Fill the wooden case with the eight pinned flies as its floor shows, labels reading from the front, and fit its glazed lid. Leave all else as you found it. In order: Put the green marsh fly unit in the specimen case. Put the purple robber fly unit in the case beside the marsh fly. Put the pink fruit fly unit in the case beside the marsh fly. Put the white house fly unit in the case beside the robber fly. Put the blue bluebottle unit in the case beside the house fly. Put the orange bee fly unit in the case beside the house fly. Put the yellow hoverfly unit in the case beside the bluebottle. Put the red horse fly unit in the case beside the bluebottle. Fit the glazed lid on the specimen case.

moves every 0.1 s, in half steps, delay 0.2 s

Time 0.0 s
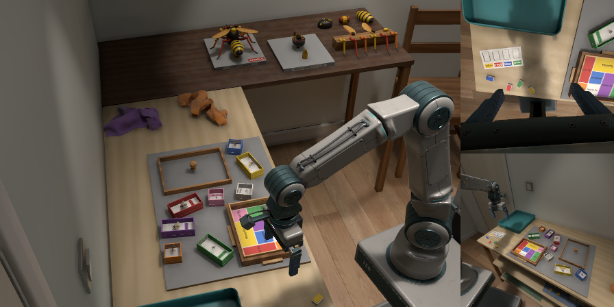C541 R522753440500600499458501591110e600671474

hold
R500496500
R500484500e500484500
R500468500e500468500
R500454500e500456500
R500446500e502454499
R500446500e502454499
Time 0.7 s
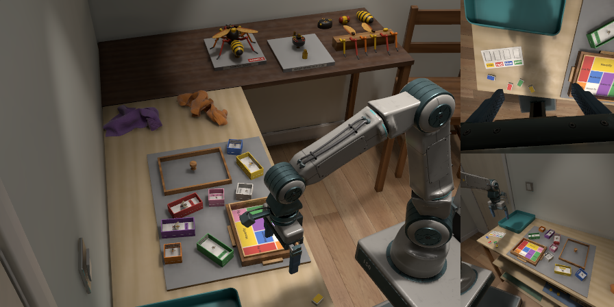C541 R522749439500600499458501591110e600668474

R500452500e502454499
R500458500e500456500
R500456500e500456500
R500456500e500456500
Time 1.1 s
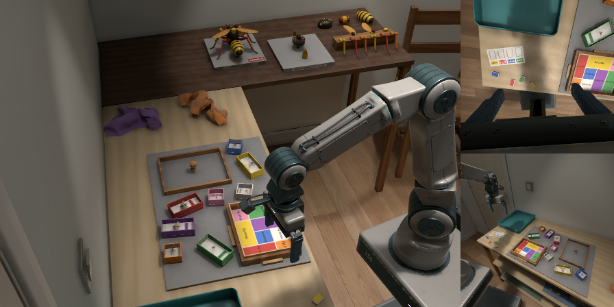C541 R522739440500600499458500591110e600658473

R500456500e500456500
R500458500e500456500
R500458500e498456501
R500464500e497456502
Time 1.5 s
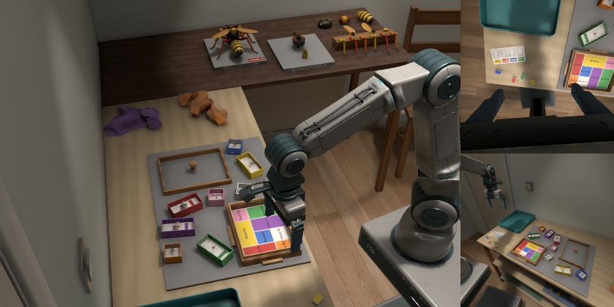C541 R522730439500600499458501591110e600650473

R500476500e497462502
hold
hold
hold
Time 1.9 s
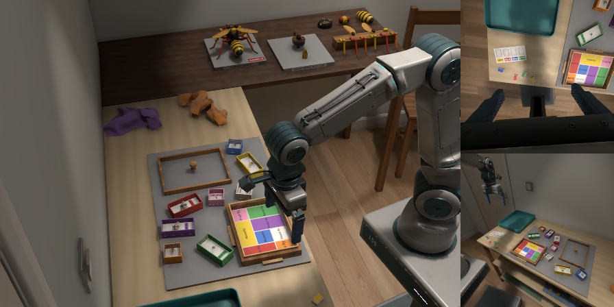C541 R522723439500600499458501591110e600641474

hold
hold
hold
B503500492
B510500476
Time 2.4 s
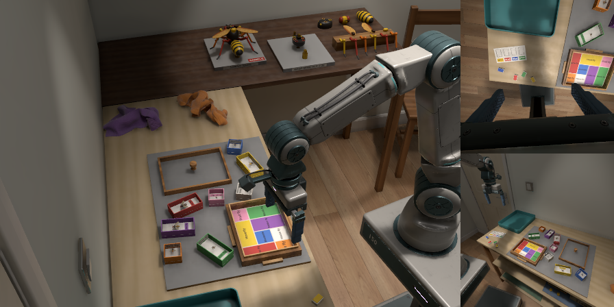C541 R522723439500600499458501591110e599640474

R498500501 B517499455
R495500503 B523499440
B524499436
B522499444
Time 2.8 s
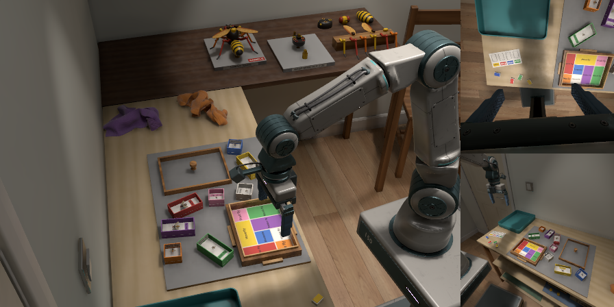C541 R515723447500600500466500594110e596640474

B516499458
B508500478
R501500499
R503498497
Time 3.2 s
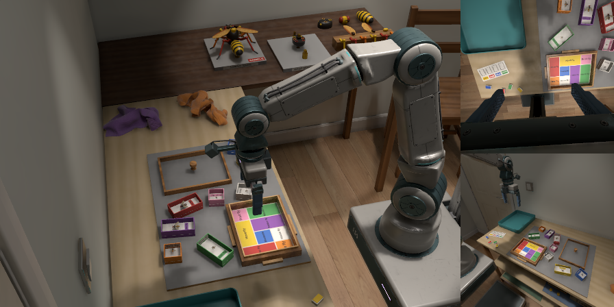C541 R504723462500600499480501598110e588640478

hold
hold
hold
hold
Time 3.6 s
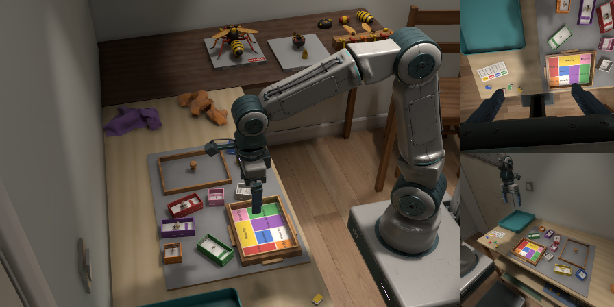C541 R504723462500600499480501598110e587640478

R497506503500498500460
R492518506500494500460
R481544515500488500460
R469570523500480500489
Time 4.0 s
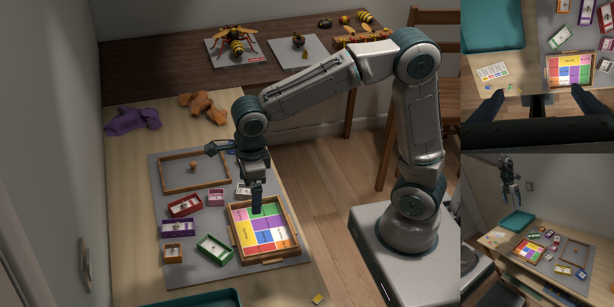C541 R504723462500600499479501598096e587641478

R463592531500474500500
R458602535500470500500
R456604535500468500500
R454604536500468500500
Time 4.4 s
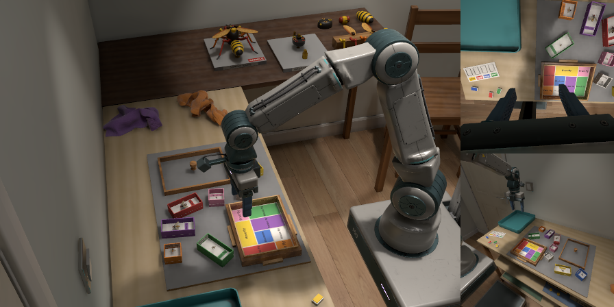C541 R496741468500600499462500593069e574645485

R454606536500468500500
R456606535501468501500e423558546
R456606535501468501500
R456602535500468500500
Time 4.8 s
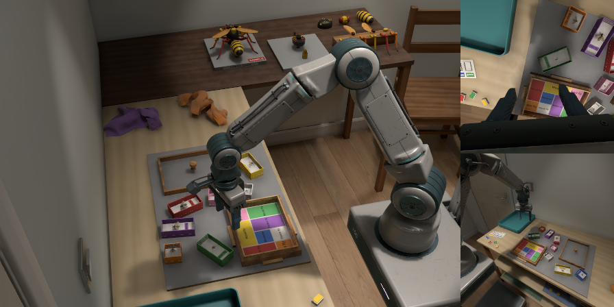C541 R487762475500600500443501582069e558656494

R460596534500472500500
R464584529501476501500
R475556520501482501500
R488530510
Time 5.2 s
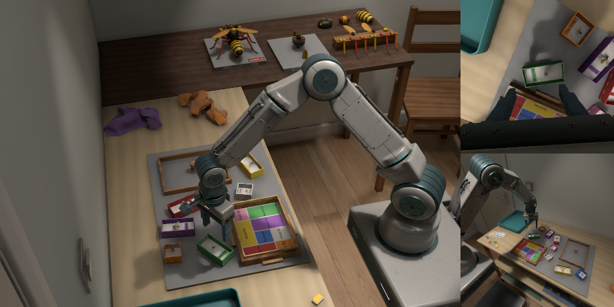C541 R479781482501600500428500569069e545669501

R494510503499496501500
hold
hold
hold
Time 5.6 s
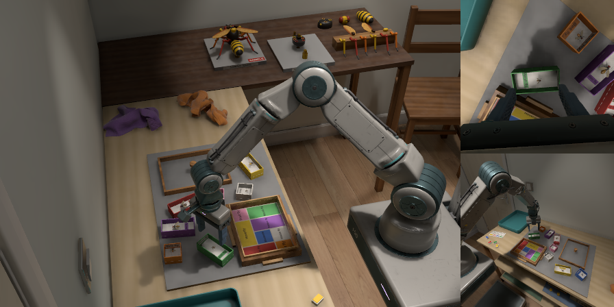C541 R477786483500600500424500565069e542672502

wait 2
R504520501
R507540501500502500500
R508554500
R506552500
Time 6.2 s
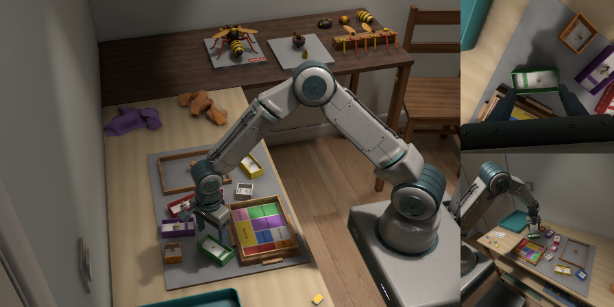C541 R477786483500600500424500565069e542672502

R503540500
R501528501
R500516500
R500512500500500500509
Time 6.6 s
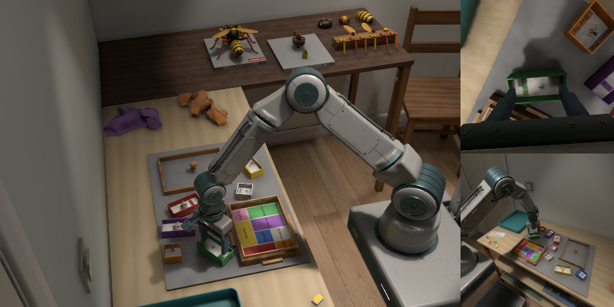C541 R478797483500600500425500566069e538677502

hold
hold
hold
hold
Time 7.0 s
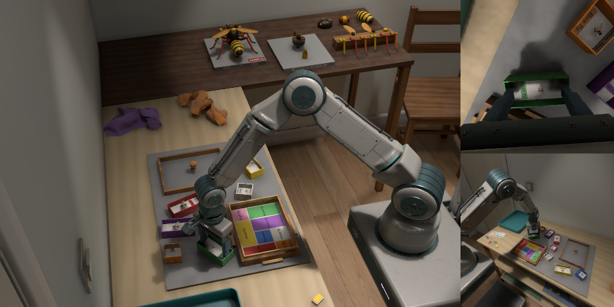C541 R478799483500600500425500566077e537678502

hold
R500488500
R500470500
R500446500
R503434503501498501500
R513438515501490501500
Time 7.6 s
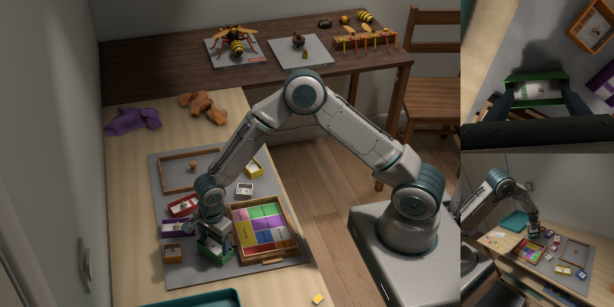C541 R478797484500600499425501566077e538677502

R528454529500480500500e542470526
R549476553500464500500e549474544
R568492573500450500500e558476555
R583498587501442499500e567476561
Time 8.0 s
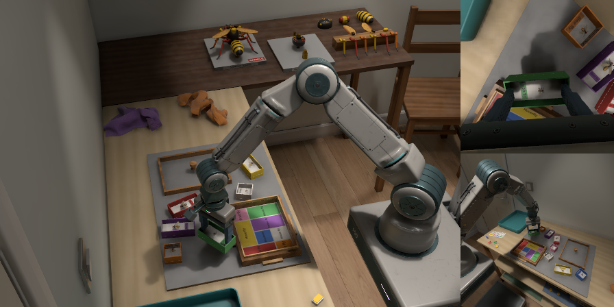C541 R482784487500600500419500559077e548668506

R589500590501440499500e572480560
R587502591500438500500e574484559
R586506590499438499500e574490556
R578510583501442499500e568496551
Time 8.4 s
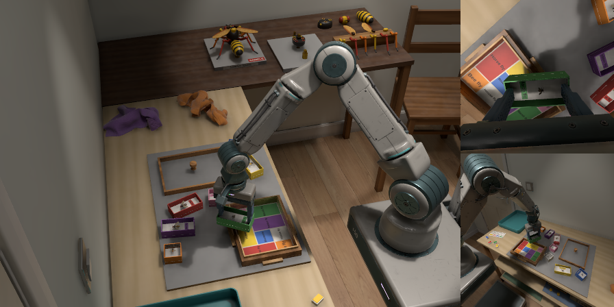C541 R498784505499600501403499523077e562664518

R570514572501448499500e559500545
R548512548501464499500
R526508528500480500500
R510504510
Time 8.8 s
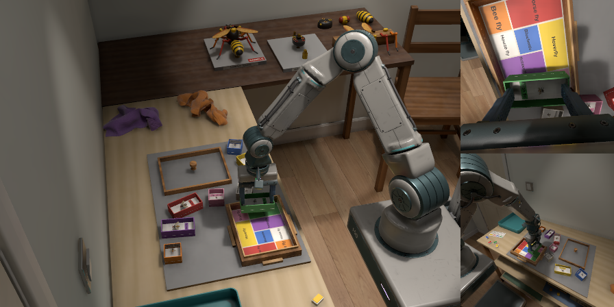C541 R512786519499600501401499488077e572663526

hold
hold
hold
R499504501498500496500
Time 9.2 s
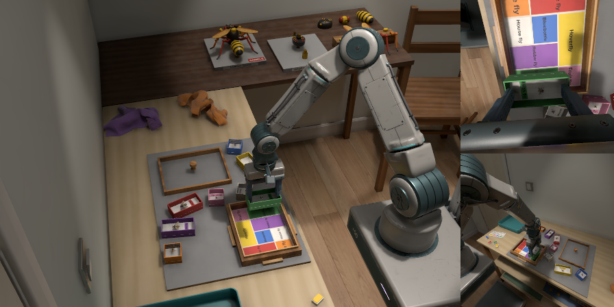C541 R515787523499600501402499479077e575664528

R499510504498500493500
R499512504
R499512501
R500514500
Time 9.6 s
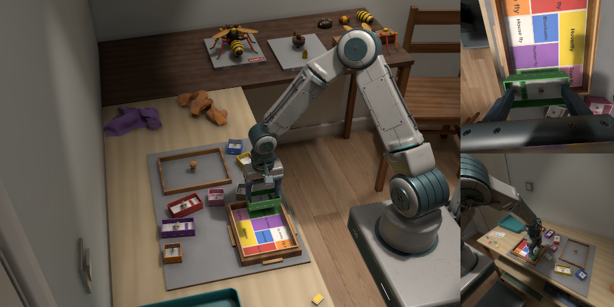C541 R515788523502600500402502479077e573666529

R500522500
R501528501
R503530503
R503528503
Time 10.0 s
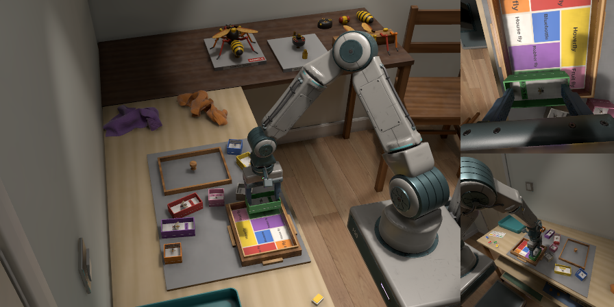C541 R515792524502600501402502479077e572667530

R504524504
R501516501
R500508500
R500504500
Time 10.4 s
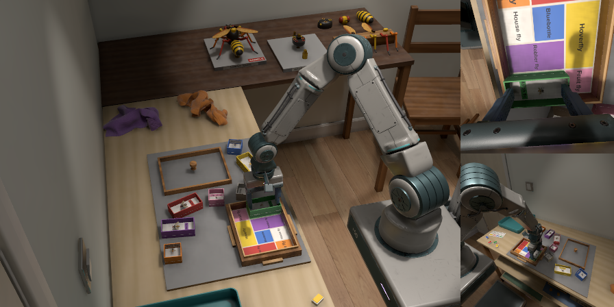C541 R516797524502600501402502479077e569670531

hold
R500500500500500500492
hold
hold
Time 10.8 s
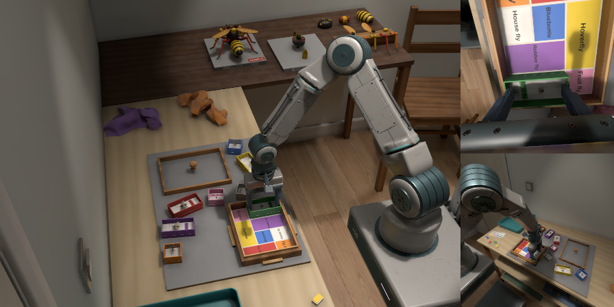C541 R516798524502600501402502479069e568670531

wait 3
R500488500
R500476500
R493464499
R479462493500502500500
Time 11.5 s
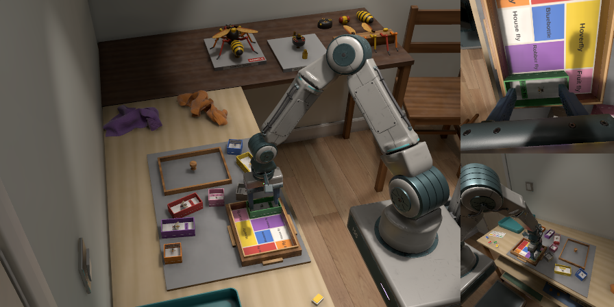C541 R515796524502600501402502479069e569670531

R444472486500504500500
R412488474500506500500
R385500468500506500500
R370502465501506501500e418554488
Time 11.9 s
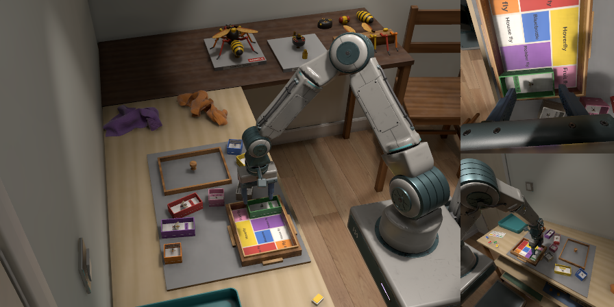C541 R506790521502600500402502481069e566670529

R366500464501508501500
R365500462500508503500
R365504462500508503500
R366506461500508503500
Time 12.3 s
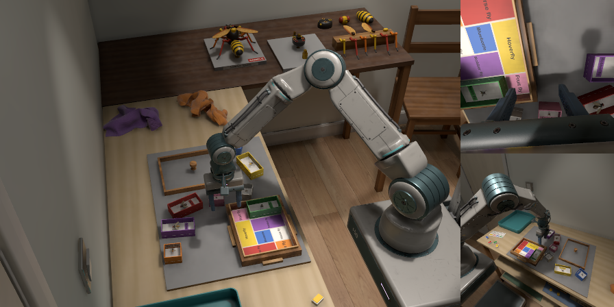C541 R480790514502600500401502486069e549681525

R376510465500508503500
R392512469501506501500
R426510482501504501500
R457506490
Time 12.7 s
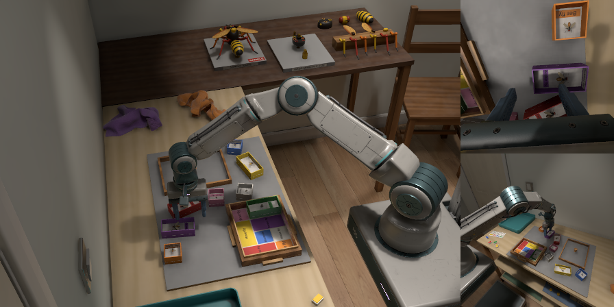C541 R455792507501600500400501492069e533696516

R484502499
hold
hold
hold
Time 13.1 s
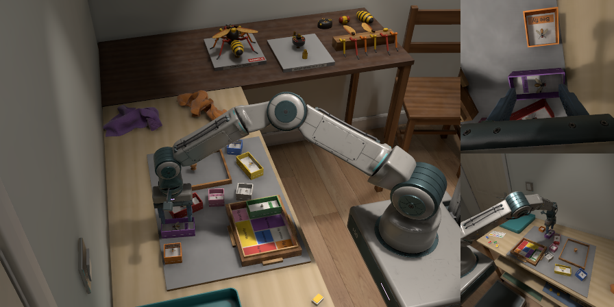C541 R449793506501600500400501492069e530700513

hold
R501514501
R503526503e499516510
R503532503
R501526501
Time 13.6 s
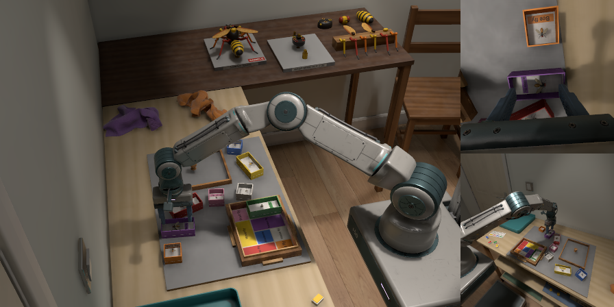C541 R450794506501600500400501492069e530700513

R500518500
R499512499501502501510
hold
R501502499500500500500
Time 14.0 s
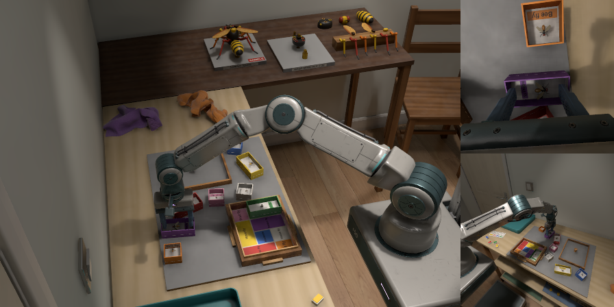C541 R450799506500600500400500492071e529703514

hold
hold
hold
R500488500
R500470500
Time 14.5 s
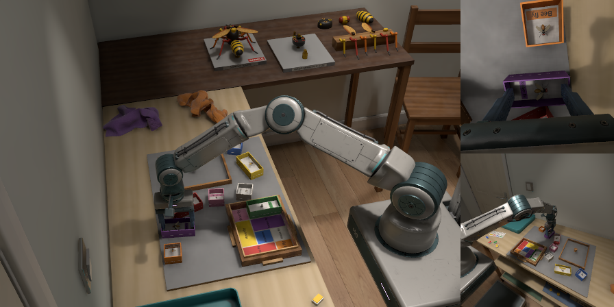C541 R450799506500600501400500493077e529704514

R500446500
R503436500
R518440501
R541456503500498500500
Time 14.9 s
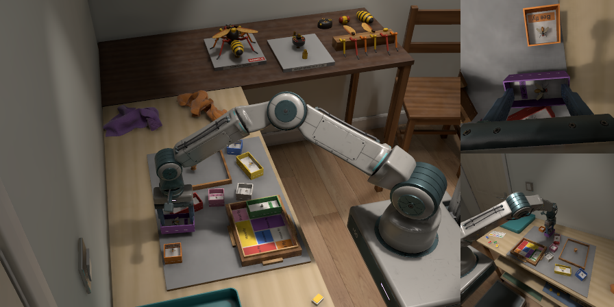C541 R450792506500600500400500493077e530701514

R575474508500496500500
R604490510500494500500
R622498511500492500500e579428536
R629498510499492499500
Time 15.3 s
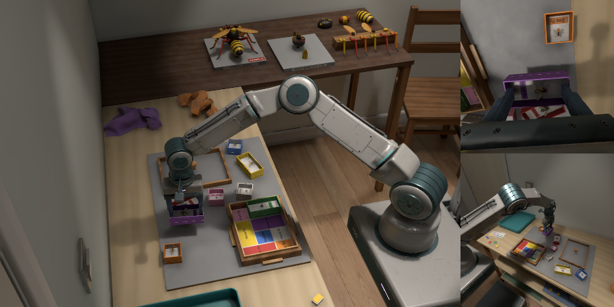C541 R460784507500600501400500491077e537690516

R629498510499492499500
R629498510499494499500
R630504508501492499500
R629508510501492499500
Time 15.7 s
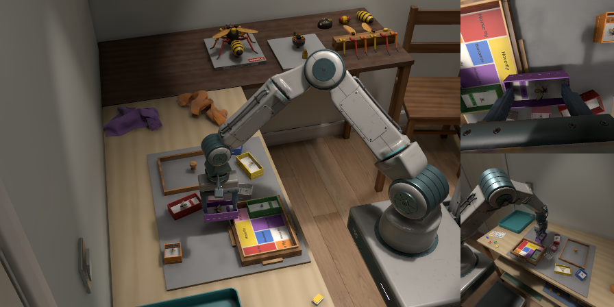C541 R489784509500600501401500485077e557672523

R620514510500492497500e564460505
R603516507499494499500
R571514504
R540512502
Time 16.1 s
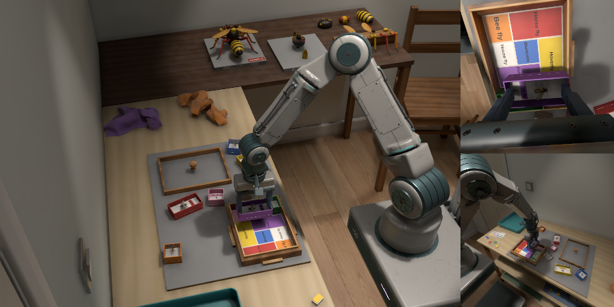C541 R510786511500600501402500480077e567664522

R514506500
hold
hold
hold
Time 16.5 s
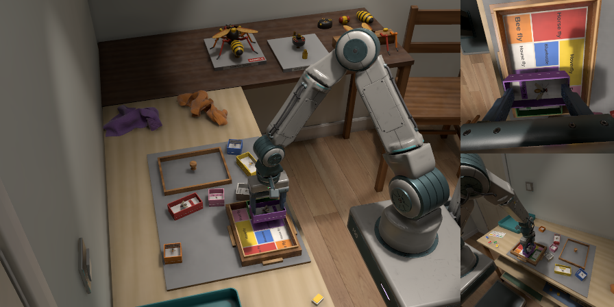C541 R518788511500600501402500479077e571661522

R500504500501498499500
R500508500
R500516500
R500522500
R501528501
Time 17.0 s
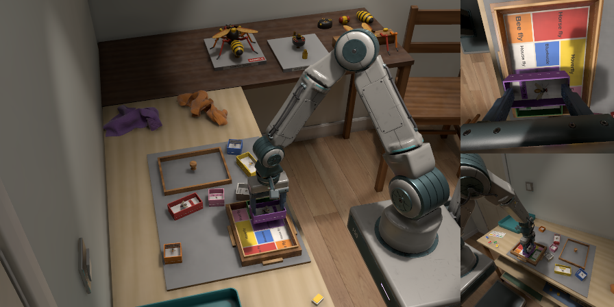C541 R518789511501600502402501479077e571662522

R503528503
R503528503
R502522504
R502516504
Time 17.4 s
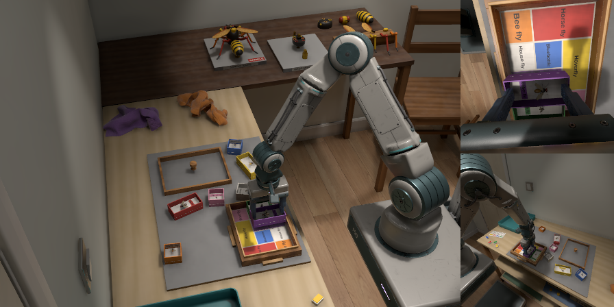C541 R518794511501600502402501479077e567664523

R500510500
hold
hold
hold
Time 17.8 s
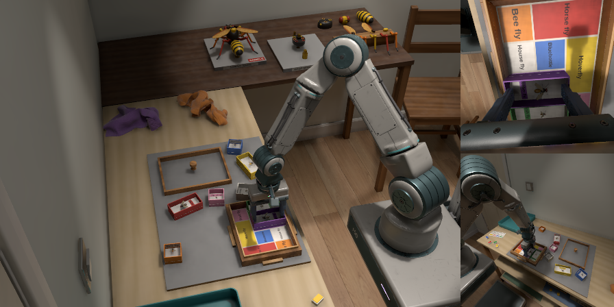C541 R518798512501600502402501479077e565666524

R501500501500500500492
hold
hold
hold
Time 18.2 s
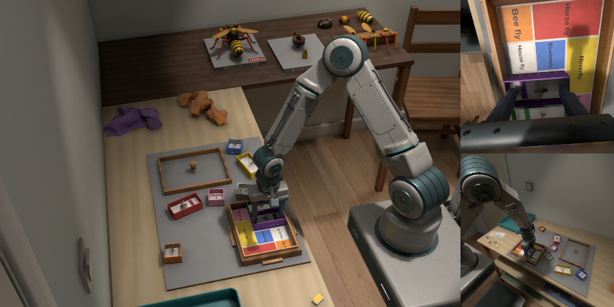C541 R518798512501600502402501479069e565666524

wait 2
R500488500
R497474500
R493462504500502500500
R482462510
R460474528500506500500
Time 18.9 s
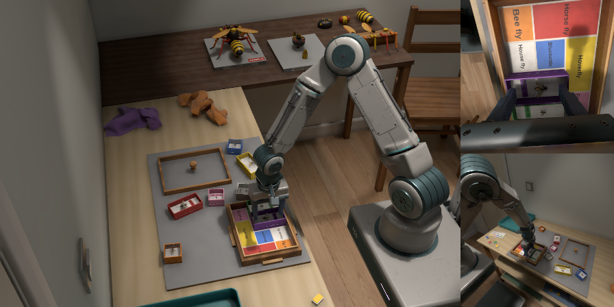C541 R518795512501600502402501479069e568664523

R433490544500508500460
R412500560499512499460
R401502566499512501460
R397502568499514501500e461562535
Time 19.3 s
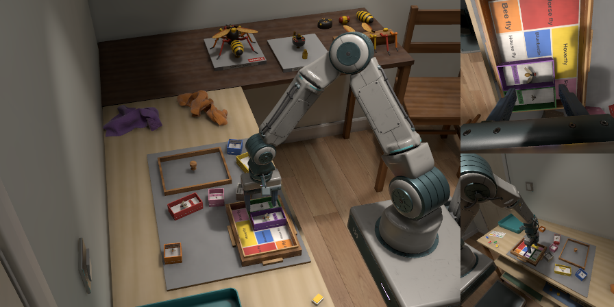C541 R511790517501600502402501482061e568666525

R398504566500514503500e457566531
R407510563500512500500
R418512554501510501500
R443510537501506501500
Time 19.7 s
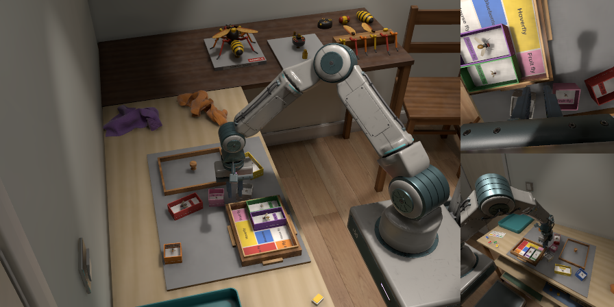C541 R491790530501600500400501491021e560678532

R468506522500504503500
R489502509
hold
hold
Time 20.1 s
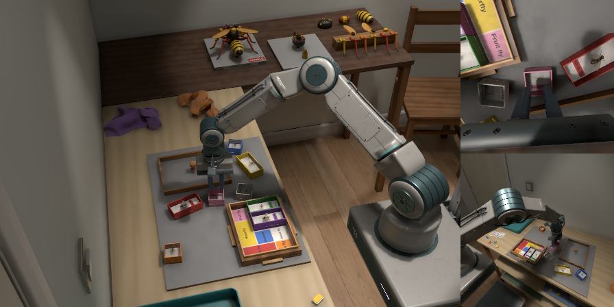C541 R479792539500600500400500496021e553688534

hold
hold
R500514503
R500526506500502500500
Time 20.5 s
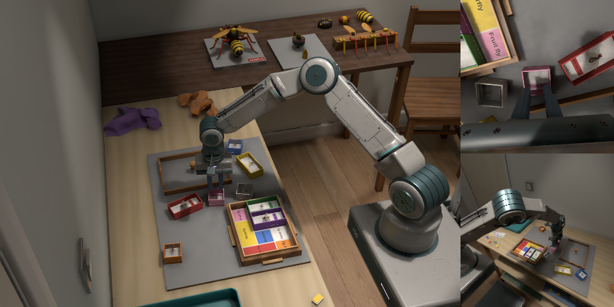C541 R478792539500600500400500497021e553688535

R502532504
R501524501
R501518499
R500512500500500500507
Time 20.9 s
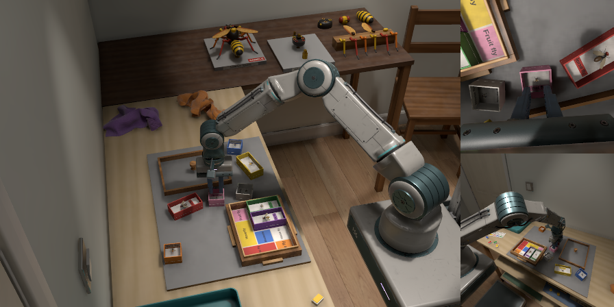C541 R478798540500600500400500498021e551691535

hold
hold
hold
hold
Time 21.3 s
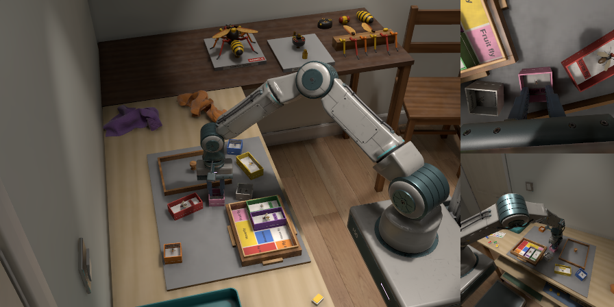C541 R478799540500600500400500498026e551692535

hold
R500486500
R500470500
R500448500
R501436499501502499500
R507440493500514500500
R514456486500530500500
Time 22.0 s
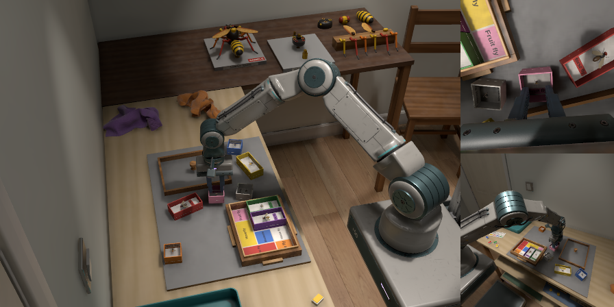C541 R479794540500600500400500498026e552689535

R528476474500554500500
R537490464501572499500e513456471
R547498456501586499500
R548500455500592500500
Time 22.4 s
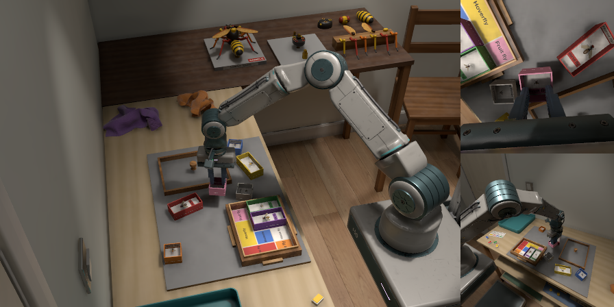C541 R481785537500600500402500517026e556680531

R551504455500594500500
R550508456500594497500
R546514458500586497500
R537516464501576499500
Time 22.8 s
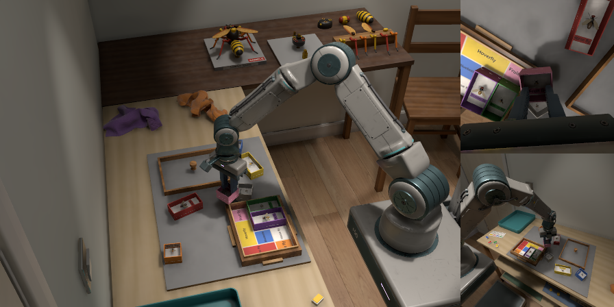C541 R492785527500600500436500577026e558668520

R526516475500552500500
R515512487500530500500
R507506496
hold
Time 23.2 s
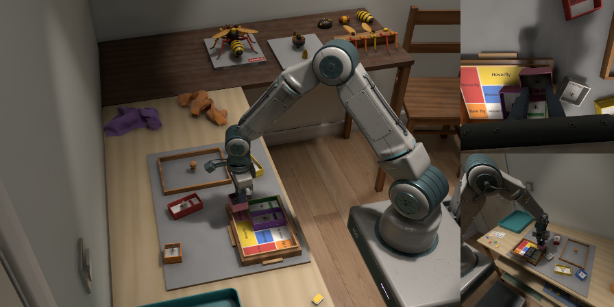C541 R498788521501600500474501597026e557665514

hold
hold
hold
R499502499496500502500
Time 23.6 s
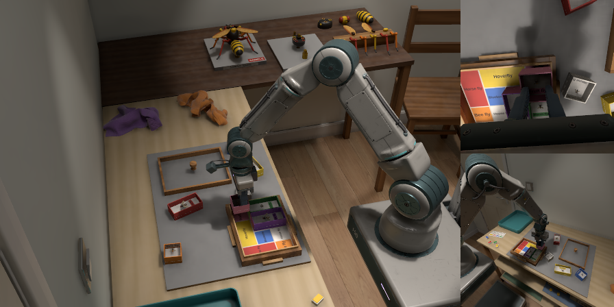C541 R499789520501600500479501598026e557665514

R500504497493500502500
hold
R500504500
R500506500
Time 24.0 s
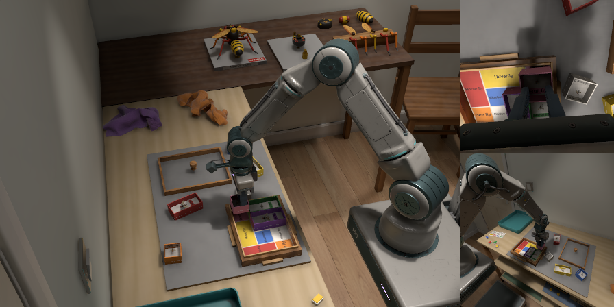C541 R499789520501600497479503598026e557665515

R500508500
R501508501
R503506500
R503510500
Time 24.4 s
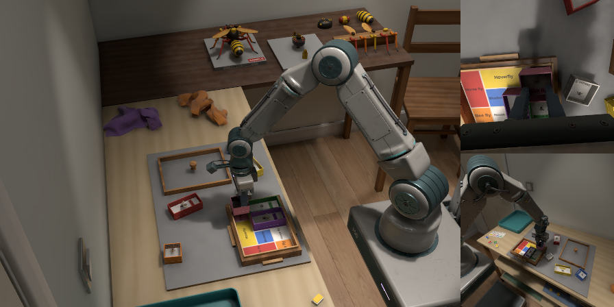C541 R499790520501600496479504598026e557666516

R500516500
R499524501
R499526501
R499524501
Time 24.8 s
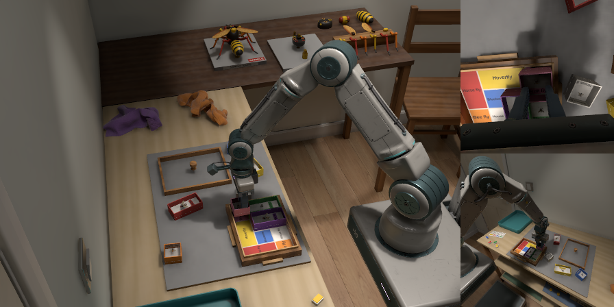C541 R499792520501600497479504598026e556667516

R499520501
R499514501
R499508501
hold
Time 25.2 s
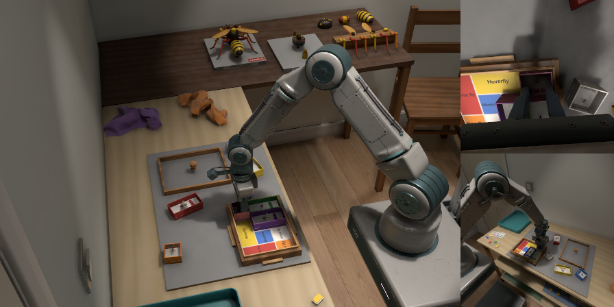C541 R499797520501600496479504598026e553670517

R500502500500500500495
hold
hold
hold
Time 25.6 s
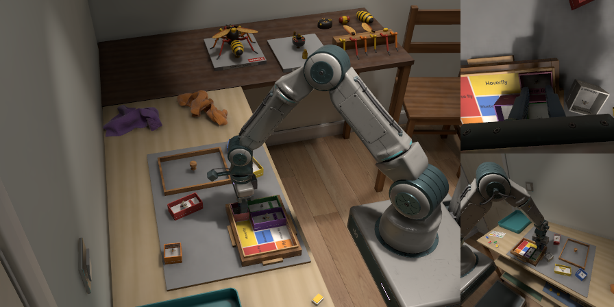C541 R499798520501600497479503598021e553671517

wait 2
R500486500
R500472503
R500460508500504500500
R500460520500510500500
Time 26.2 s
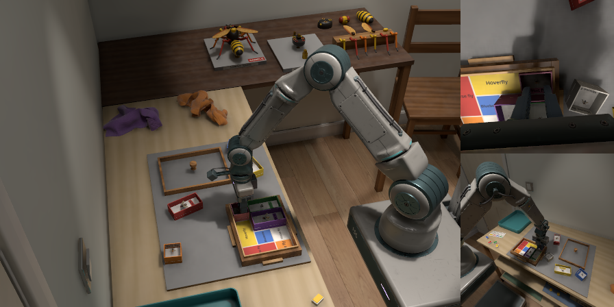C541 R499797520501600497479504598021e553670517

R498474545503524500500
R500492572504536501500e509506520
R501508586506542500500e502518527
R501510586504540498500e499522527
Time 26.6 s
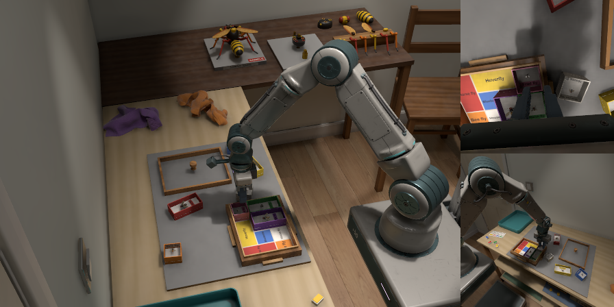C541 R499790527500600498490502599021e557667517

R499508562503530500500e496518516
R499506535501518501500
R500504514
hold
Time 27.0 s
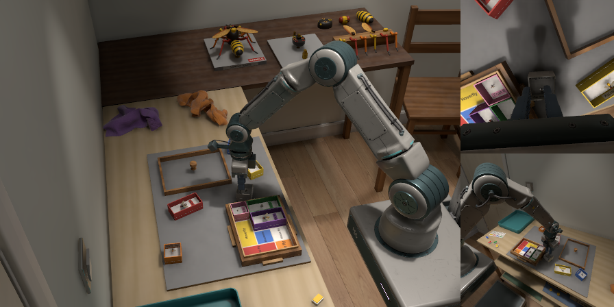C541 R499792541500600500514500599021e557671522

hold
hold
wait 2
R499514501
R497528503
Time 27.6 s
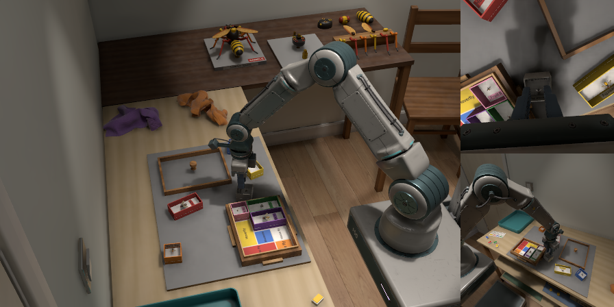C541 R499792542500600500516500599021e557671522

R499534501
R500526500
R500518500
R500512500500500500507
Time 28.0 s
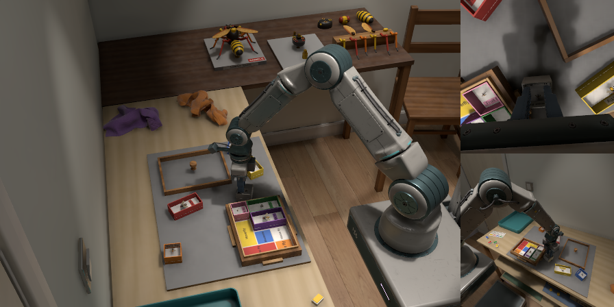C541 R498797543500600500516500599021e555674523

hold
hold
hold
hold
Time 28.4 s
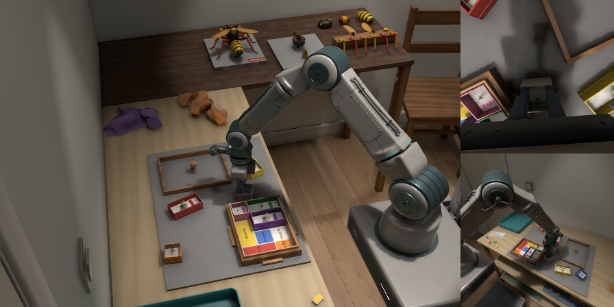C541 R498799543500600500516500599026e554675524

hold
R500486500
R500470500
R500446500
R501436499500502500500
R504438493500514500500
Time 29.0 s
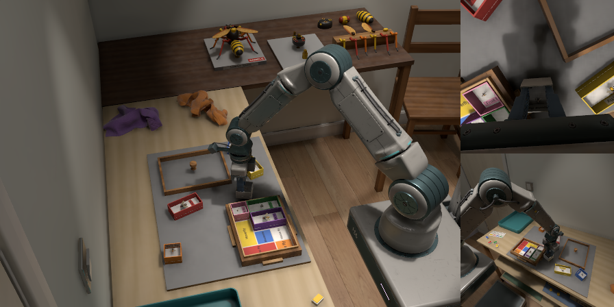C541 R498796543500600500516500599026e555674523

R511454483500530500500
R520476470500554500500
R530492460500576500500
R534500452500590500500
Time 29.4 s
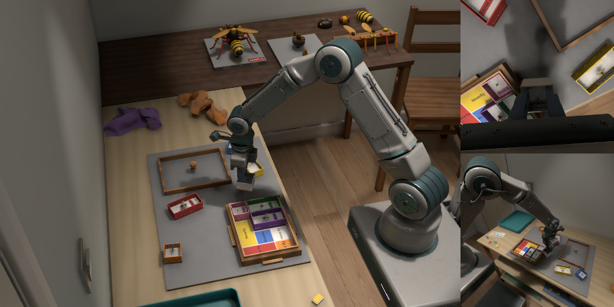C541 R500785541500600500529500596026e559667519

R536498451500596500500
R537498450500598500500e503472450
R538498448500598500500
R537500450500596500500
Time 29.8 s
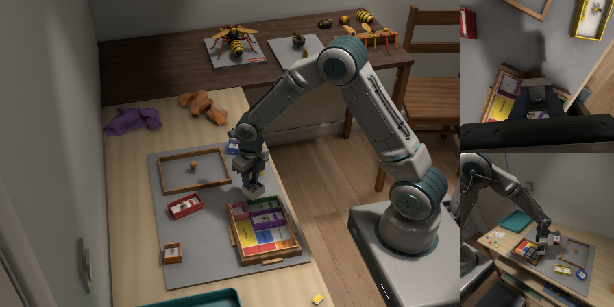C541 R507784531500600500579501561026e560660508

R535500448500596500500
R535500448499596501500
R537498450499598501500
R537498450499598501500
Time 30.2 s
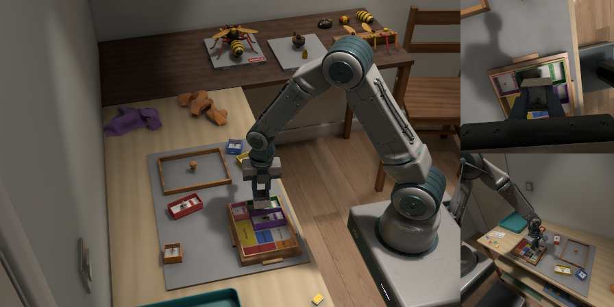C541 R515784519499600500599501490026e561654495

R537500450499596499500
R537504450499596499500
R537508450499596499500
R534514452500588500500e502494469
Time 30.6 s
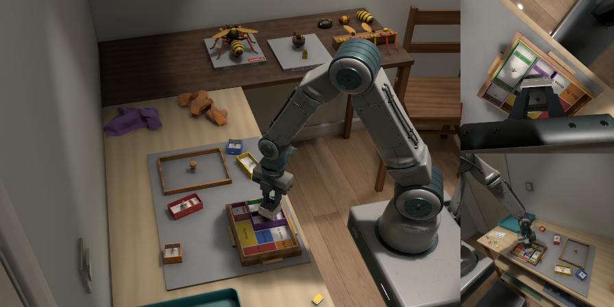C541 R522785509499600499571500430026e562651485

R529518458500576500500e498498476
R521516473497554500500e494502486
R511512486499530499500e493504490
R504506496500512500500e496502499
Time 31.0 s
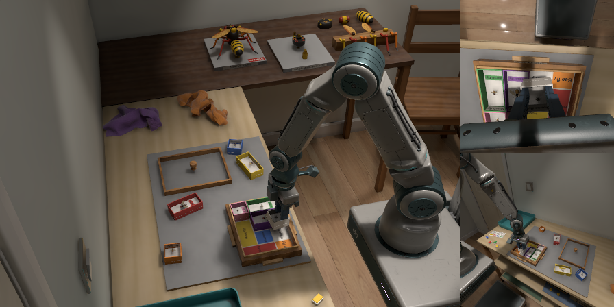C541 R528787502498600499529500404026e562650480

hold
hold
R500500500
hold
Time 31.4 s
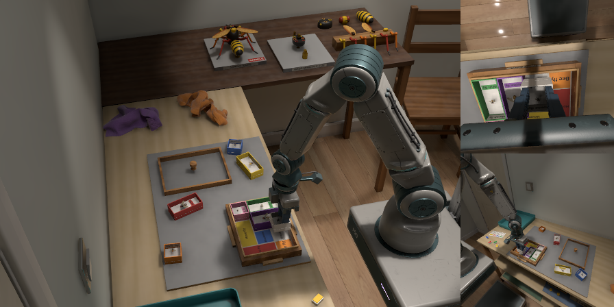C541 R529789501498600499521499402026e562651479

hold
R501504499503500500500
R501506499506500500500
R501506499
R500510500
R501516501
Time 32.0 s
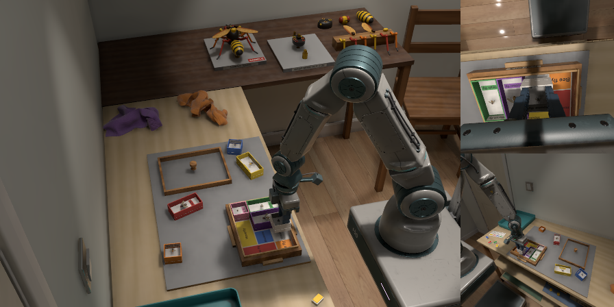C541 R529789500498600501521501402026e561651478

R501524501
R500530503
R503530503
R503526506
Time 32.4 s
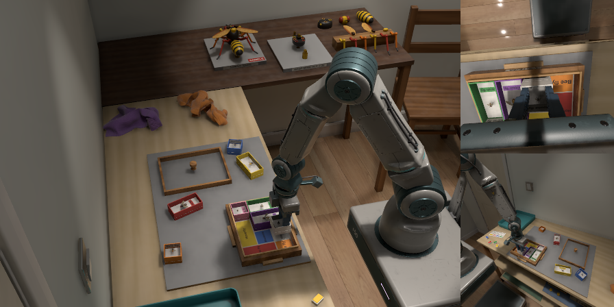C541 R529792500498600501521502402026e558653479

R503518503
R501512501
R500508500
hold
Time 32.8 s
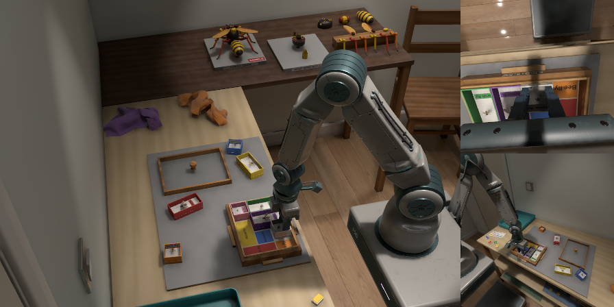C541 R530798501498600501521502402026e554656483

hold
R500500500500498500495
hold
hold
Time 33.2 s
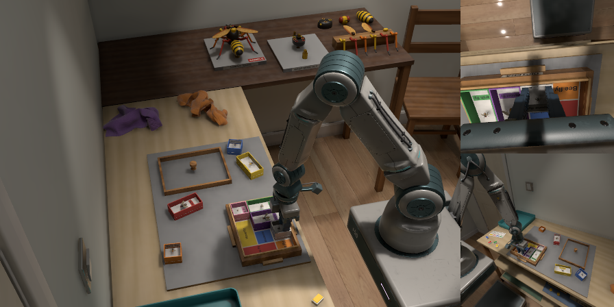C541 R530799501498600501521502402021e553657483

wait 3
R500488500
R499474501
R497462509500498500500
R493460519500494500500
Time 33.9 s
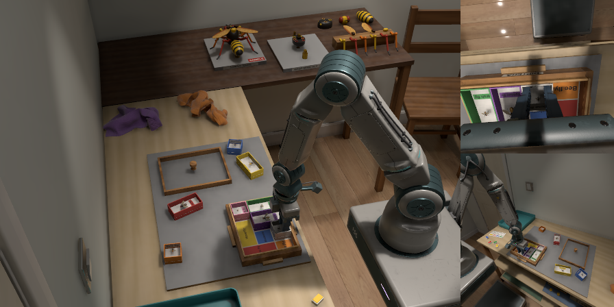C541 R529797501498600501522502402021e554656483

R481472549500484500500
R471488577500472497500
R462498604500464497500
R456502616500458497500
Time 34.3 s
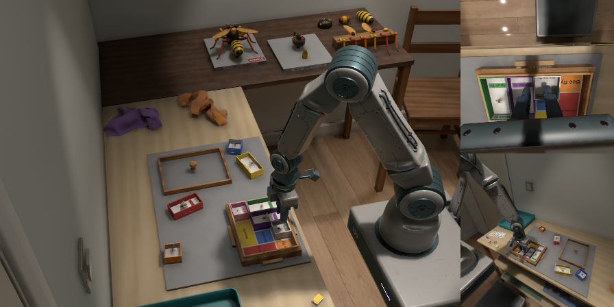C541 R527791507498600501529502404021e559653481

R455500620500456500500
R455500620500456500500
R455500620500456500500e489538578
R455502620500456500500e489544578
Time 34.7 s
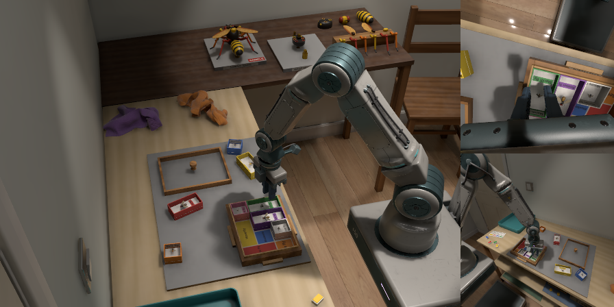C541 R517790534499600501558501419021e554660498

R455502620500456500500e489548578
R455500620500458500500e488552574
R455500620501458499500e491558574
R455500620501456499500
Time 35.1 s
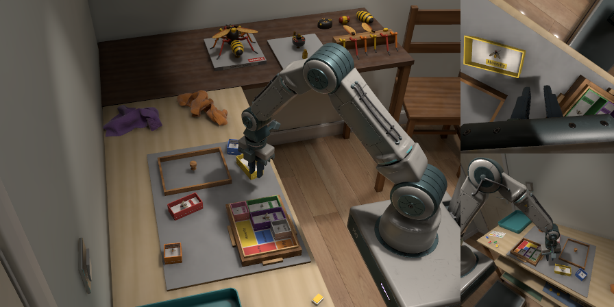C541 R508791558499600500580501440021e552669513

R455502620500456500500
R455504620500458500500
R456508610500460500500
R461508596500466500500
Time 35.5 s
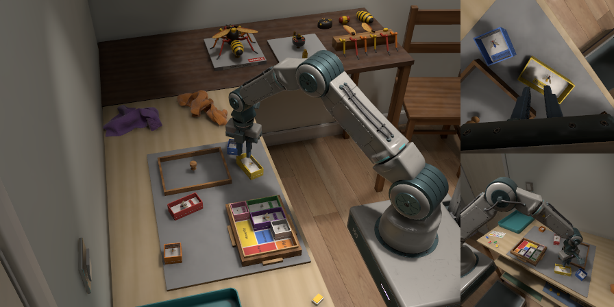C541 R500791579500600500593500463021e550679524

R473508566500476500500
R485504539501486501500
R493502513
hold
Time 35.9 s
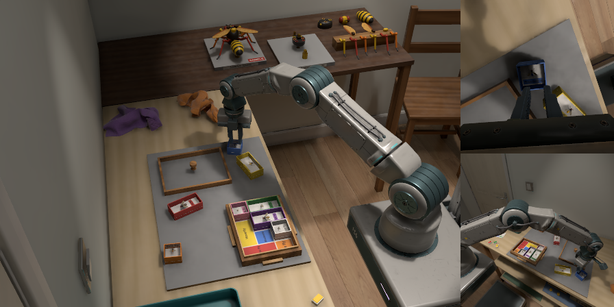C541 R494792596501600499599499483021e548697536

hold
hold
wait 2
R497514503
R494528506
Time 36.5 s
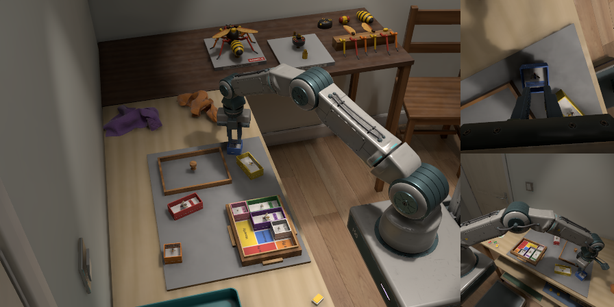C541 R494793597500600500599500485021e548699537

R496534504
R499526501
R500516500
R500512500500500500507
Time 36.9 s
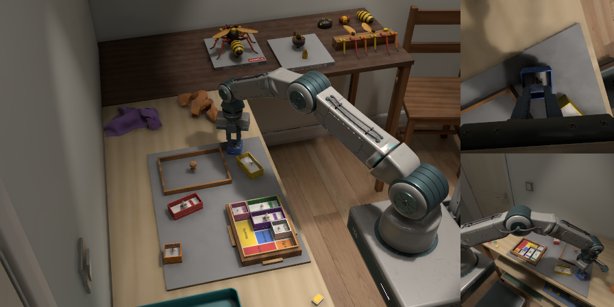C541 R493797598500600500599500485021e547702538

hold
hold
hold
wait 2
R501488499
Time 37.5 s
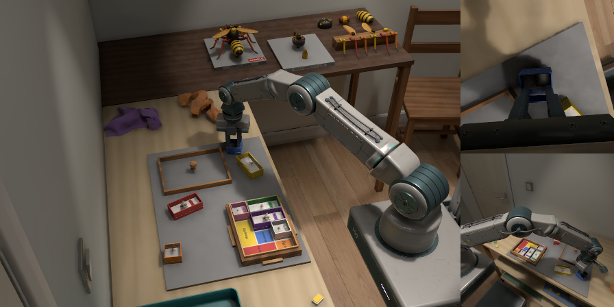C541 R493799598499600500599501485026e547704538

R501472499
R500448500
R501436496500498500500
R504438484500490500500
R509456462499478499500
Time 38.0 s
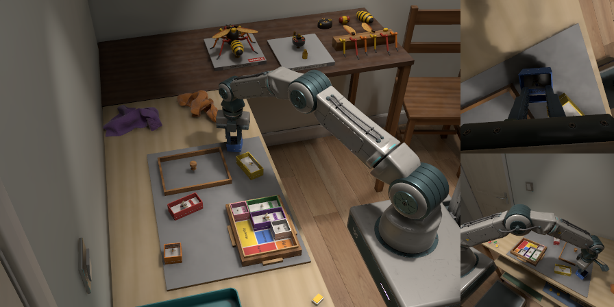C541 R493794597500600500599500485026e547701537

R517476430499462499500
R523490403500448500500
R528498386500438500500
R530500379499434499500e533424460
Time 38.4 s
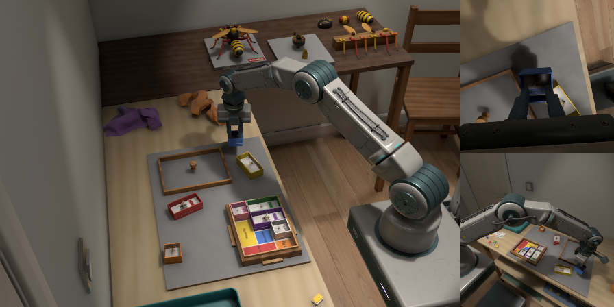C541 R495785588500600500600500504026e551685530

R530500379499432499500
R530498379499432499500
R530498379499434499500
R528500380499434499500
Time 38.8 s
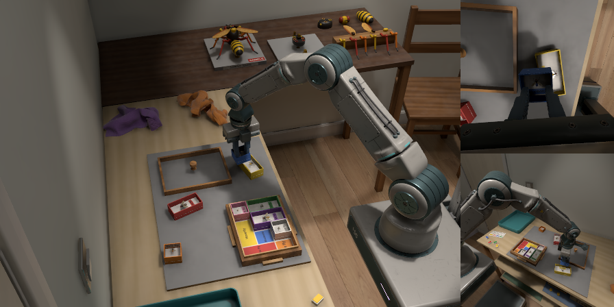C541 R500785567500600500591500543026e556673524

R528500380499434499500
R528500380499432499500
R528500378500432500500
R528500380499434501500e519470466
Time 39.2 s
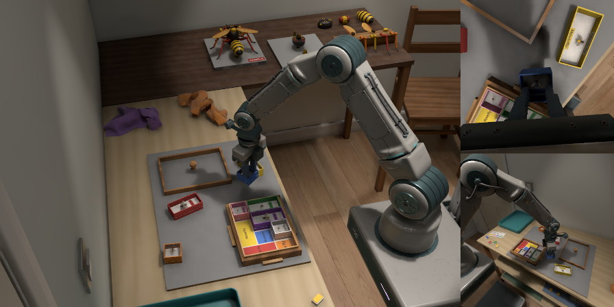C541 R506785543500600501562499579026e561663515

R528502380497434500500e515474467
R528508383499434499500e506482467
R526514389499440499500e496488466
R522516402500448500500e492494470
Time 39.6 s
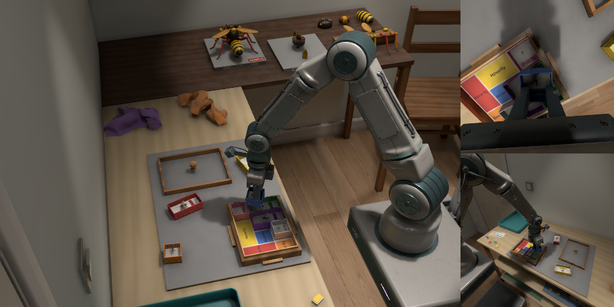C541 R513785516499600500513500599026e564656505

R515514435500464500500e490498482
R509512464499480499500e490502490
R504506487499492499500e494502497
hold
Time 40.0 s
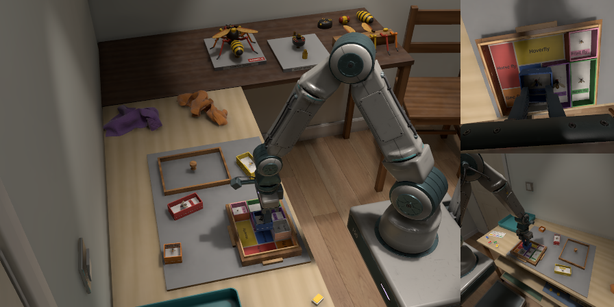C541 R516788500499600501483499598026e563655501

hold
hold
hold
R500502500494500500500
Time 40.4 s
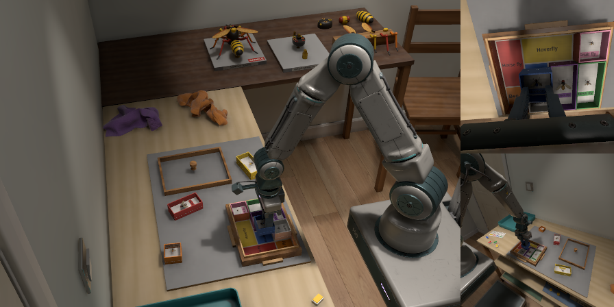C541 R517789498500600500479500598026e563655501

R499504499489500500500
R500506500489500500500
R499506501
R500512500
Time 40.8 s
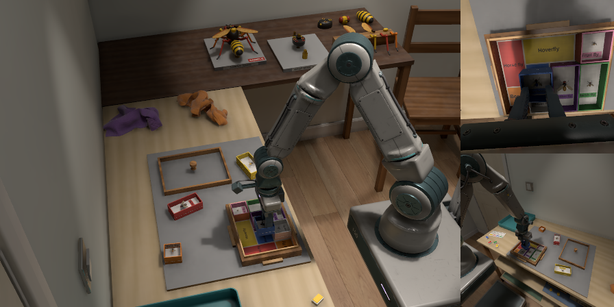C541 R517789498500600496479504598026e563656503

R500520500
R501528501
R501530501
R503528503
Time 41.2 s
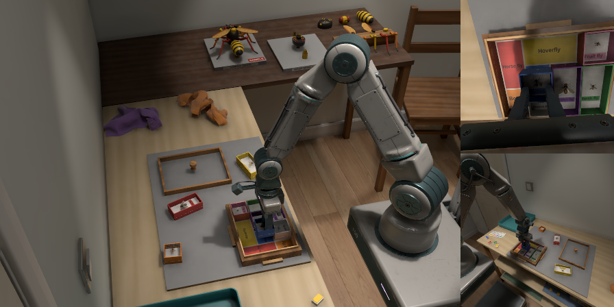C541 R517792498500600494479506598026e562658506

R503524503
R502516504
R500510500
hold
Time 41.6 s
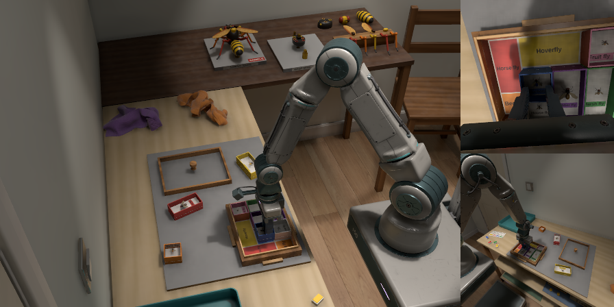C541 R517798499500600494479506598026e557661507

hold
hold
R500500500500500500494
hold
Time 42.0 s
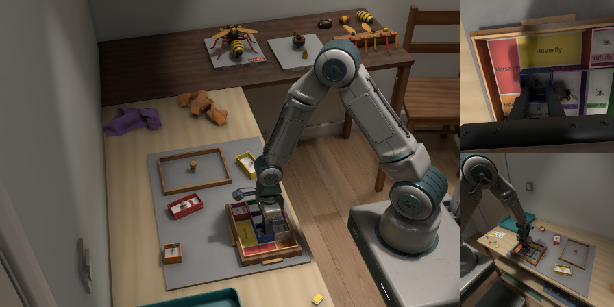C541 R517798499500600494479505598026e557661507

hold
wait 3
R500488500
R499474501
R493462499500506500500
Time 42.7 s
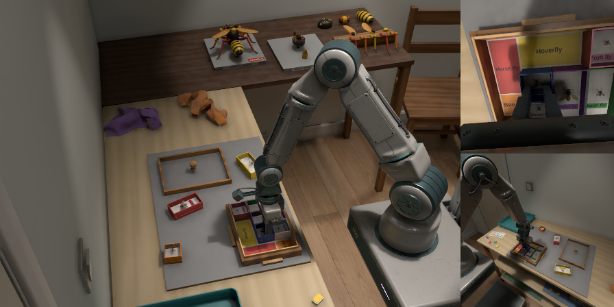C541 R517798499500600494479505598020e557661507

R480460495500514500500
R452472487501534499500
R424488478503552497500
R399500470503568497500
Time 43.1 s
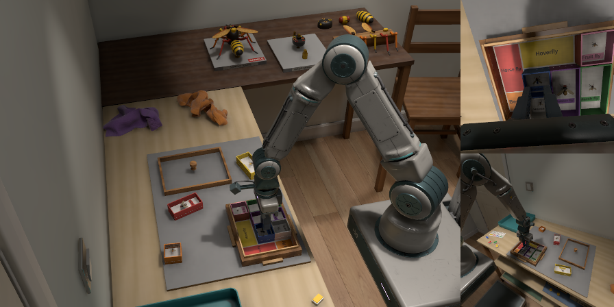C541 R514791498499600495485505599020e561658505

R387502467503578497500
R383500469503582497500e434540454
R383500469503582497500e435544452
R382500468504582498500e435548449
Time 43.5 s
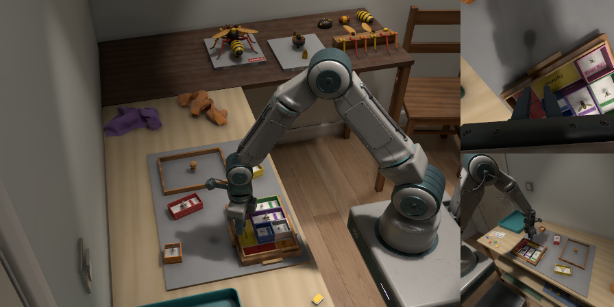C541 R491790491500600496540503592020e547664495

R382500468504582498500
R382502468504582501500
R385506468504582501500
R392508469504576501500
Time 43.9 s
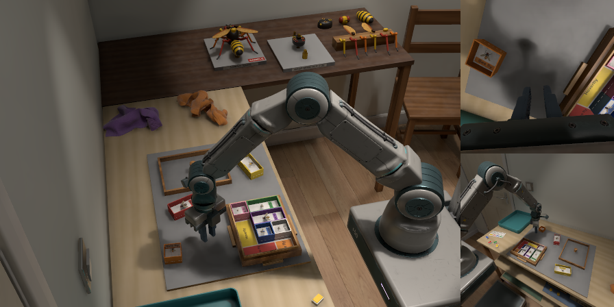C541 R471790485501600498579501561020e538672487

R406510474503566500500
R436508483501546501500
R464506491501526501500
R486502498
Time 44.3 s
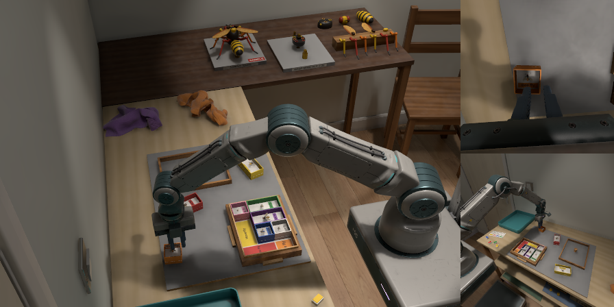C541 R451792479501600500599499516020e526686476

R496502499500502503500
hold
hold
R500498500
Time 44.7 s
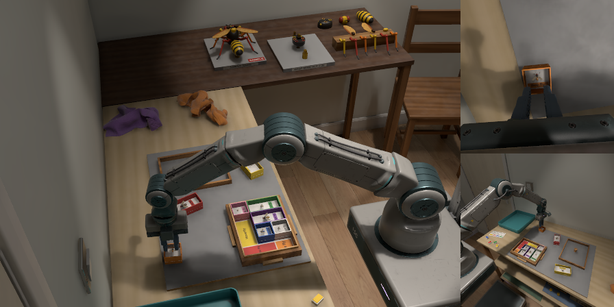C541 R448793479500600500600500509020e524690474

hold
hold
R499498501
hold
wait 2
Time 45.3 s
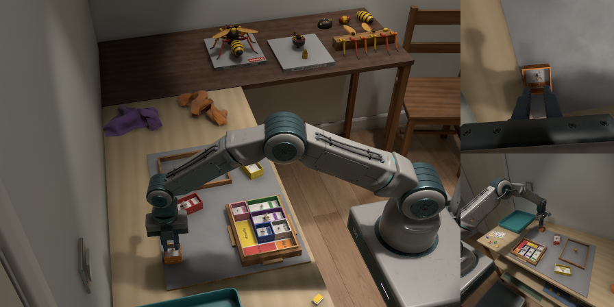C541 R448792479500600500600500509020e524690474

R503514500
R504528501
R503534500
R500526500
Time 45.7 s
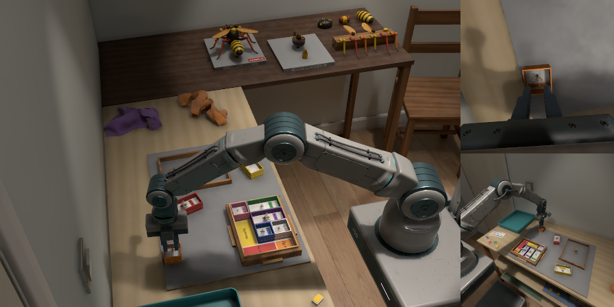C541 R448794479500600500600500509020e524691475

R501518499
R500512500500500500508
R500506500
hold
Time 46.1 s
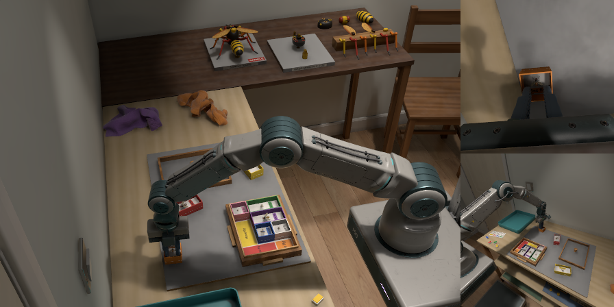C541 R448799479500600500600500509024e522693474

hold
R500488500
R500472500
R500448500
R504434501500498500500
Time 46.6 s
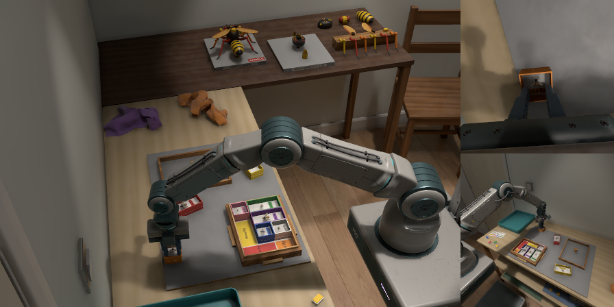C541 R448798479500600500600500509026e522693474

R520438502500488500500
R541454506500476500500
R577476509500456500500e547430526
R606490513500440500500
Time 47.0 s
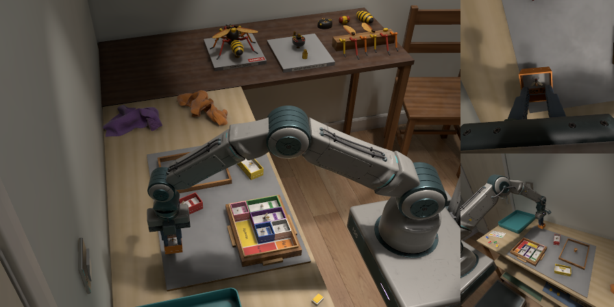C541 R450786479500600500599500514026e526686474

R628498514499428499500
R633498514499424499500
R633500514499422499500
R635500515500422500500
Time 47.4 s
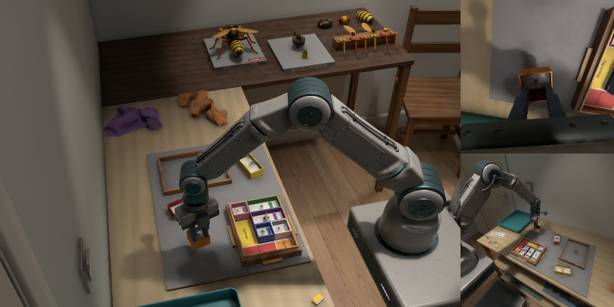C541 R475784482499600500580501559026e541667482

R635498515500422500500
R635500515500422500500
R633504514499422499500
R633508514500424497500
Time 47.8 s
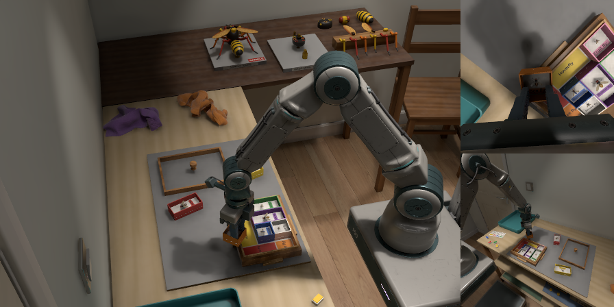C541 R498784485498600500544501590026e552658486

R623512512501430499500
R606516510500438500500
R574516507500458500500
R540512505500476500500
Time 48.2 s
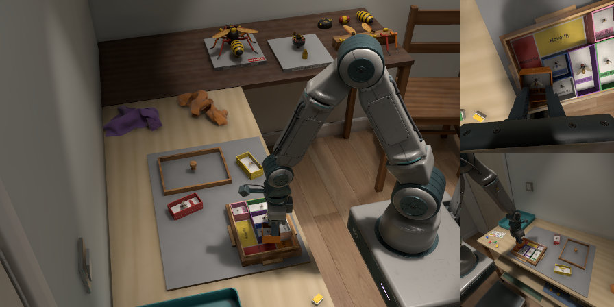C541 R524786487498600500495500600026e565651491

R514506502
hold
R500500500
hold
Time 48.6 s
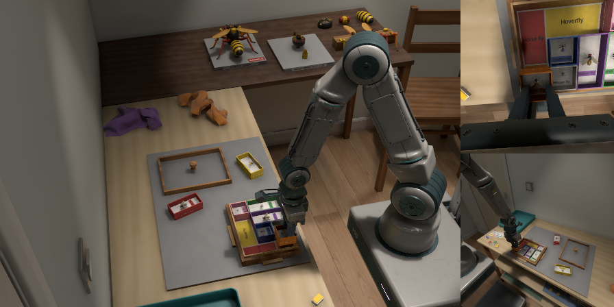C541 R531788488498600499479500598026e569649492

hold
hold
R501504501501500499500
R501508501503498500500
R500510500503498500500
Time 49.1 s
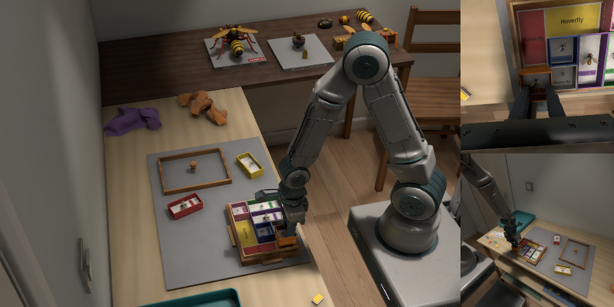C541 R532788488498600500479500598026e568649492

R500508500
R499506501
R500506503
R501510501
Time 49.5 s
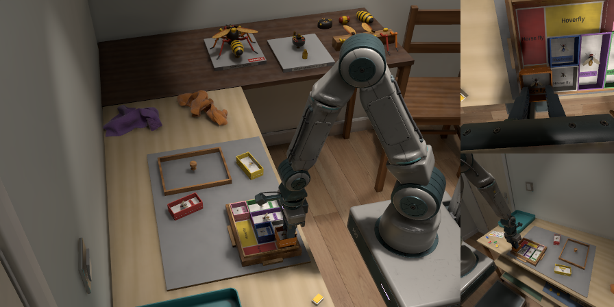C541 R532790489498600501478499598026e566650491

R503518500
R501524499
R503526500
R503522500
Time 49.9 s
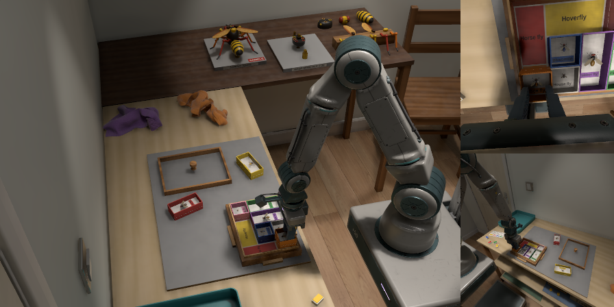C541 R532793489498600501479499598026e564651491

R503518500
R500514500
R501510501
R500504500
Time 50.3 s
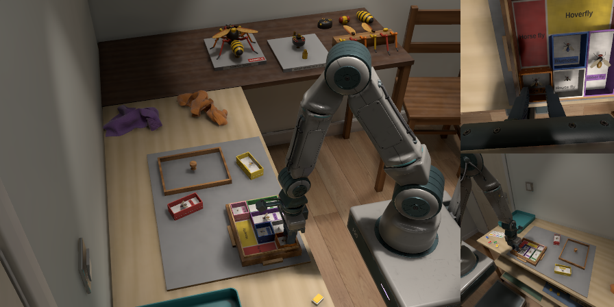C541 R532797489498600501478499598026e559654490

hold
hold
R500500500500500500494
hold
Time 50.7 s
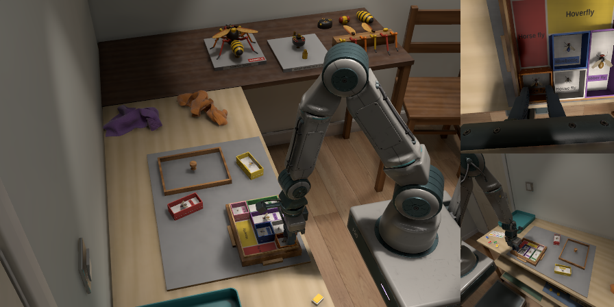C541 R532798489498600501479499598026e558655489

hold
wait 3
R500488500
R500474500500502500500
R499462507500508500500e541478517
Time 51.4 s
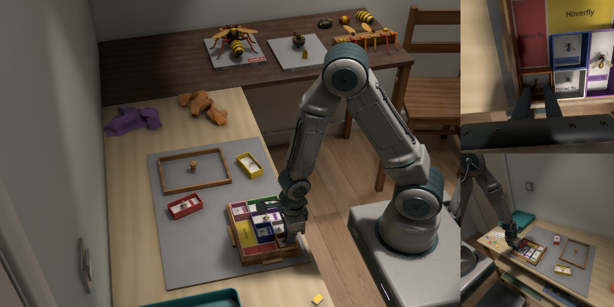C541 R532798489498600501479499598020e558655489

R496462518500516500500e542480523
R486474544500540500500e529490528
R478490570499566499540e511504529
R471498591497588500540e498512534
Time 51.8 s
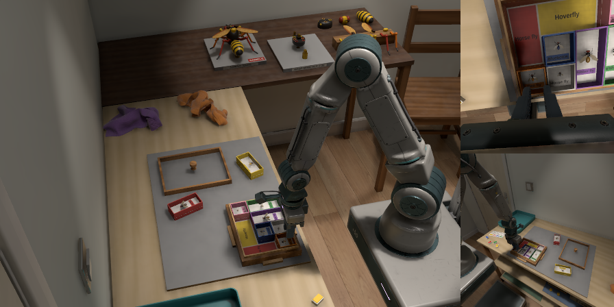C541 R532791491498600501486499599020e565651492

R469500603499598501540e492516537
R469500608500604500540
R469502608500604500540
R466500608500604500540
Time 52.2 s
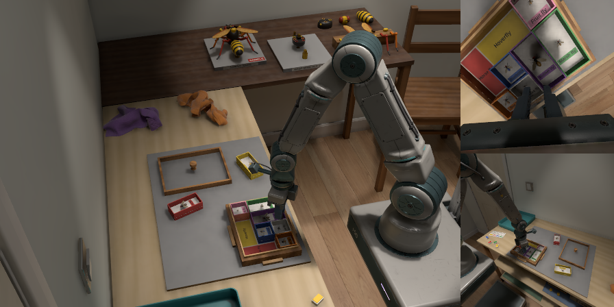C541 R526790509499600500546500589020e566653499

R467500607500602500500
R467500607500602500500
R469500608501602501500
R469500608503604500500
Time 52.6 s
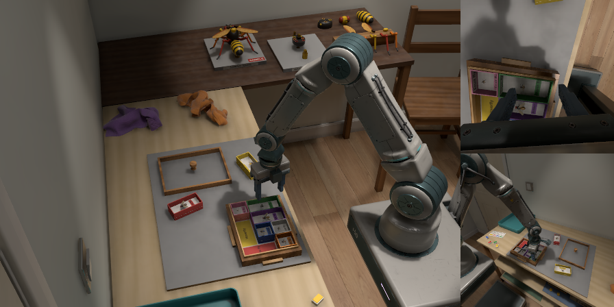C541 R518790534500600500596500527068e560659506

R469500608501604499500e465542528
R467502607500604500500
R467504607501602501500
R470506598503594500500
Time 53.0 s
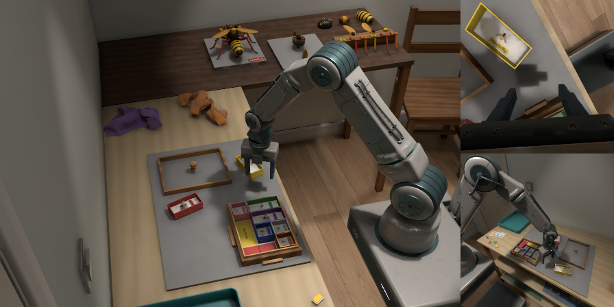C541 R513790553500600500594500465068e554665510

R472510584503582500500
R483510558501556501500
R492506534501532501500
hold
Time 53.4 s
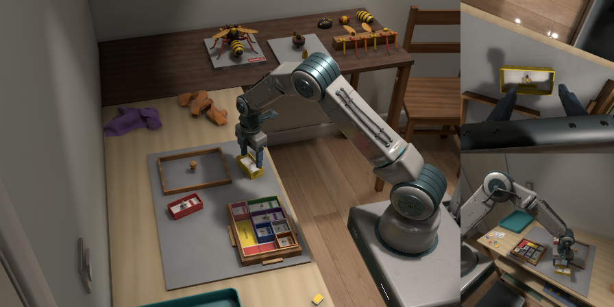C541 R507792571500600500556500417068e546676515

R499500501
R500500500500500500500
hold
hold
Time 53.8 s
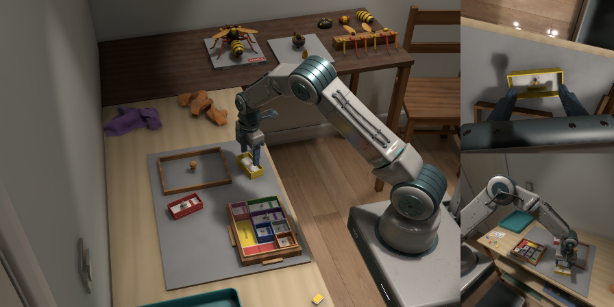C541 R506792574500600500548500412068e545679517

R499516501
R497532506
R497536506500502500500
R499526501
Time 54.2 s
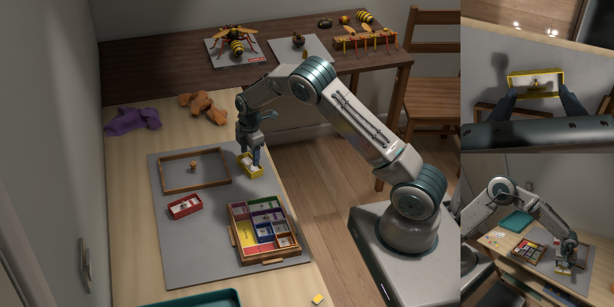C541 R506795574500600500548500412068e544681518

R500516497
R499512499500500500510
hold
R500504500
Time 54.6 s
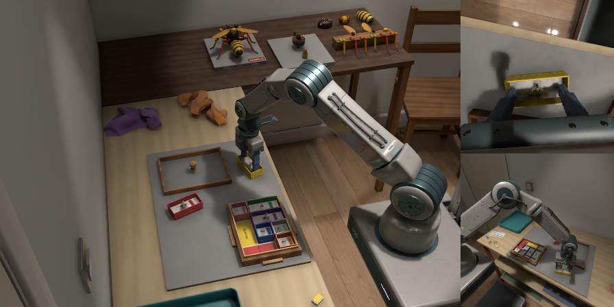C541 R506799575500600500547500412070e543683519

hold
hold
hold
R501486499
R501470499
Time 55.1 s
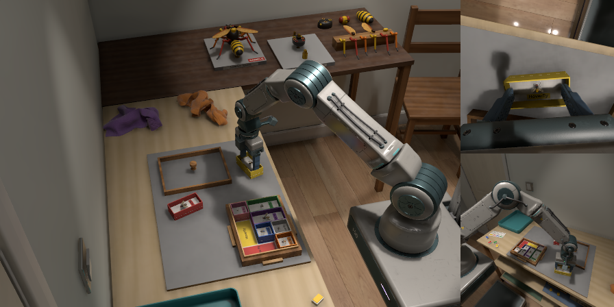C541 R506800575500600500547500412077e542683519

R500446500500498500500
R500434497500496500500
R498438487500486500500
R498454473500470500500
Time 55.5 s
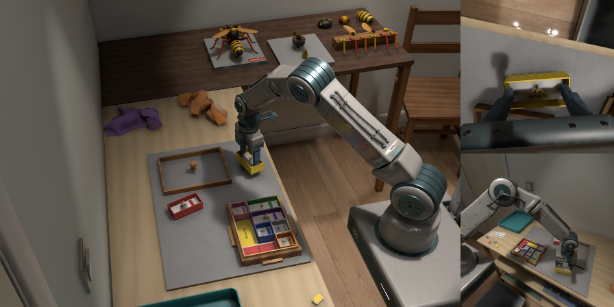C541 R506792575500600500548500412077e544680517

R496476449499444499500
R495490429499422499500
R494500414497406500500e526464484
R494500411499402501500e529464487
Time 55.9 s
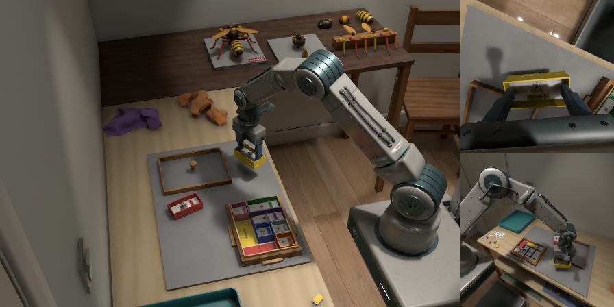C541 R505784566500600500575500434077e549671512

R494500411499400501500
R494500411499400501500
R494500411497400500500
R495500410497402500500
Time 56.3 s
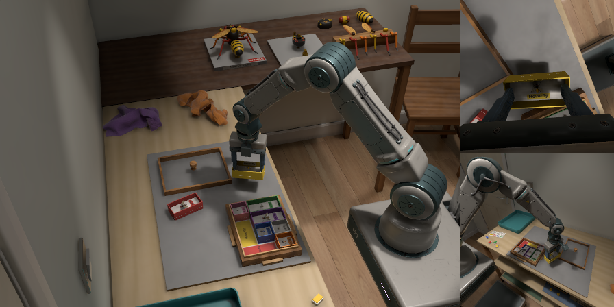C541 R504784550499600500599501489077e553666509

R494500411499402501500
R495500410499402501500
R494500411499400501500
R494500411500400500500
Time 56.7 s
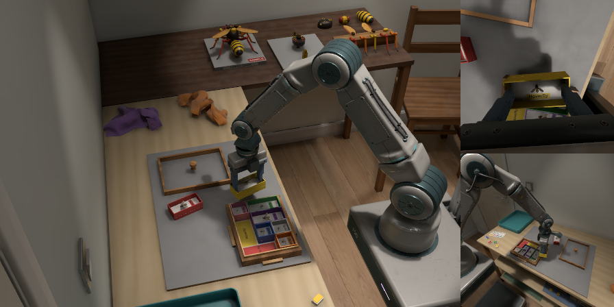C541 R503785532499600499584502555077e556661506

R492504412499400501500
R494508411499402501500
R495514418499410501500e497502500
R494516428500422503500e492506500
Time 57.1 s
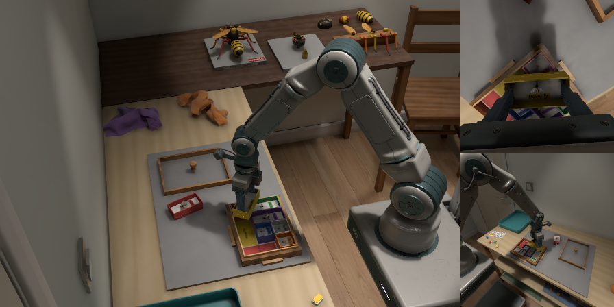C541 R502785514499600498529502596077e558659503

R496514452499446501500
R498510473500470500500
R500506492500488500500
hold
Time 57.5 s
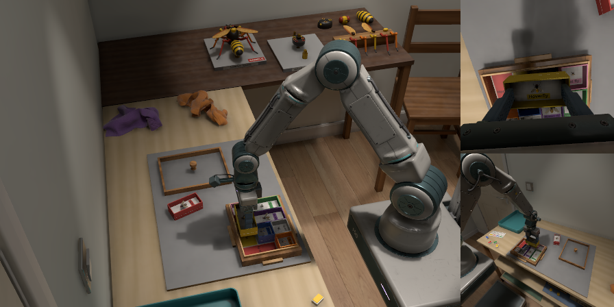C541 R501788501499600498480502598077e556660503

hold
R500500500
hold
hold
hold
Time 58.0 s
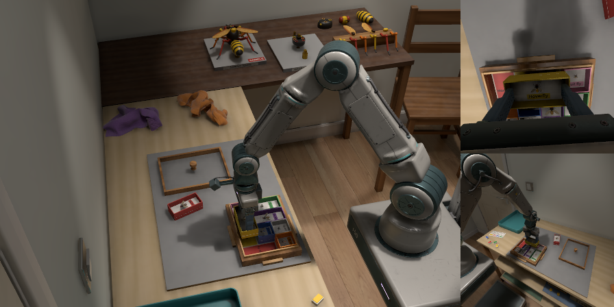C541 R501788501499600498479502598077e556660503

R500502500496500499500
R499504499491502497500
R500506500491502497500
R500508500
R501508499
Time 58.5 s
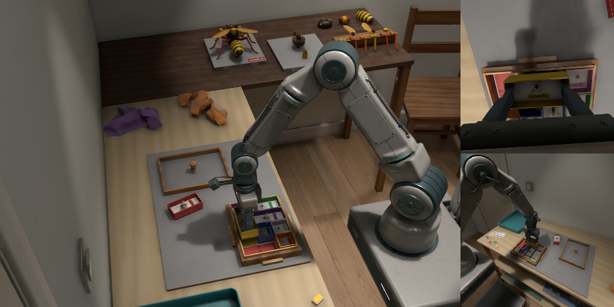C541 R501789501500600494479506598077e556661505

R501508499
R501506501
R501506501
R501510501
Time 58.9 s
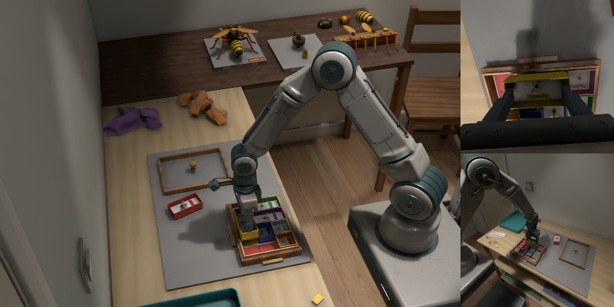C541 R501790501500600493479507598077e555662506

R501516501
R499524501
R499526501
R499524501
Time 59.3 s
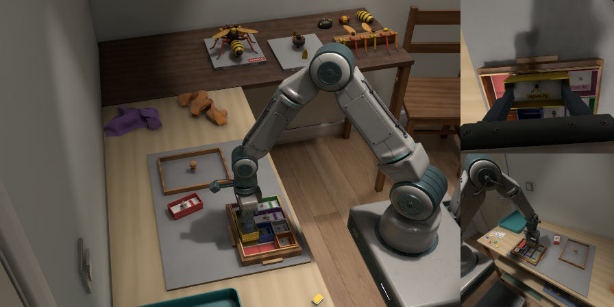C541 R501794501500600493480507598077e553664507

R499518501
R499512501
R500510500
hold
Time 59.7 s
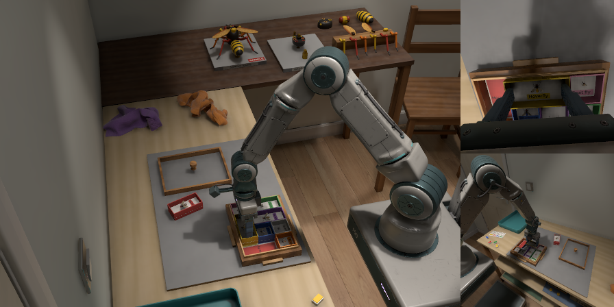C541 R501798501500600493479506598077e550667507

hold
hold
R500502500500500500492
hold
hold
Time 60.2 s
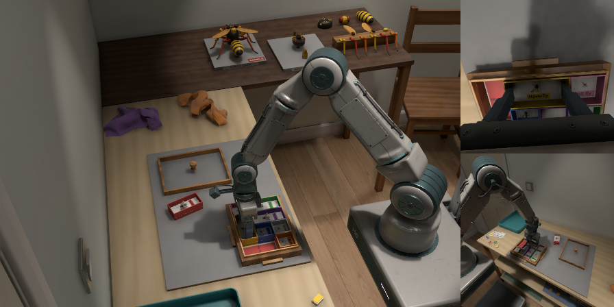C541 R501798501500600494480506598077e550667507

hold
hold
hold
R500500500
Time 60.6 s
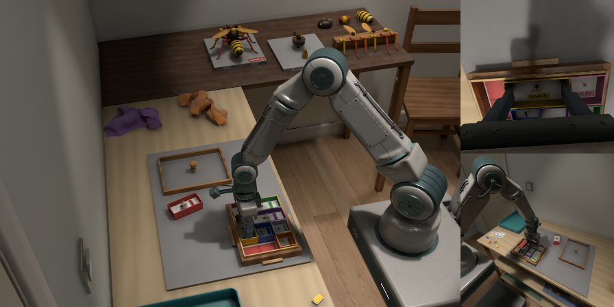C541 R501798501500600494480506598072e550667507

hold
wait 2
R500486500
R499472501
R493462504500506500500
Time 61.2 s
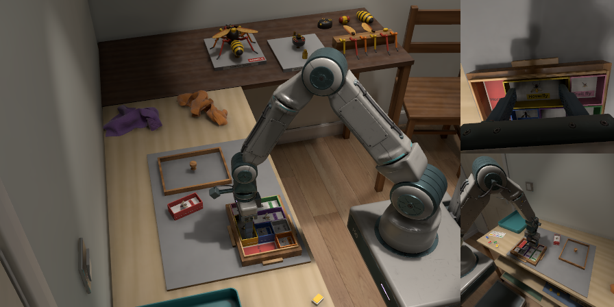C541 R501798501500600494480506598069e550667507

R480462512501516499500
R451472528503536497500
R422488544503558497500
R397498559504578496500
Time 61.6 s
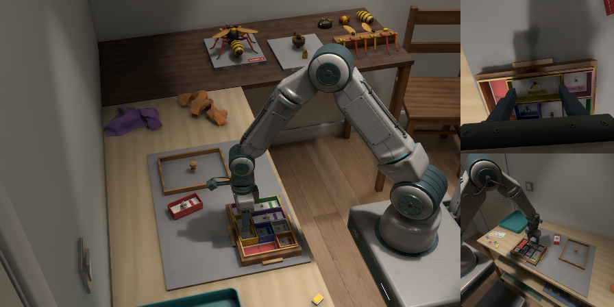C541 R496790504500600494491506599069e552664506

R384502567506588497500
R379502567507592498500
R381506567507592498500e432580493
R388508562506586500500
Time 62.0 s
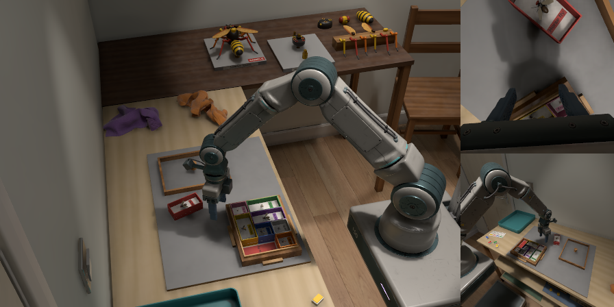C541 R478790515500600497540503592069e544672504

R402510556506574500500
R432508537504550501500
R462508519501528501500
R486504509501512501500
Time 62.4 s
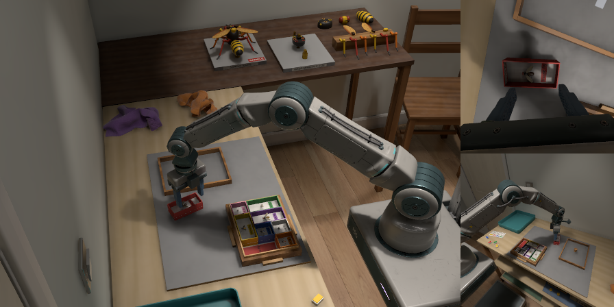C541 R455792527501600500584500554069e529692503

hold
hold
hold
hold
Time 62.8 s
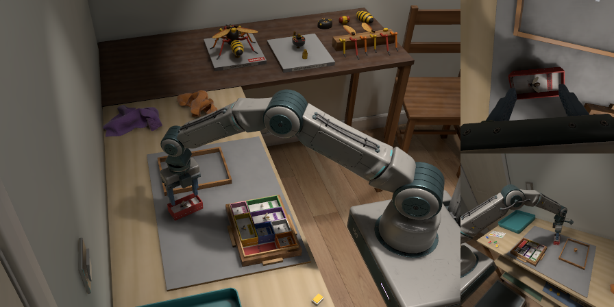C541 R453792528500600500587500549069e528694503

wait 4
R501516501
R501530501500502500500
R501534501
R497524500
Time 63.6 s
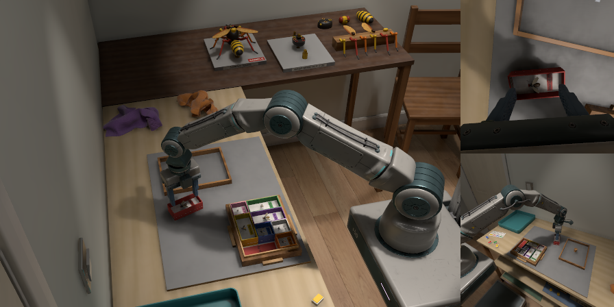C541 R454795528500600500587500549069e527696503

R499516499
R500514500500500500510
hold
hold
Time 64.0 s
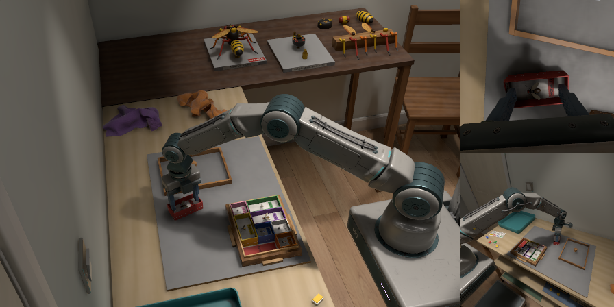C541 R453799528500600500587500549070e526698503

hold
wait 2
R500488500
R500470500
R500446500
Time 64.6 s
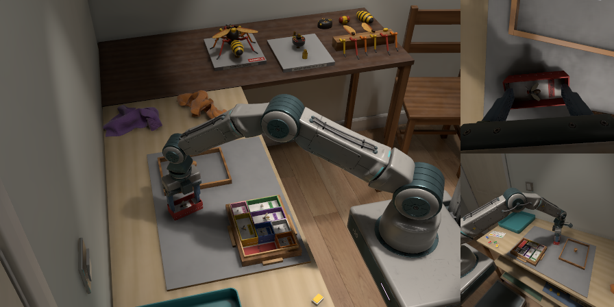C541 R453799528500600500587500549077e526698503

R506436497
R515440487500502500500
R535456472500504500500
R562474452500510500500
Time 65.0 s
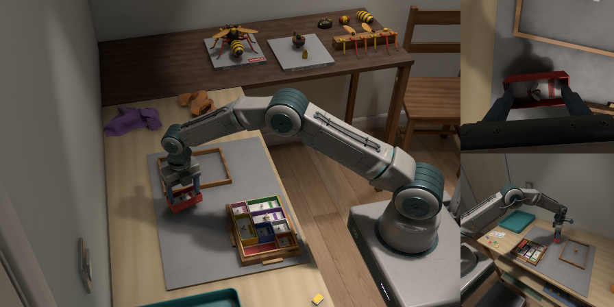C541 R454789528500600500587500549077e528693502

R587488434499514501500
R604498422499516501500
R610500417499516499500
R611500415499516499500
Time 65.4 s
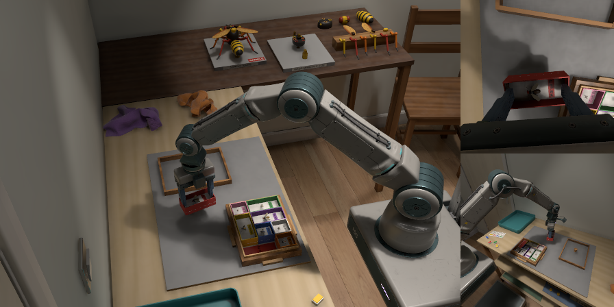C541 R467785517499600500591501542077e535678497

R611500415499516499500
R611502415499516499500e554444460
R608506418499516499500
R600512424499514499500
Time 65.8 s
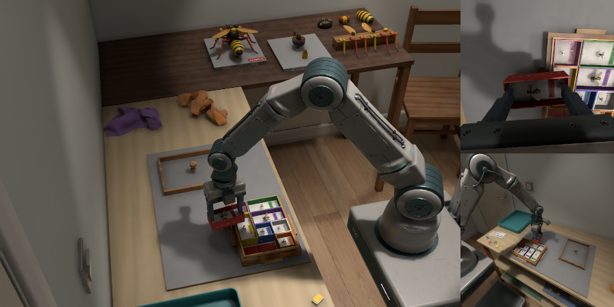C541 R489785500499600499595501532077e546663488

R589516433499512499500
R561514453499508499500
R535510475499506499500
R511504491
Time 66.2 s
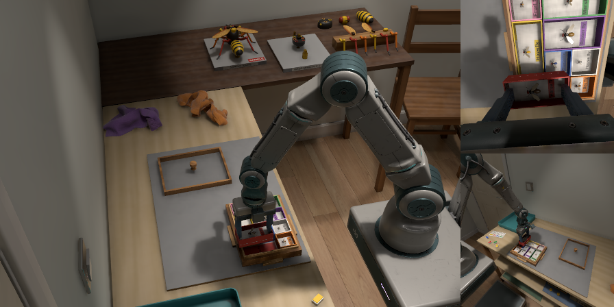C541 R509787486499600499597501523077e555655480

hold
hold
hold
R500506500503500500500
R499512499504500501500
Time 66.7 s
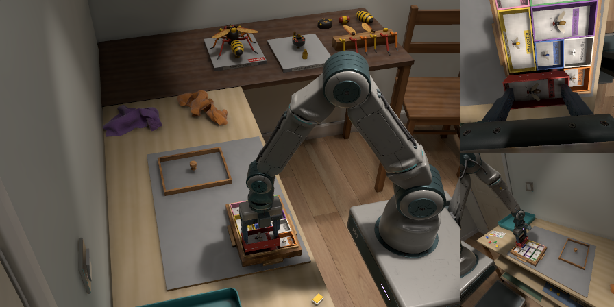C541 R511788484500600498598501521077e556654479

R500514497
R500510500
R503506503
R503504503
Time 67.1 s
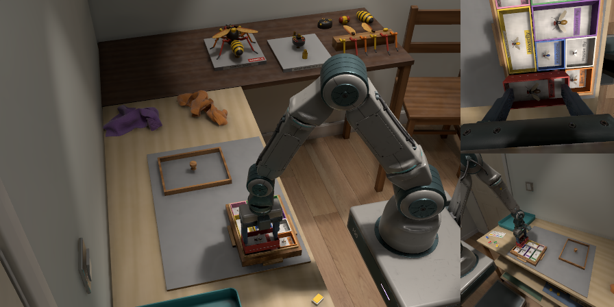C541 R511790483499600500598501521077e555655477

R501510501
R501518501
R499524501
R499526499
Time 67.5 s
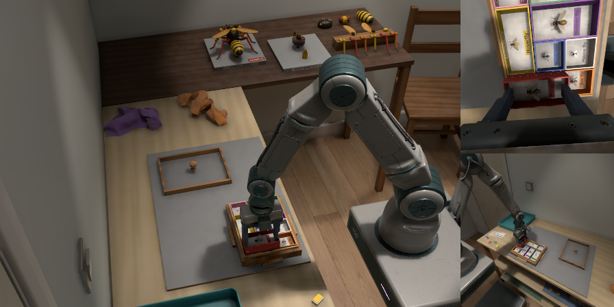C541 R511792484499600500598501521077e553656478

R499524499
R499518499
R500512500
R500508500
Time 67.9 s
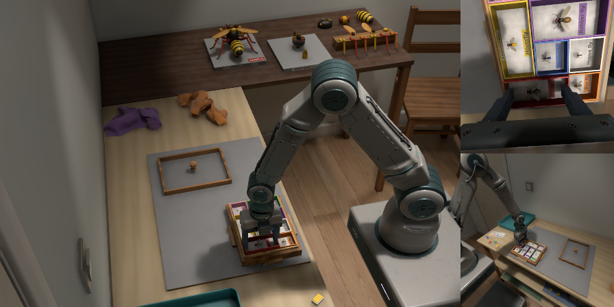C541 R511797484499600500598501521077e549659478

hold
R500502500
R500502500501500501492
hold
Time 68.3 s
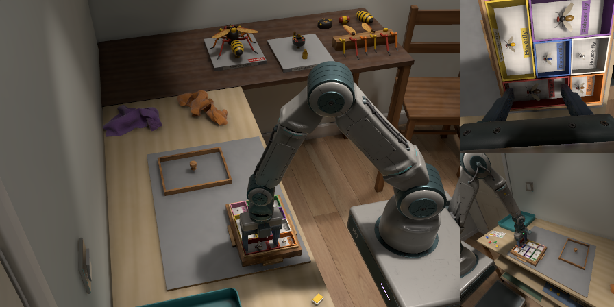C541 R511798484500600500598500521077e548660478

hold
hold
hold
hold
R500484500
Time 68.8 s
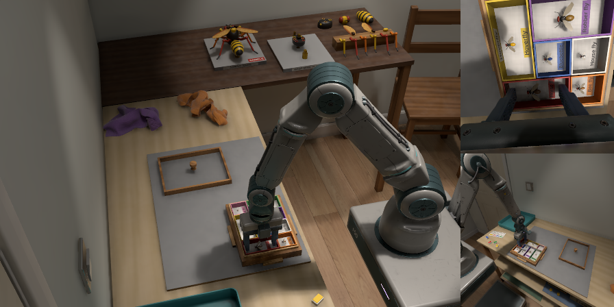C541 R511799484499600501598501521069e548660478

R499468501
R496454507
R491454519
R473468546499500499500
R455486573499500499481
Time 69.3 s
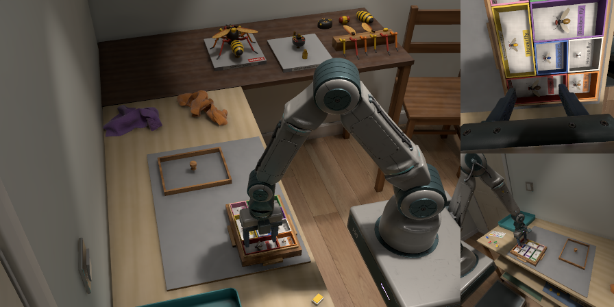C541 R511793484499600501598501521069e552657477

R443498595
R436500605e473532563
R435500609
R432502612500498500500
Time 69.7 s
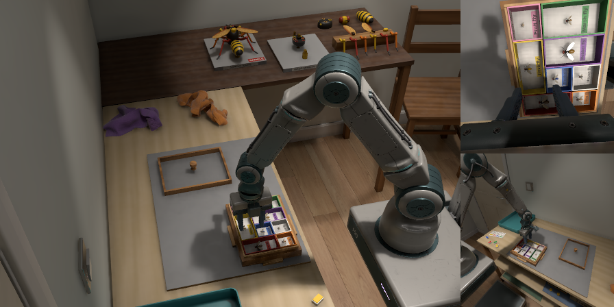C541 R503789497500600500598500521050e552658484

R432502612
R433502611
R433500611
R433500611
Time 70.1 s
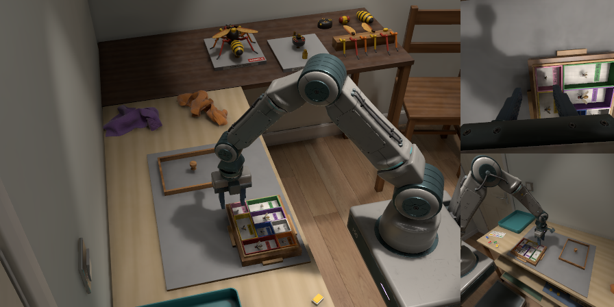C541 R490789519500600500598500522050e546666497

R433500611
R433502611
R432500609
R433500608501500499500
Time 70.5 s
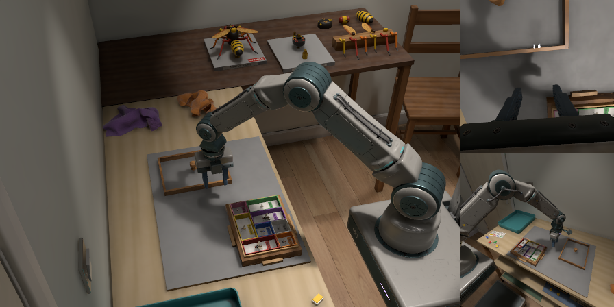C541 R475789544500600499598500522050e538683511

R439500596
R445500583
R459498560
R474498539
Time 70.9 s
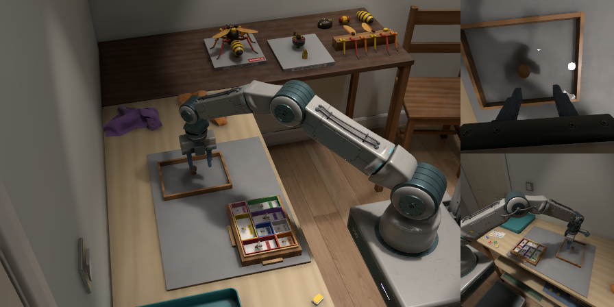C541 R464789563501600499598499522050e533700518

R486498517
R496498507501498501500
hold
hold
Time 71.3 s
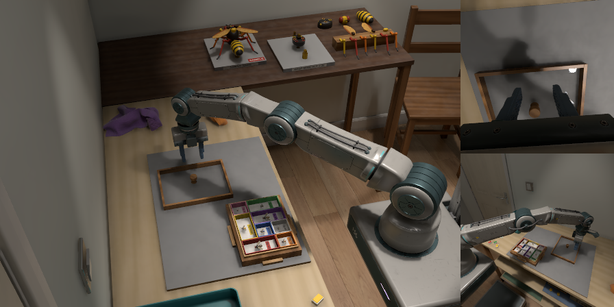C541 R458789572501600500598499522050e530717523

R499500499
R500500497
R500500492
R501500482
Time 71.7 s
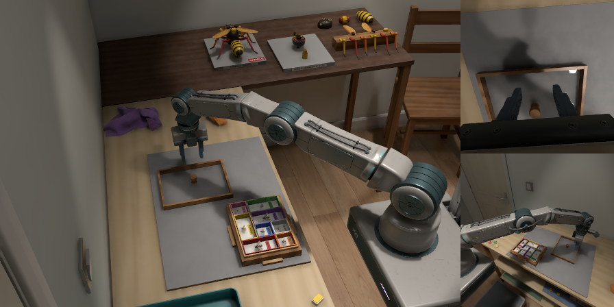C541 R458789572500600500597500523050e530717523

R500498462500502500500
R503498445
R504498435
R504498440
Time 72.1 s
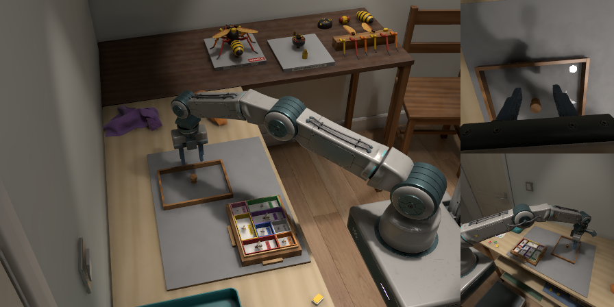C541 R458789567500600500598500522050e530712521

R502498458500502500500
R499500477
hold
hold
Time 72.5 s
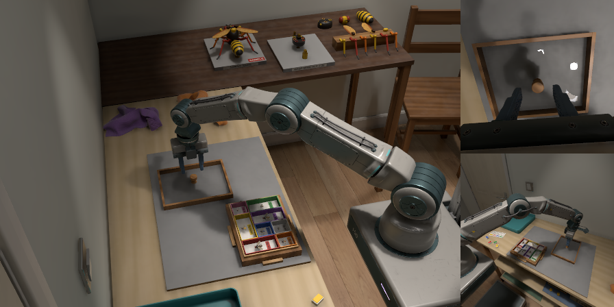C541 R459789556500600500598500521050e530701515

hold
R503510500
R504520498500498500500
R503528500
R501526501
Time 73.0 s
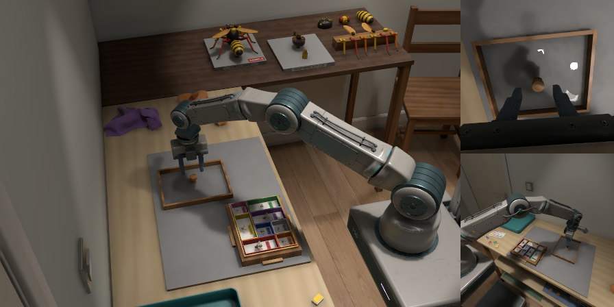C541 R459790556501600500598499521050e530701514

R501528501
R500530500
R500526500
R499516499e503508508
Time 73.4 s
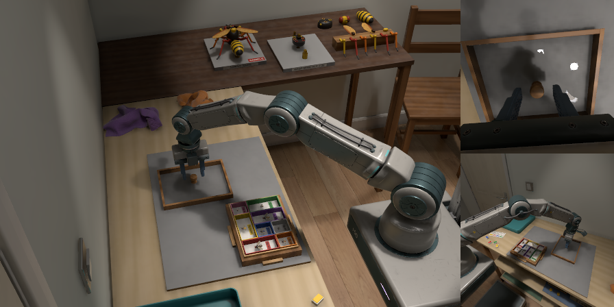C541 R459796556501600500598499522050e529703515

Re503502506
hold
hold
R500500500500500500460
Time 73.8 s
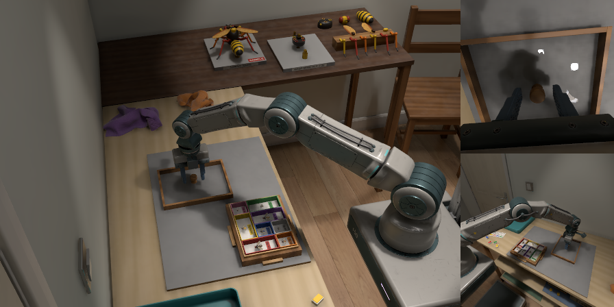C541 R459799556500600500598500522050e529705516

R501500501500500500460
R501500501500500500461
hold
hold
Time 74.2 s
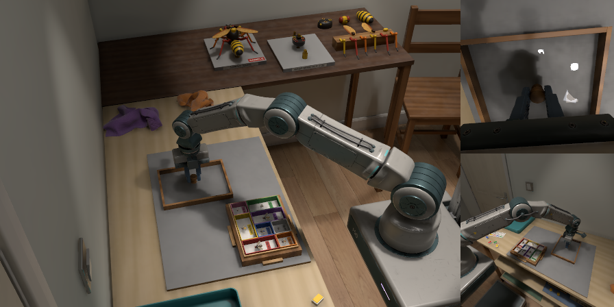C541 R459799556500600500598500522023e529705516

hold
R500488500
R500472500
R500450500
R503438497500498500500
R512442487500488500500
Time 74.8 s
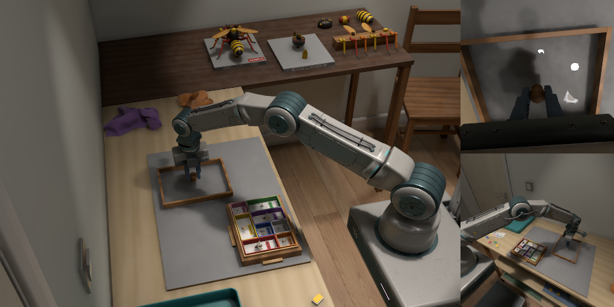C541 R459794556501600500598499522023e530703515

R528456474500478500500
R551476452500460500500
R571488435499444501500
R583496422500432500500
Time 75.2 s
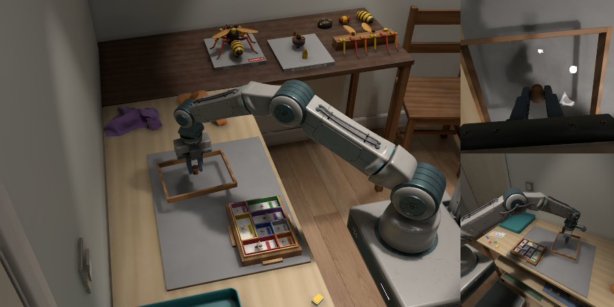C541 R463786552500600500595500532023e533694514

R587496420500430500500
R588498416499430499500
R588498416499430499500
R588498416501430499500e553442485
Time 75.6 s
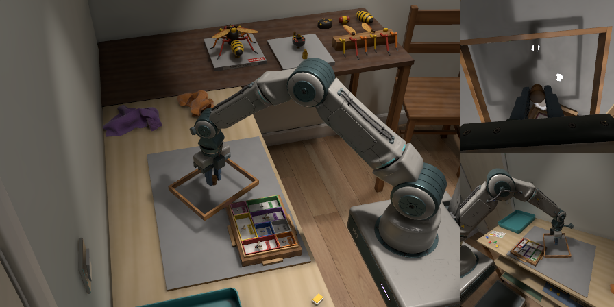C541 R479785537499600501570500571023e543676509

R587498417501430499500
R587500417500430497500
R586504419500430497500
R579508423501434499500
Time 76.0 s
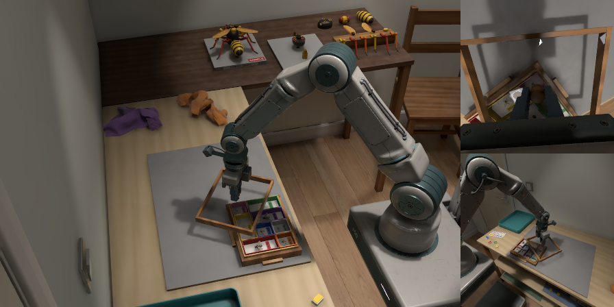C541 R499786518499600502521499598023e556661505

R569510433500444500500
R548510455499462499500
R528508477499480499500
R508502491500492500500
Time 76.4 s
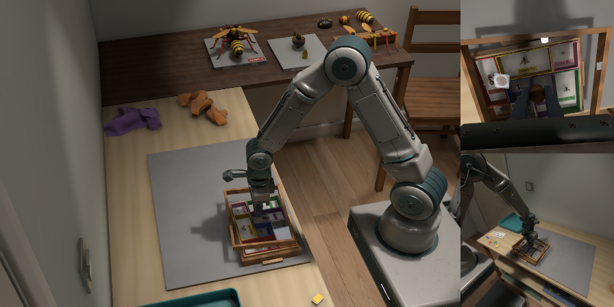C541 R511787506498600502484498599023e561656501

R503500497500498500500
hold
hold
hold
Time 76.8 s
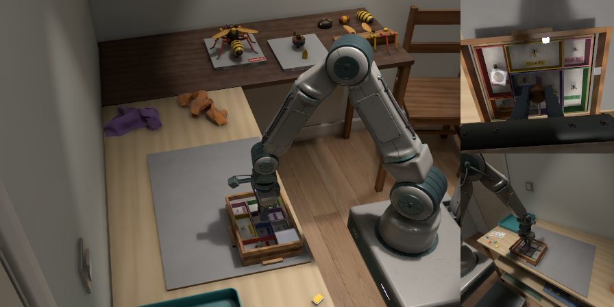C541 R514788504498600502478498598023e562655500

R500500503496500502500
R500502503492500503500
R500506503493502504500
R500506500
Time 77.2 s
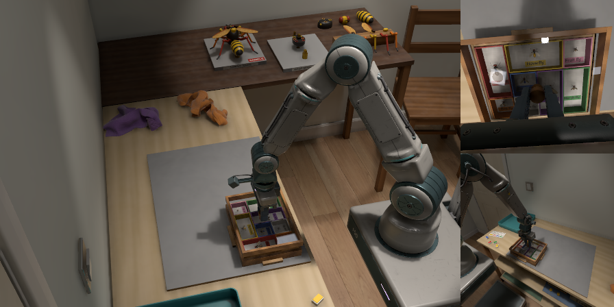C541 R514789504498600500479500598023e562656501

R497506494499500501500
R496504493
R497504497501500499500
R499506499506500497500
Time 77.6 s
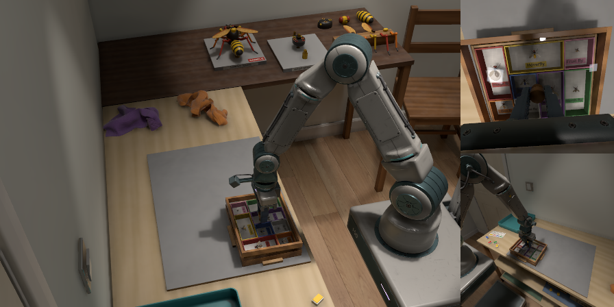C541 R513790504496600497479502598023e562657504

R499510499507500496500
R500510500
R501508501501500499500
R501506501
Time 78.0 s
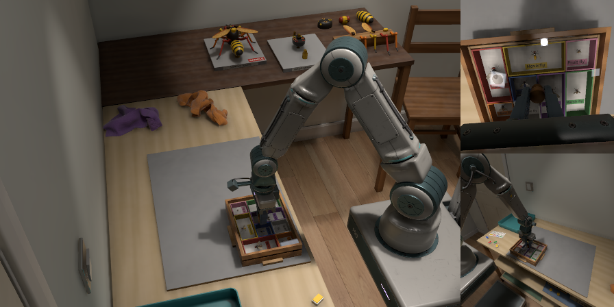C541 R513792504499600501479499598023e558658501

hold
hold
R500504500500500500537
hold
hold
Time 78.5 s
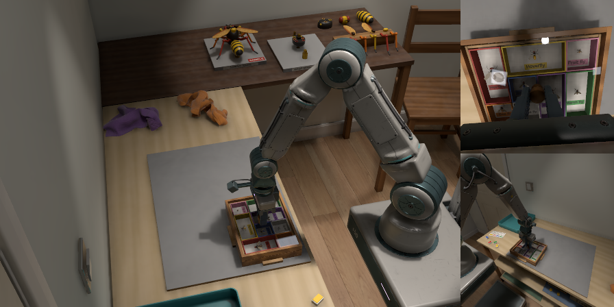C541 R513793504499600501479499598023e558658501

hold
hold
hold
R500492500
R500476500
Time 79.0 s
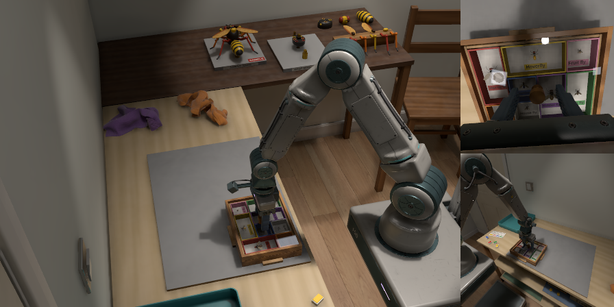C541 R513793504498600501479499598060e558658501

R503452500
R504426498
R520410494499500499500
R541404486
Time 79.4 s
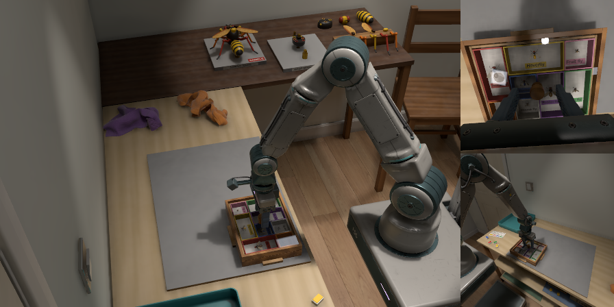C541 R513787504498600501479499598060e564654500

R560416480
R570436476
R562462479500500497500
R542484488
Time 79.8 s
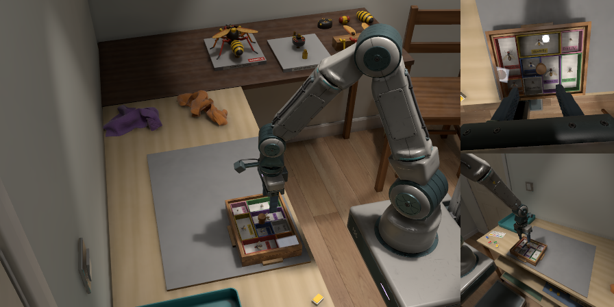C541 R522769501499600501479499598060e582644491

R520496494
R507500498499500499500
hold
hold
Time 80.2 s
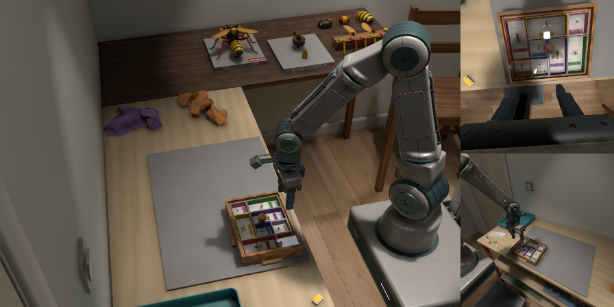C541 R530766498500600501479499598060e587642487

hold
hold
hold
hold
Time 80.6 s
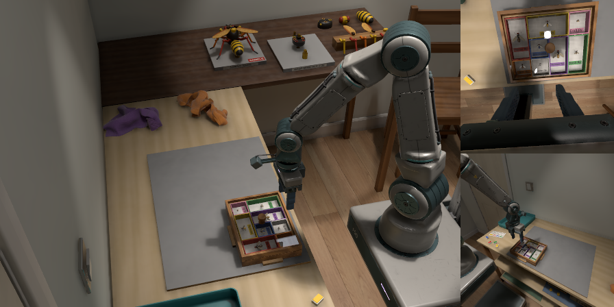C541 R530766498500600500479500598060e587642487

hold
hold
hold
hold
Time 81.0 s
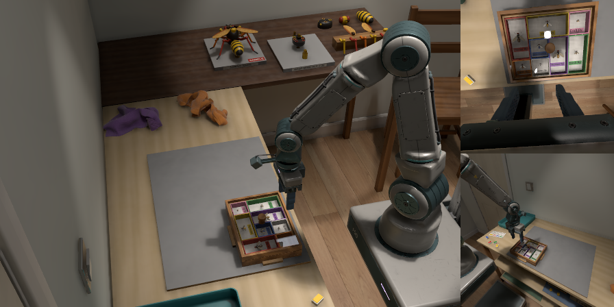C541 R530766498500600500479500598060e587642487

done
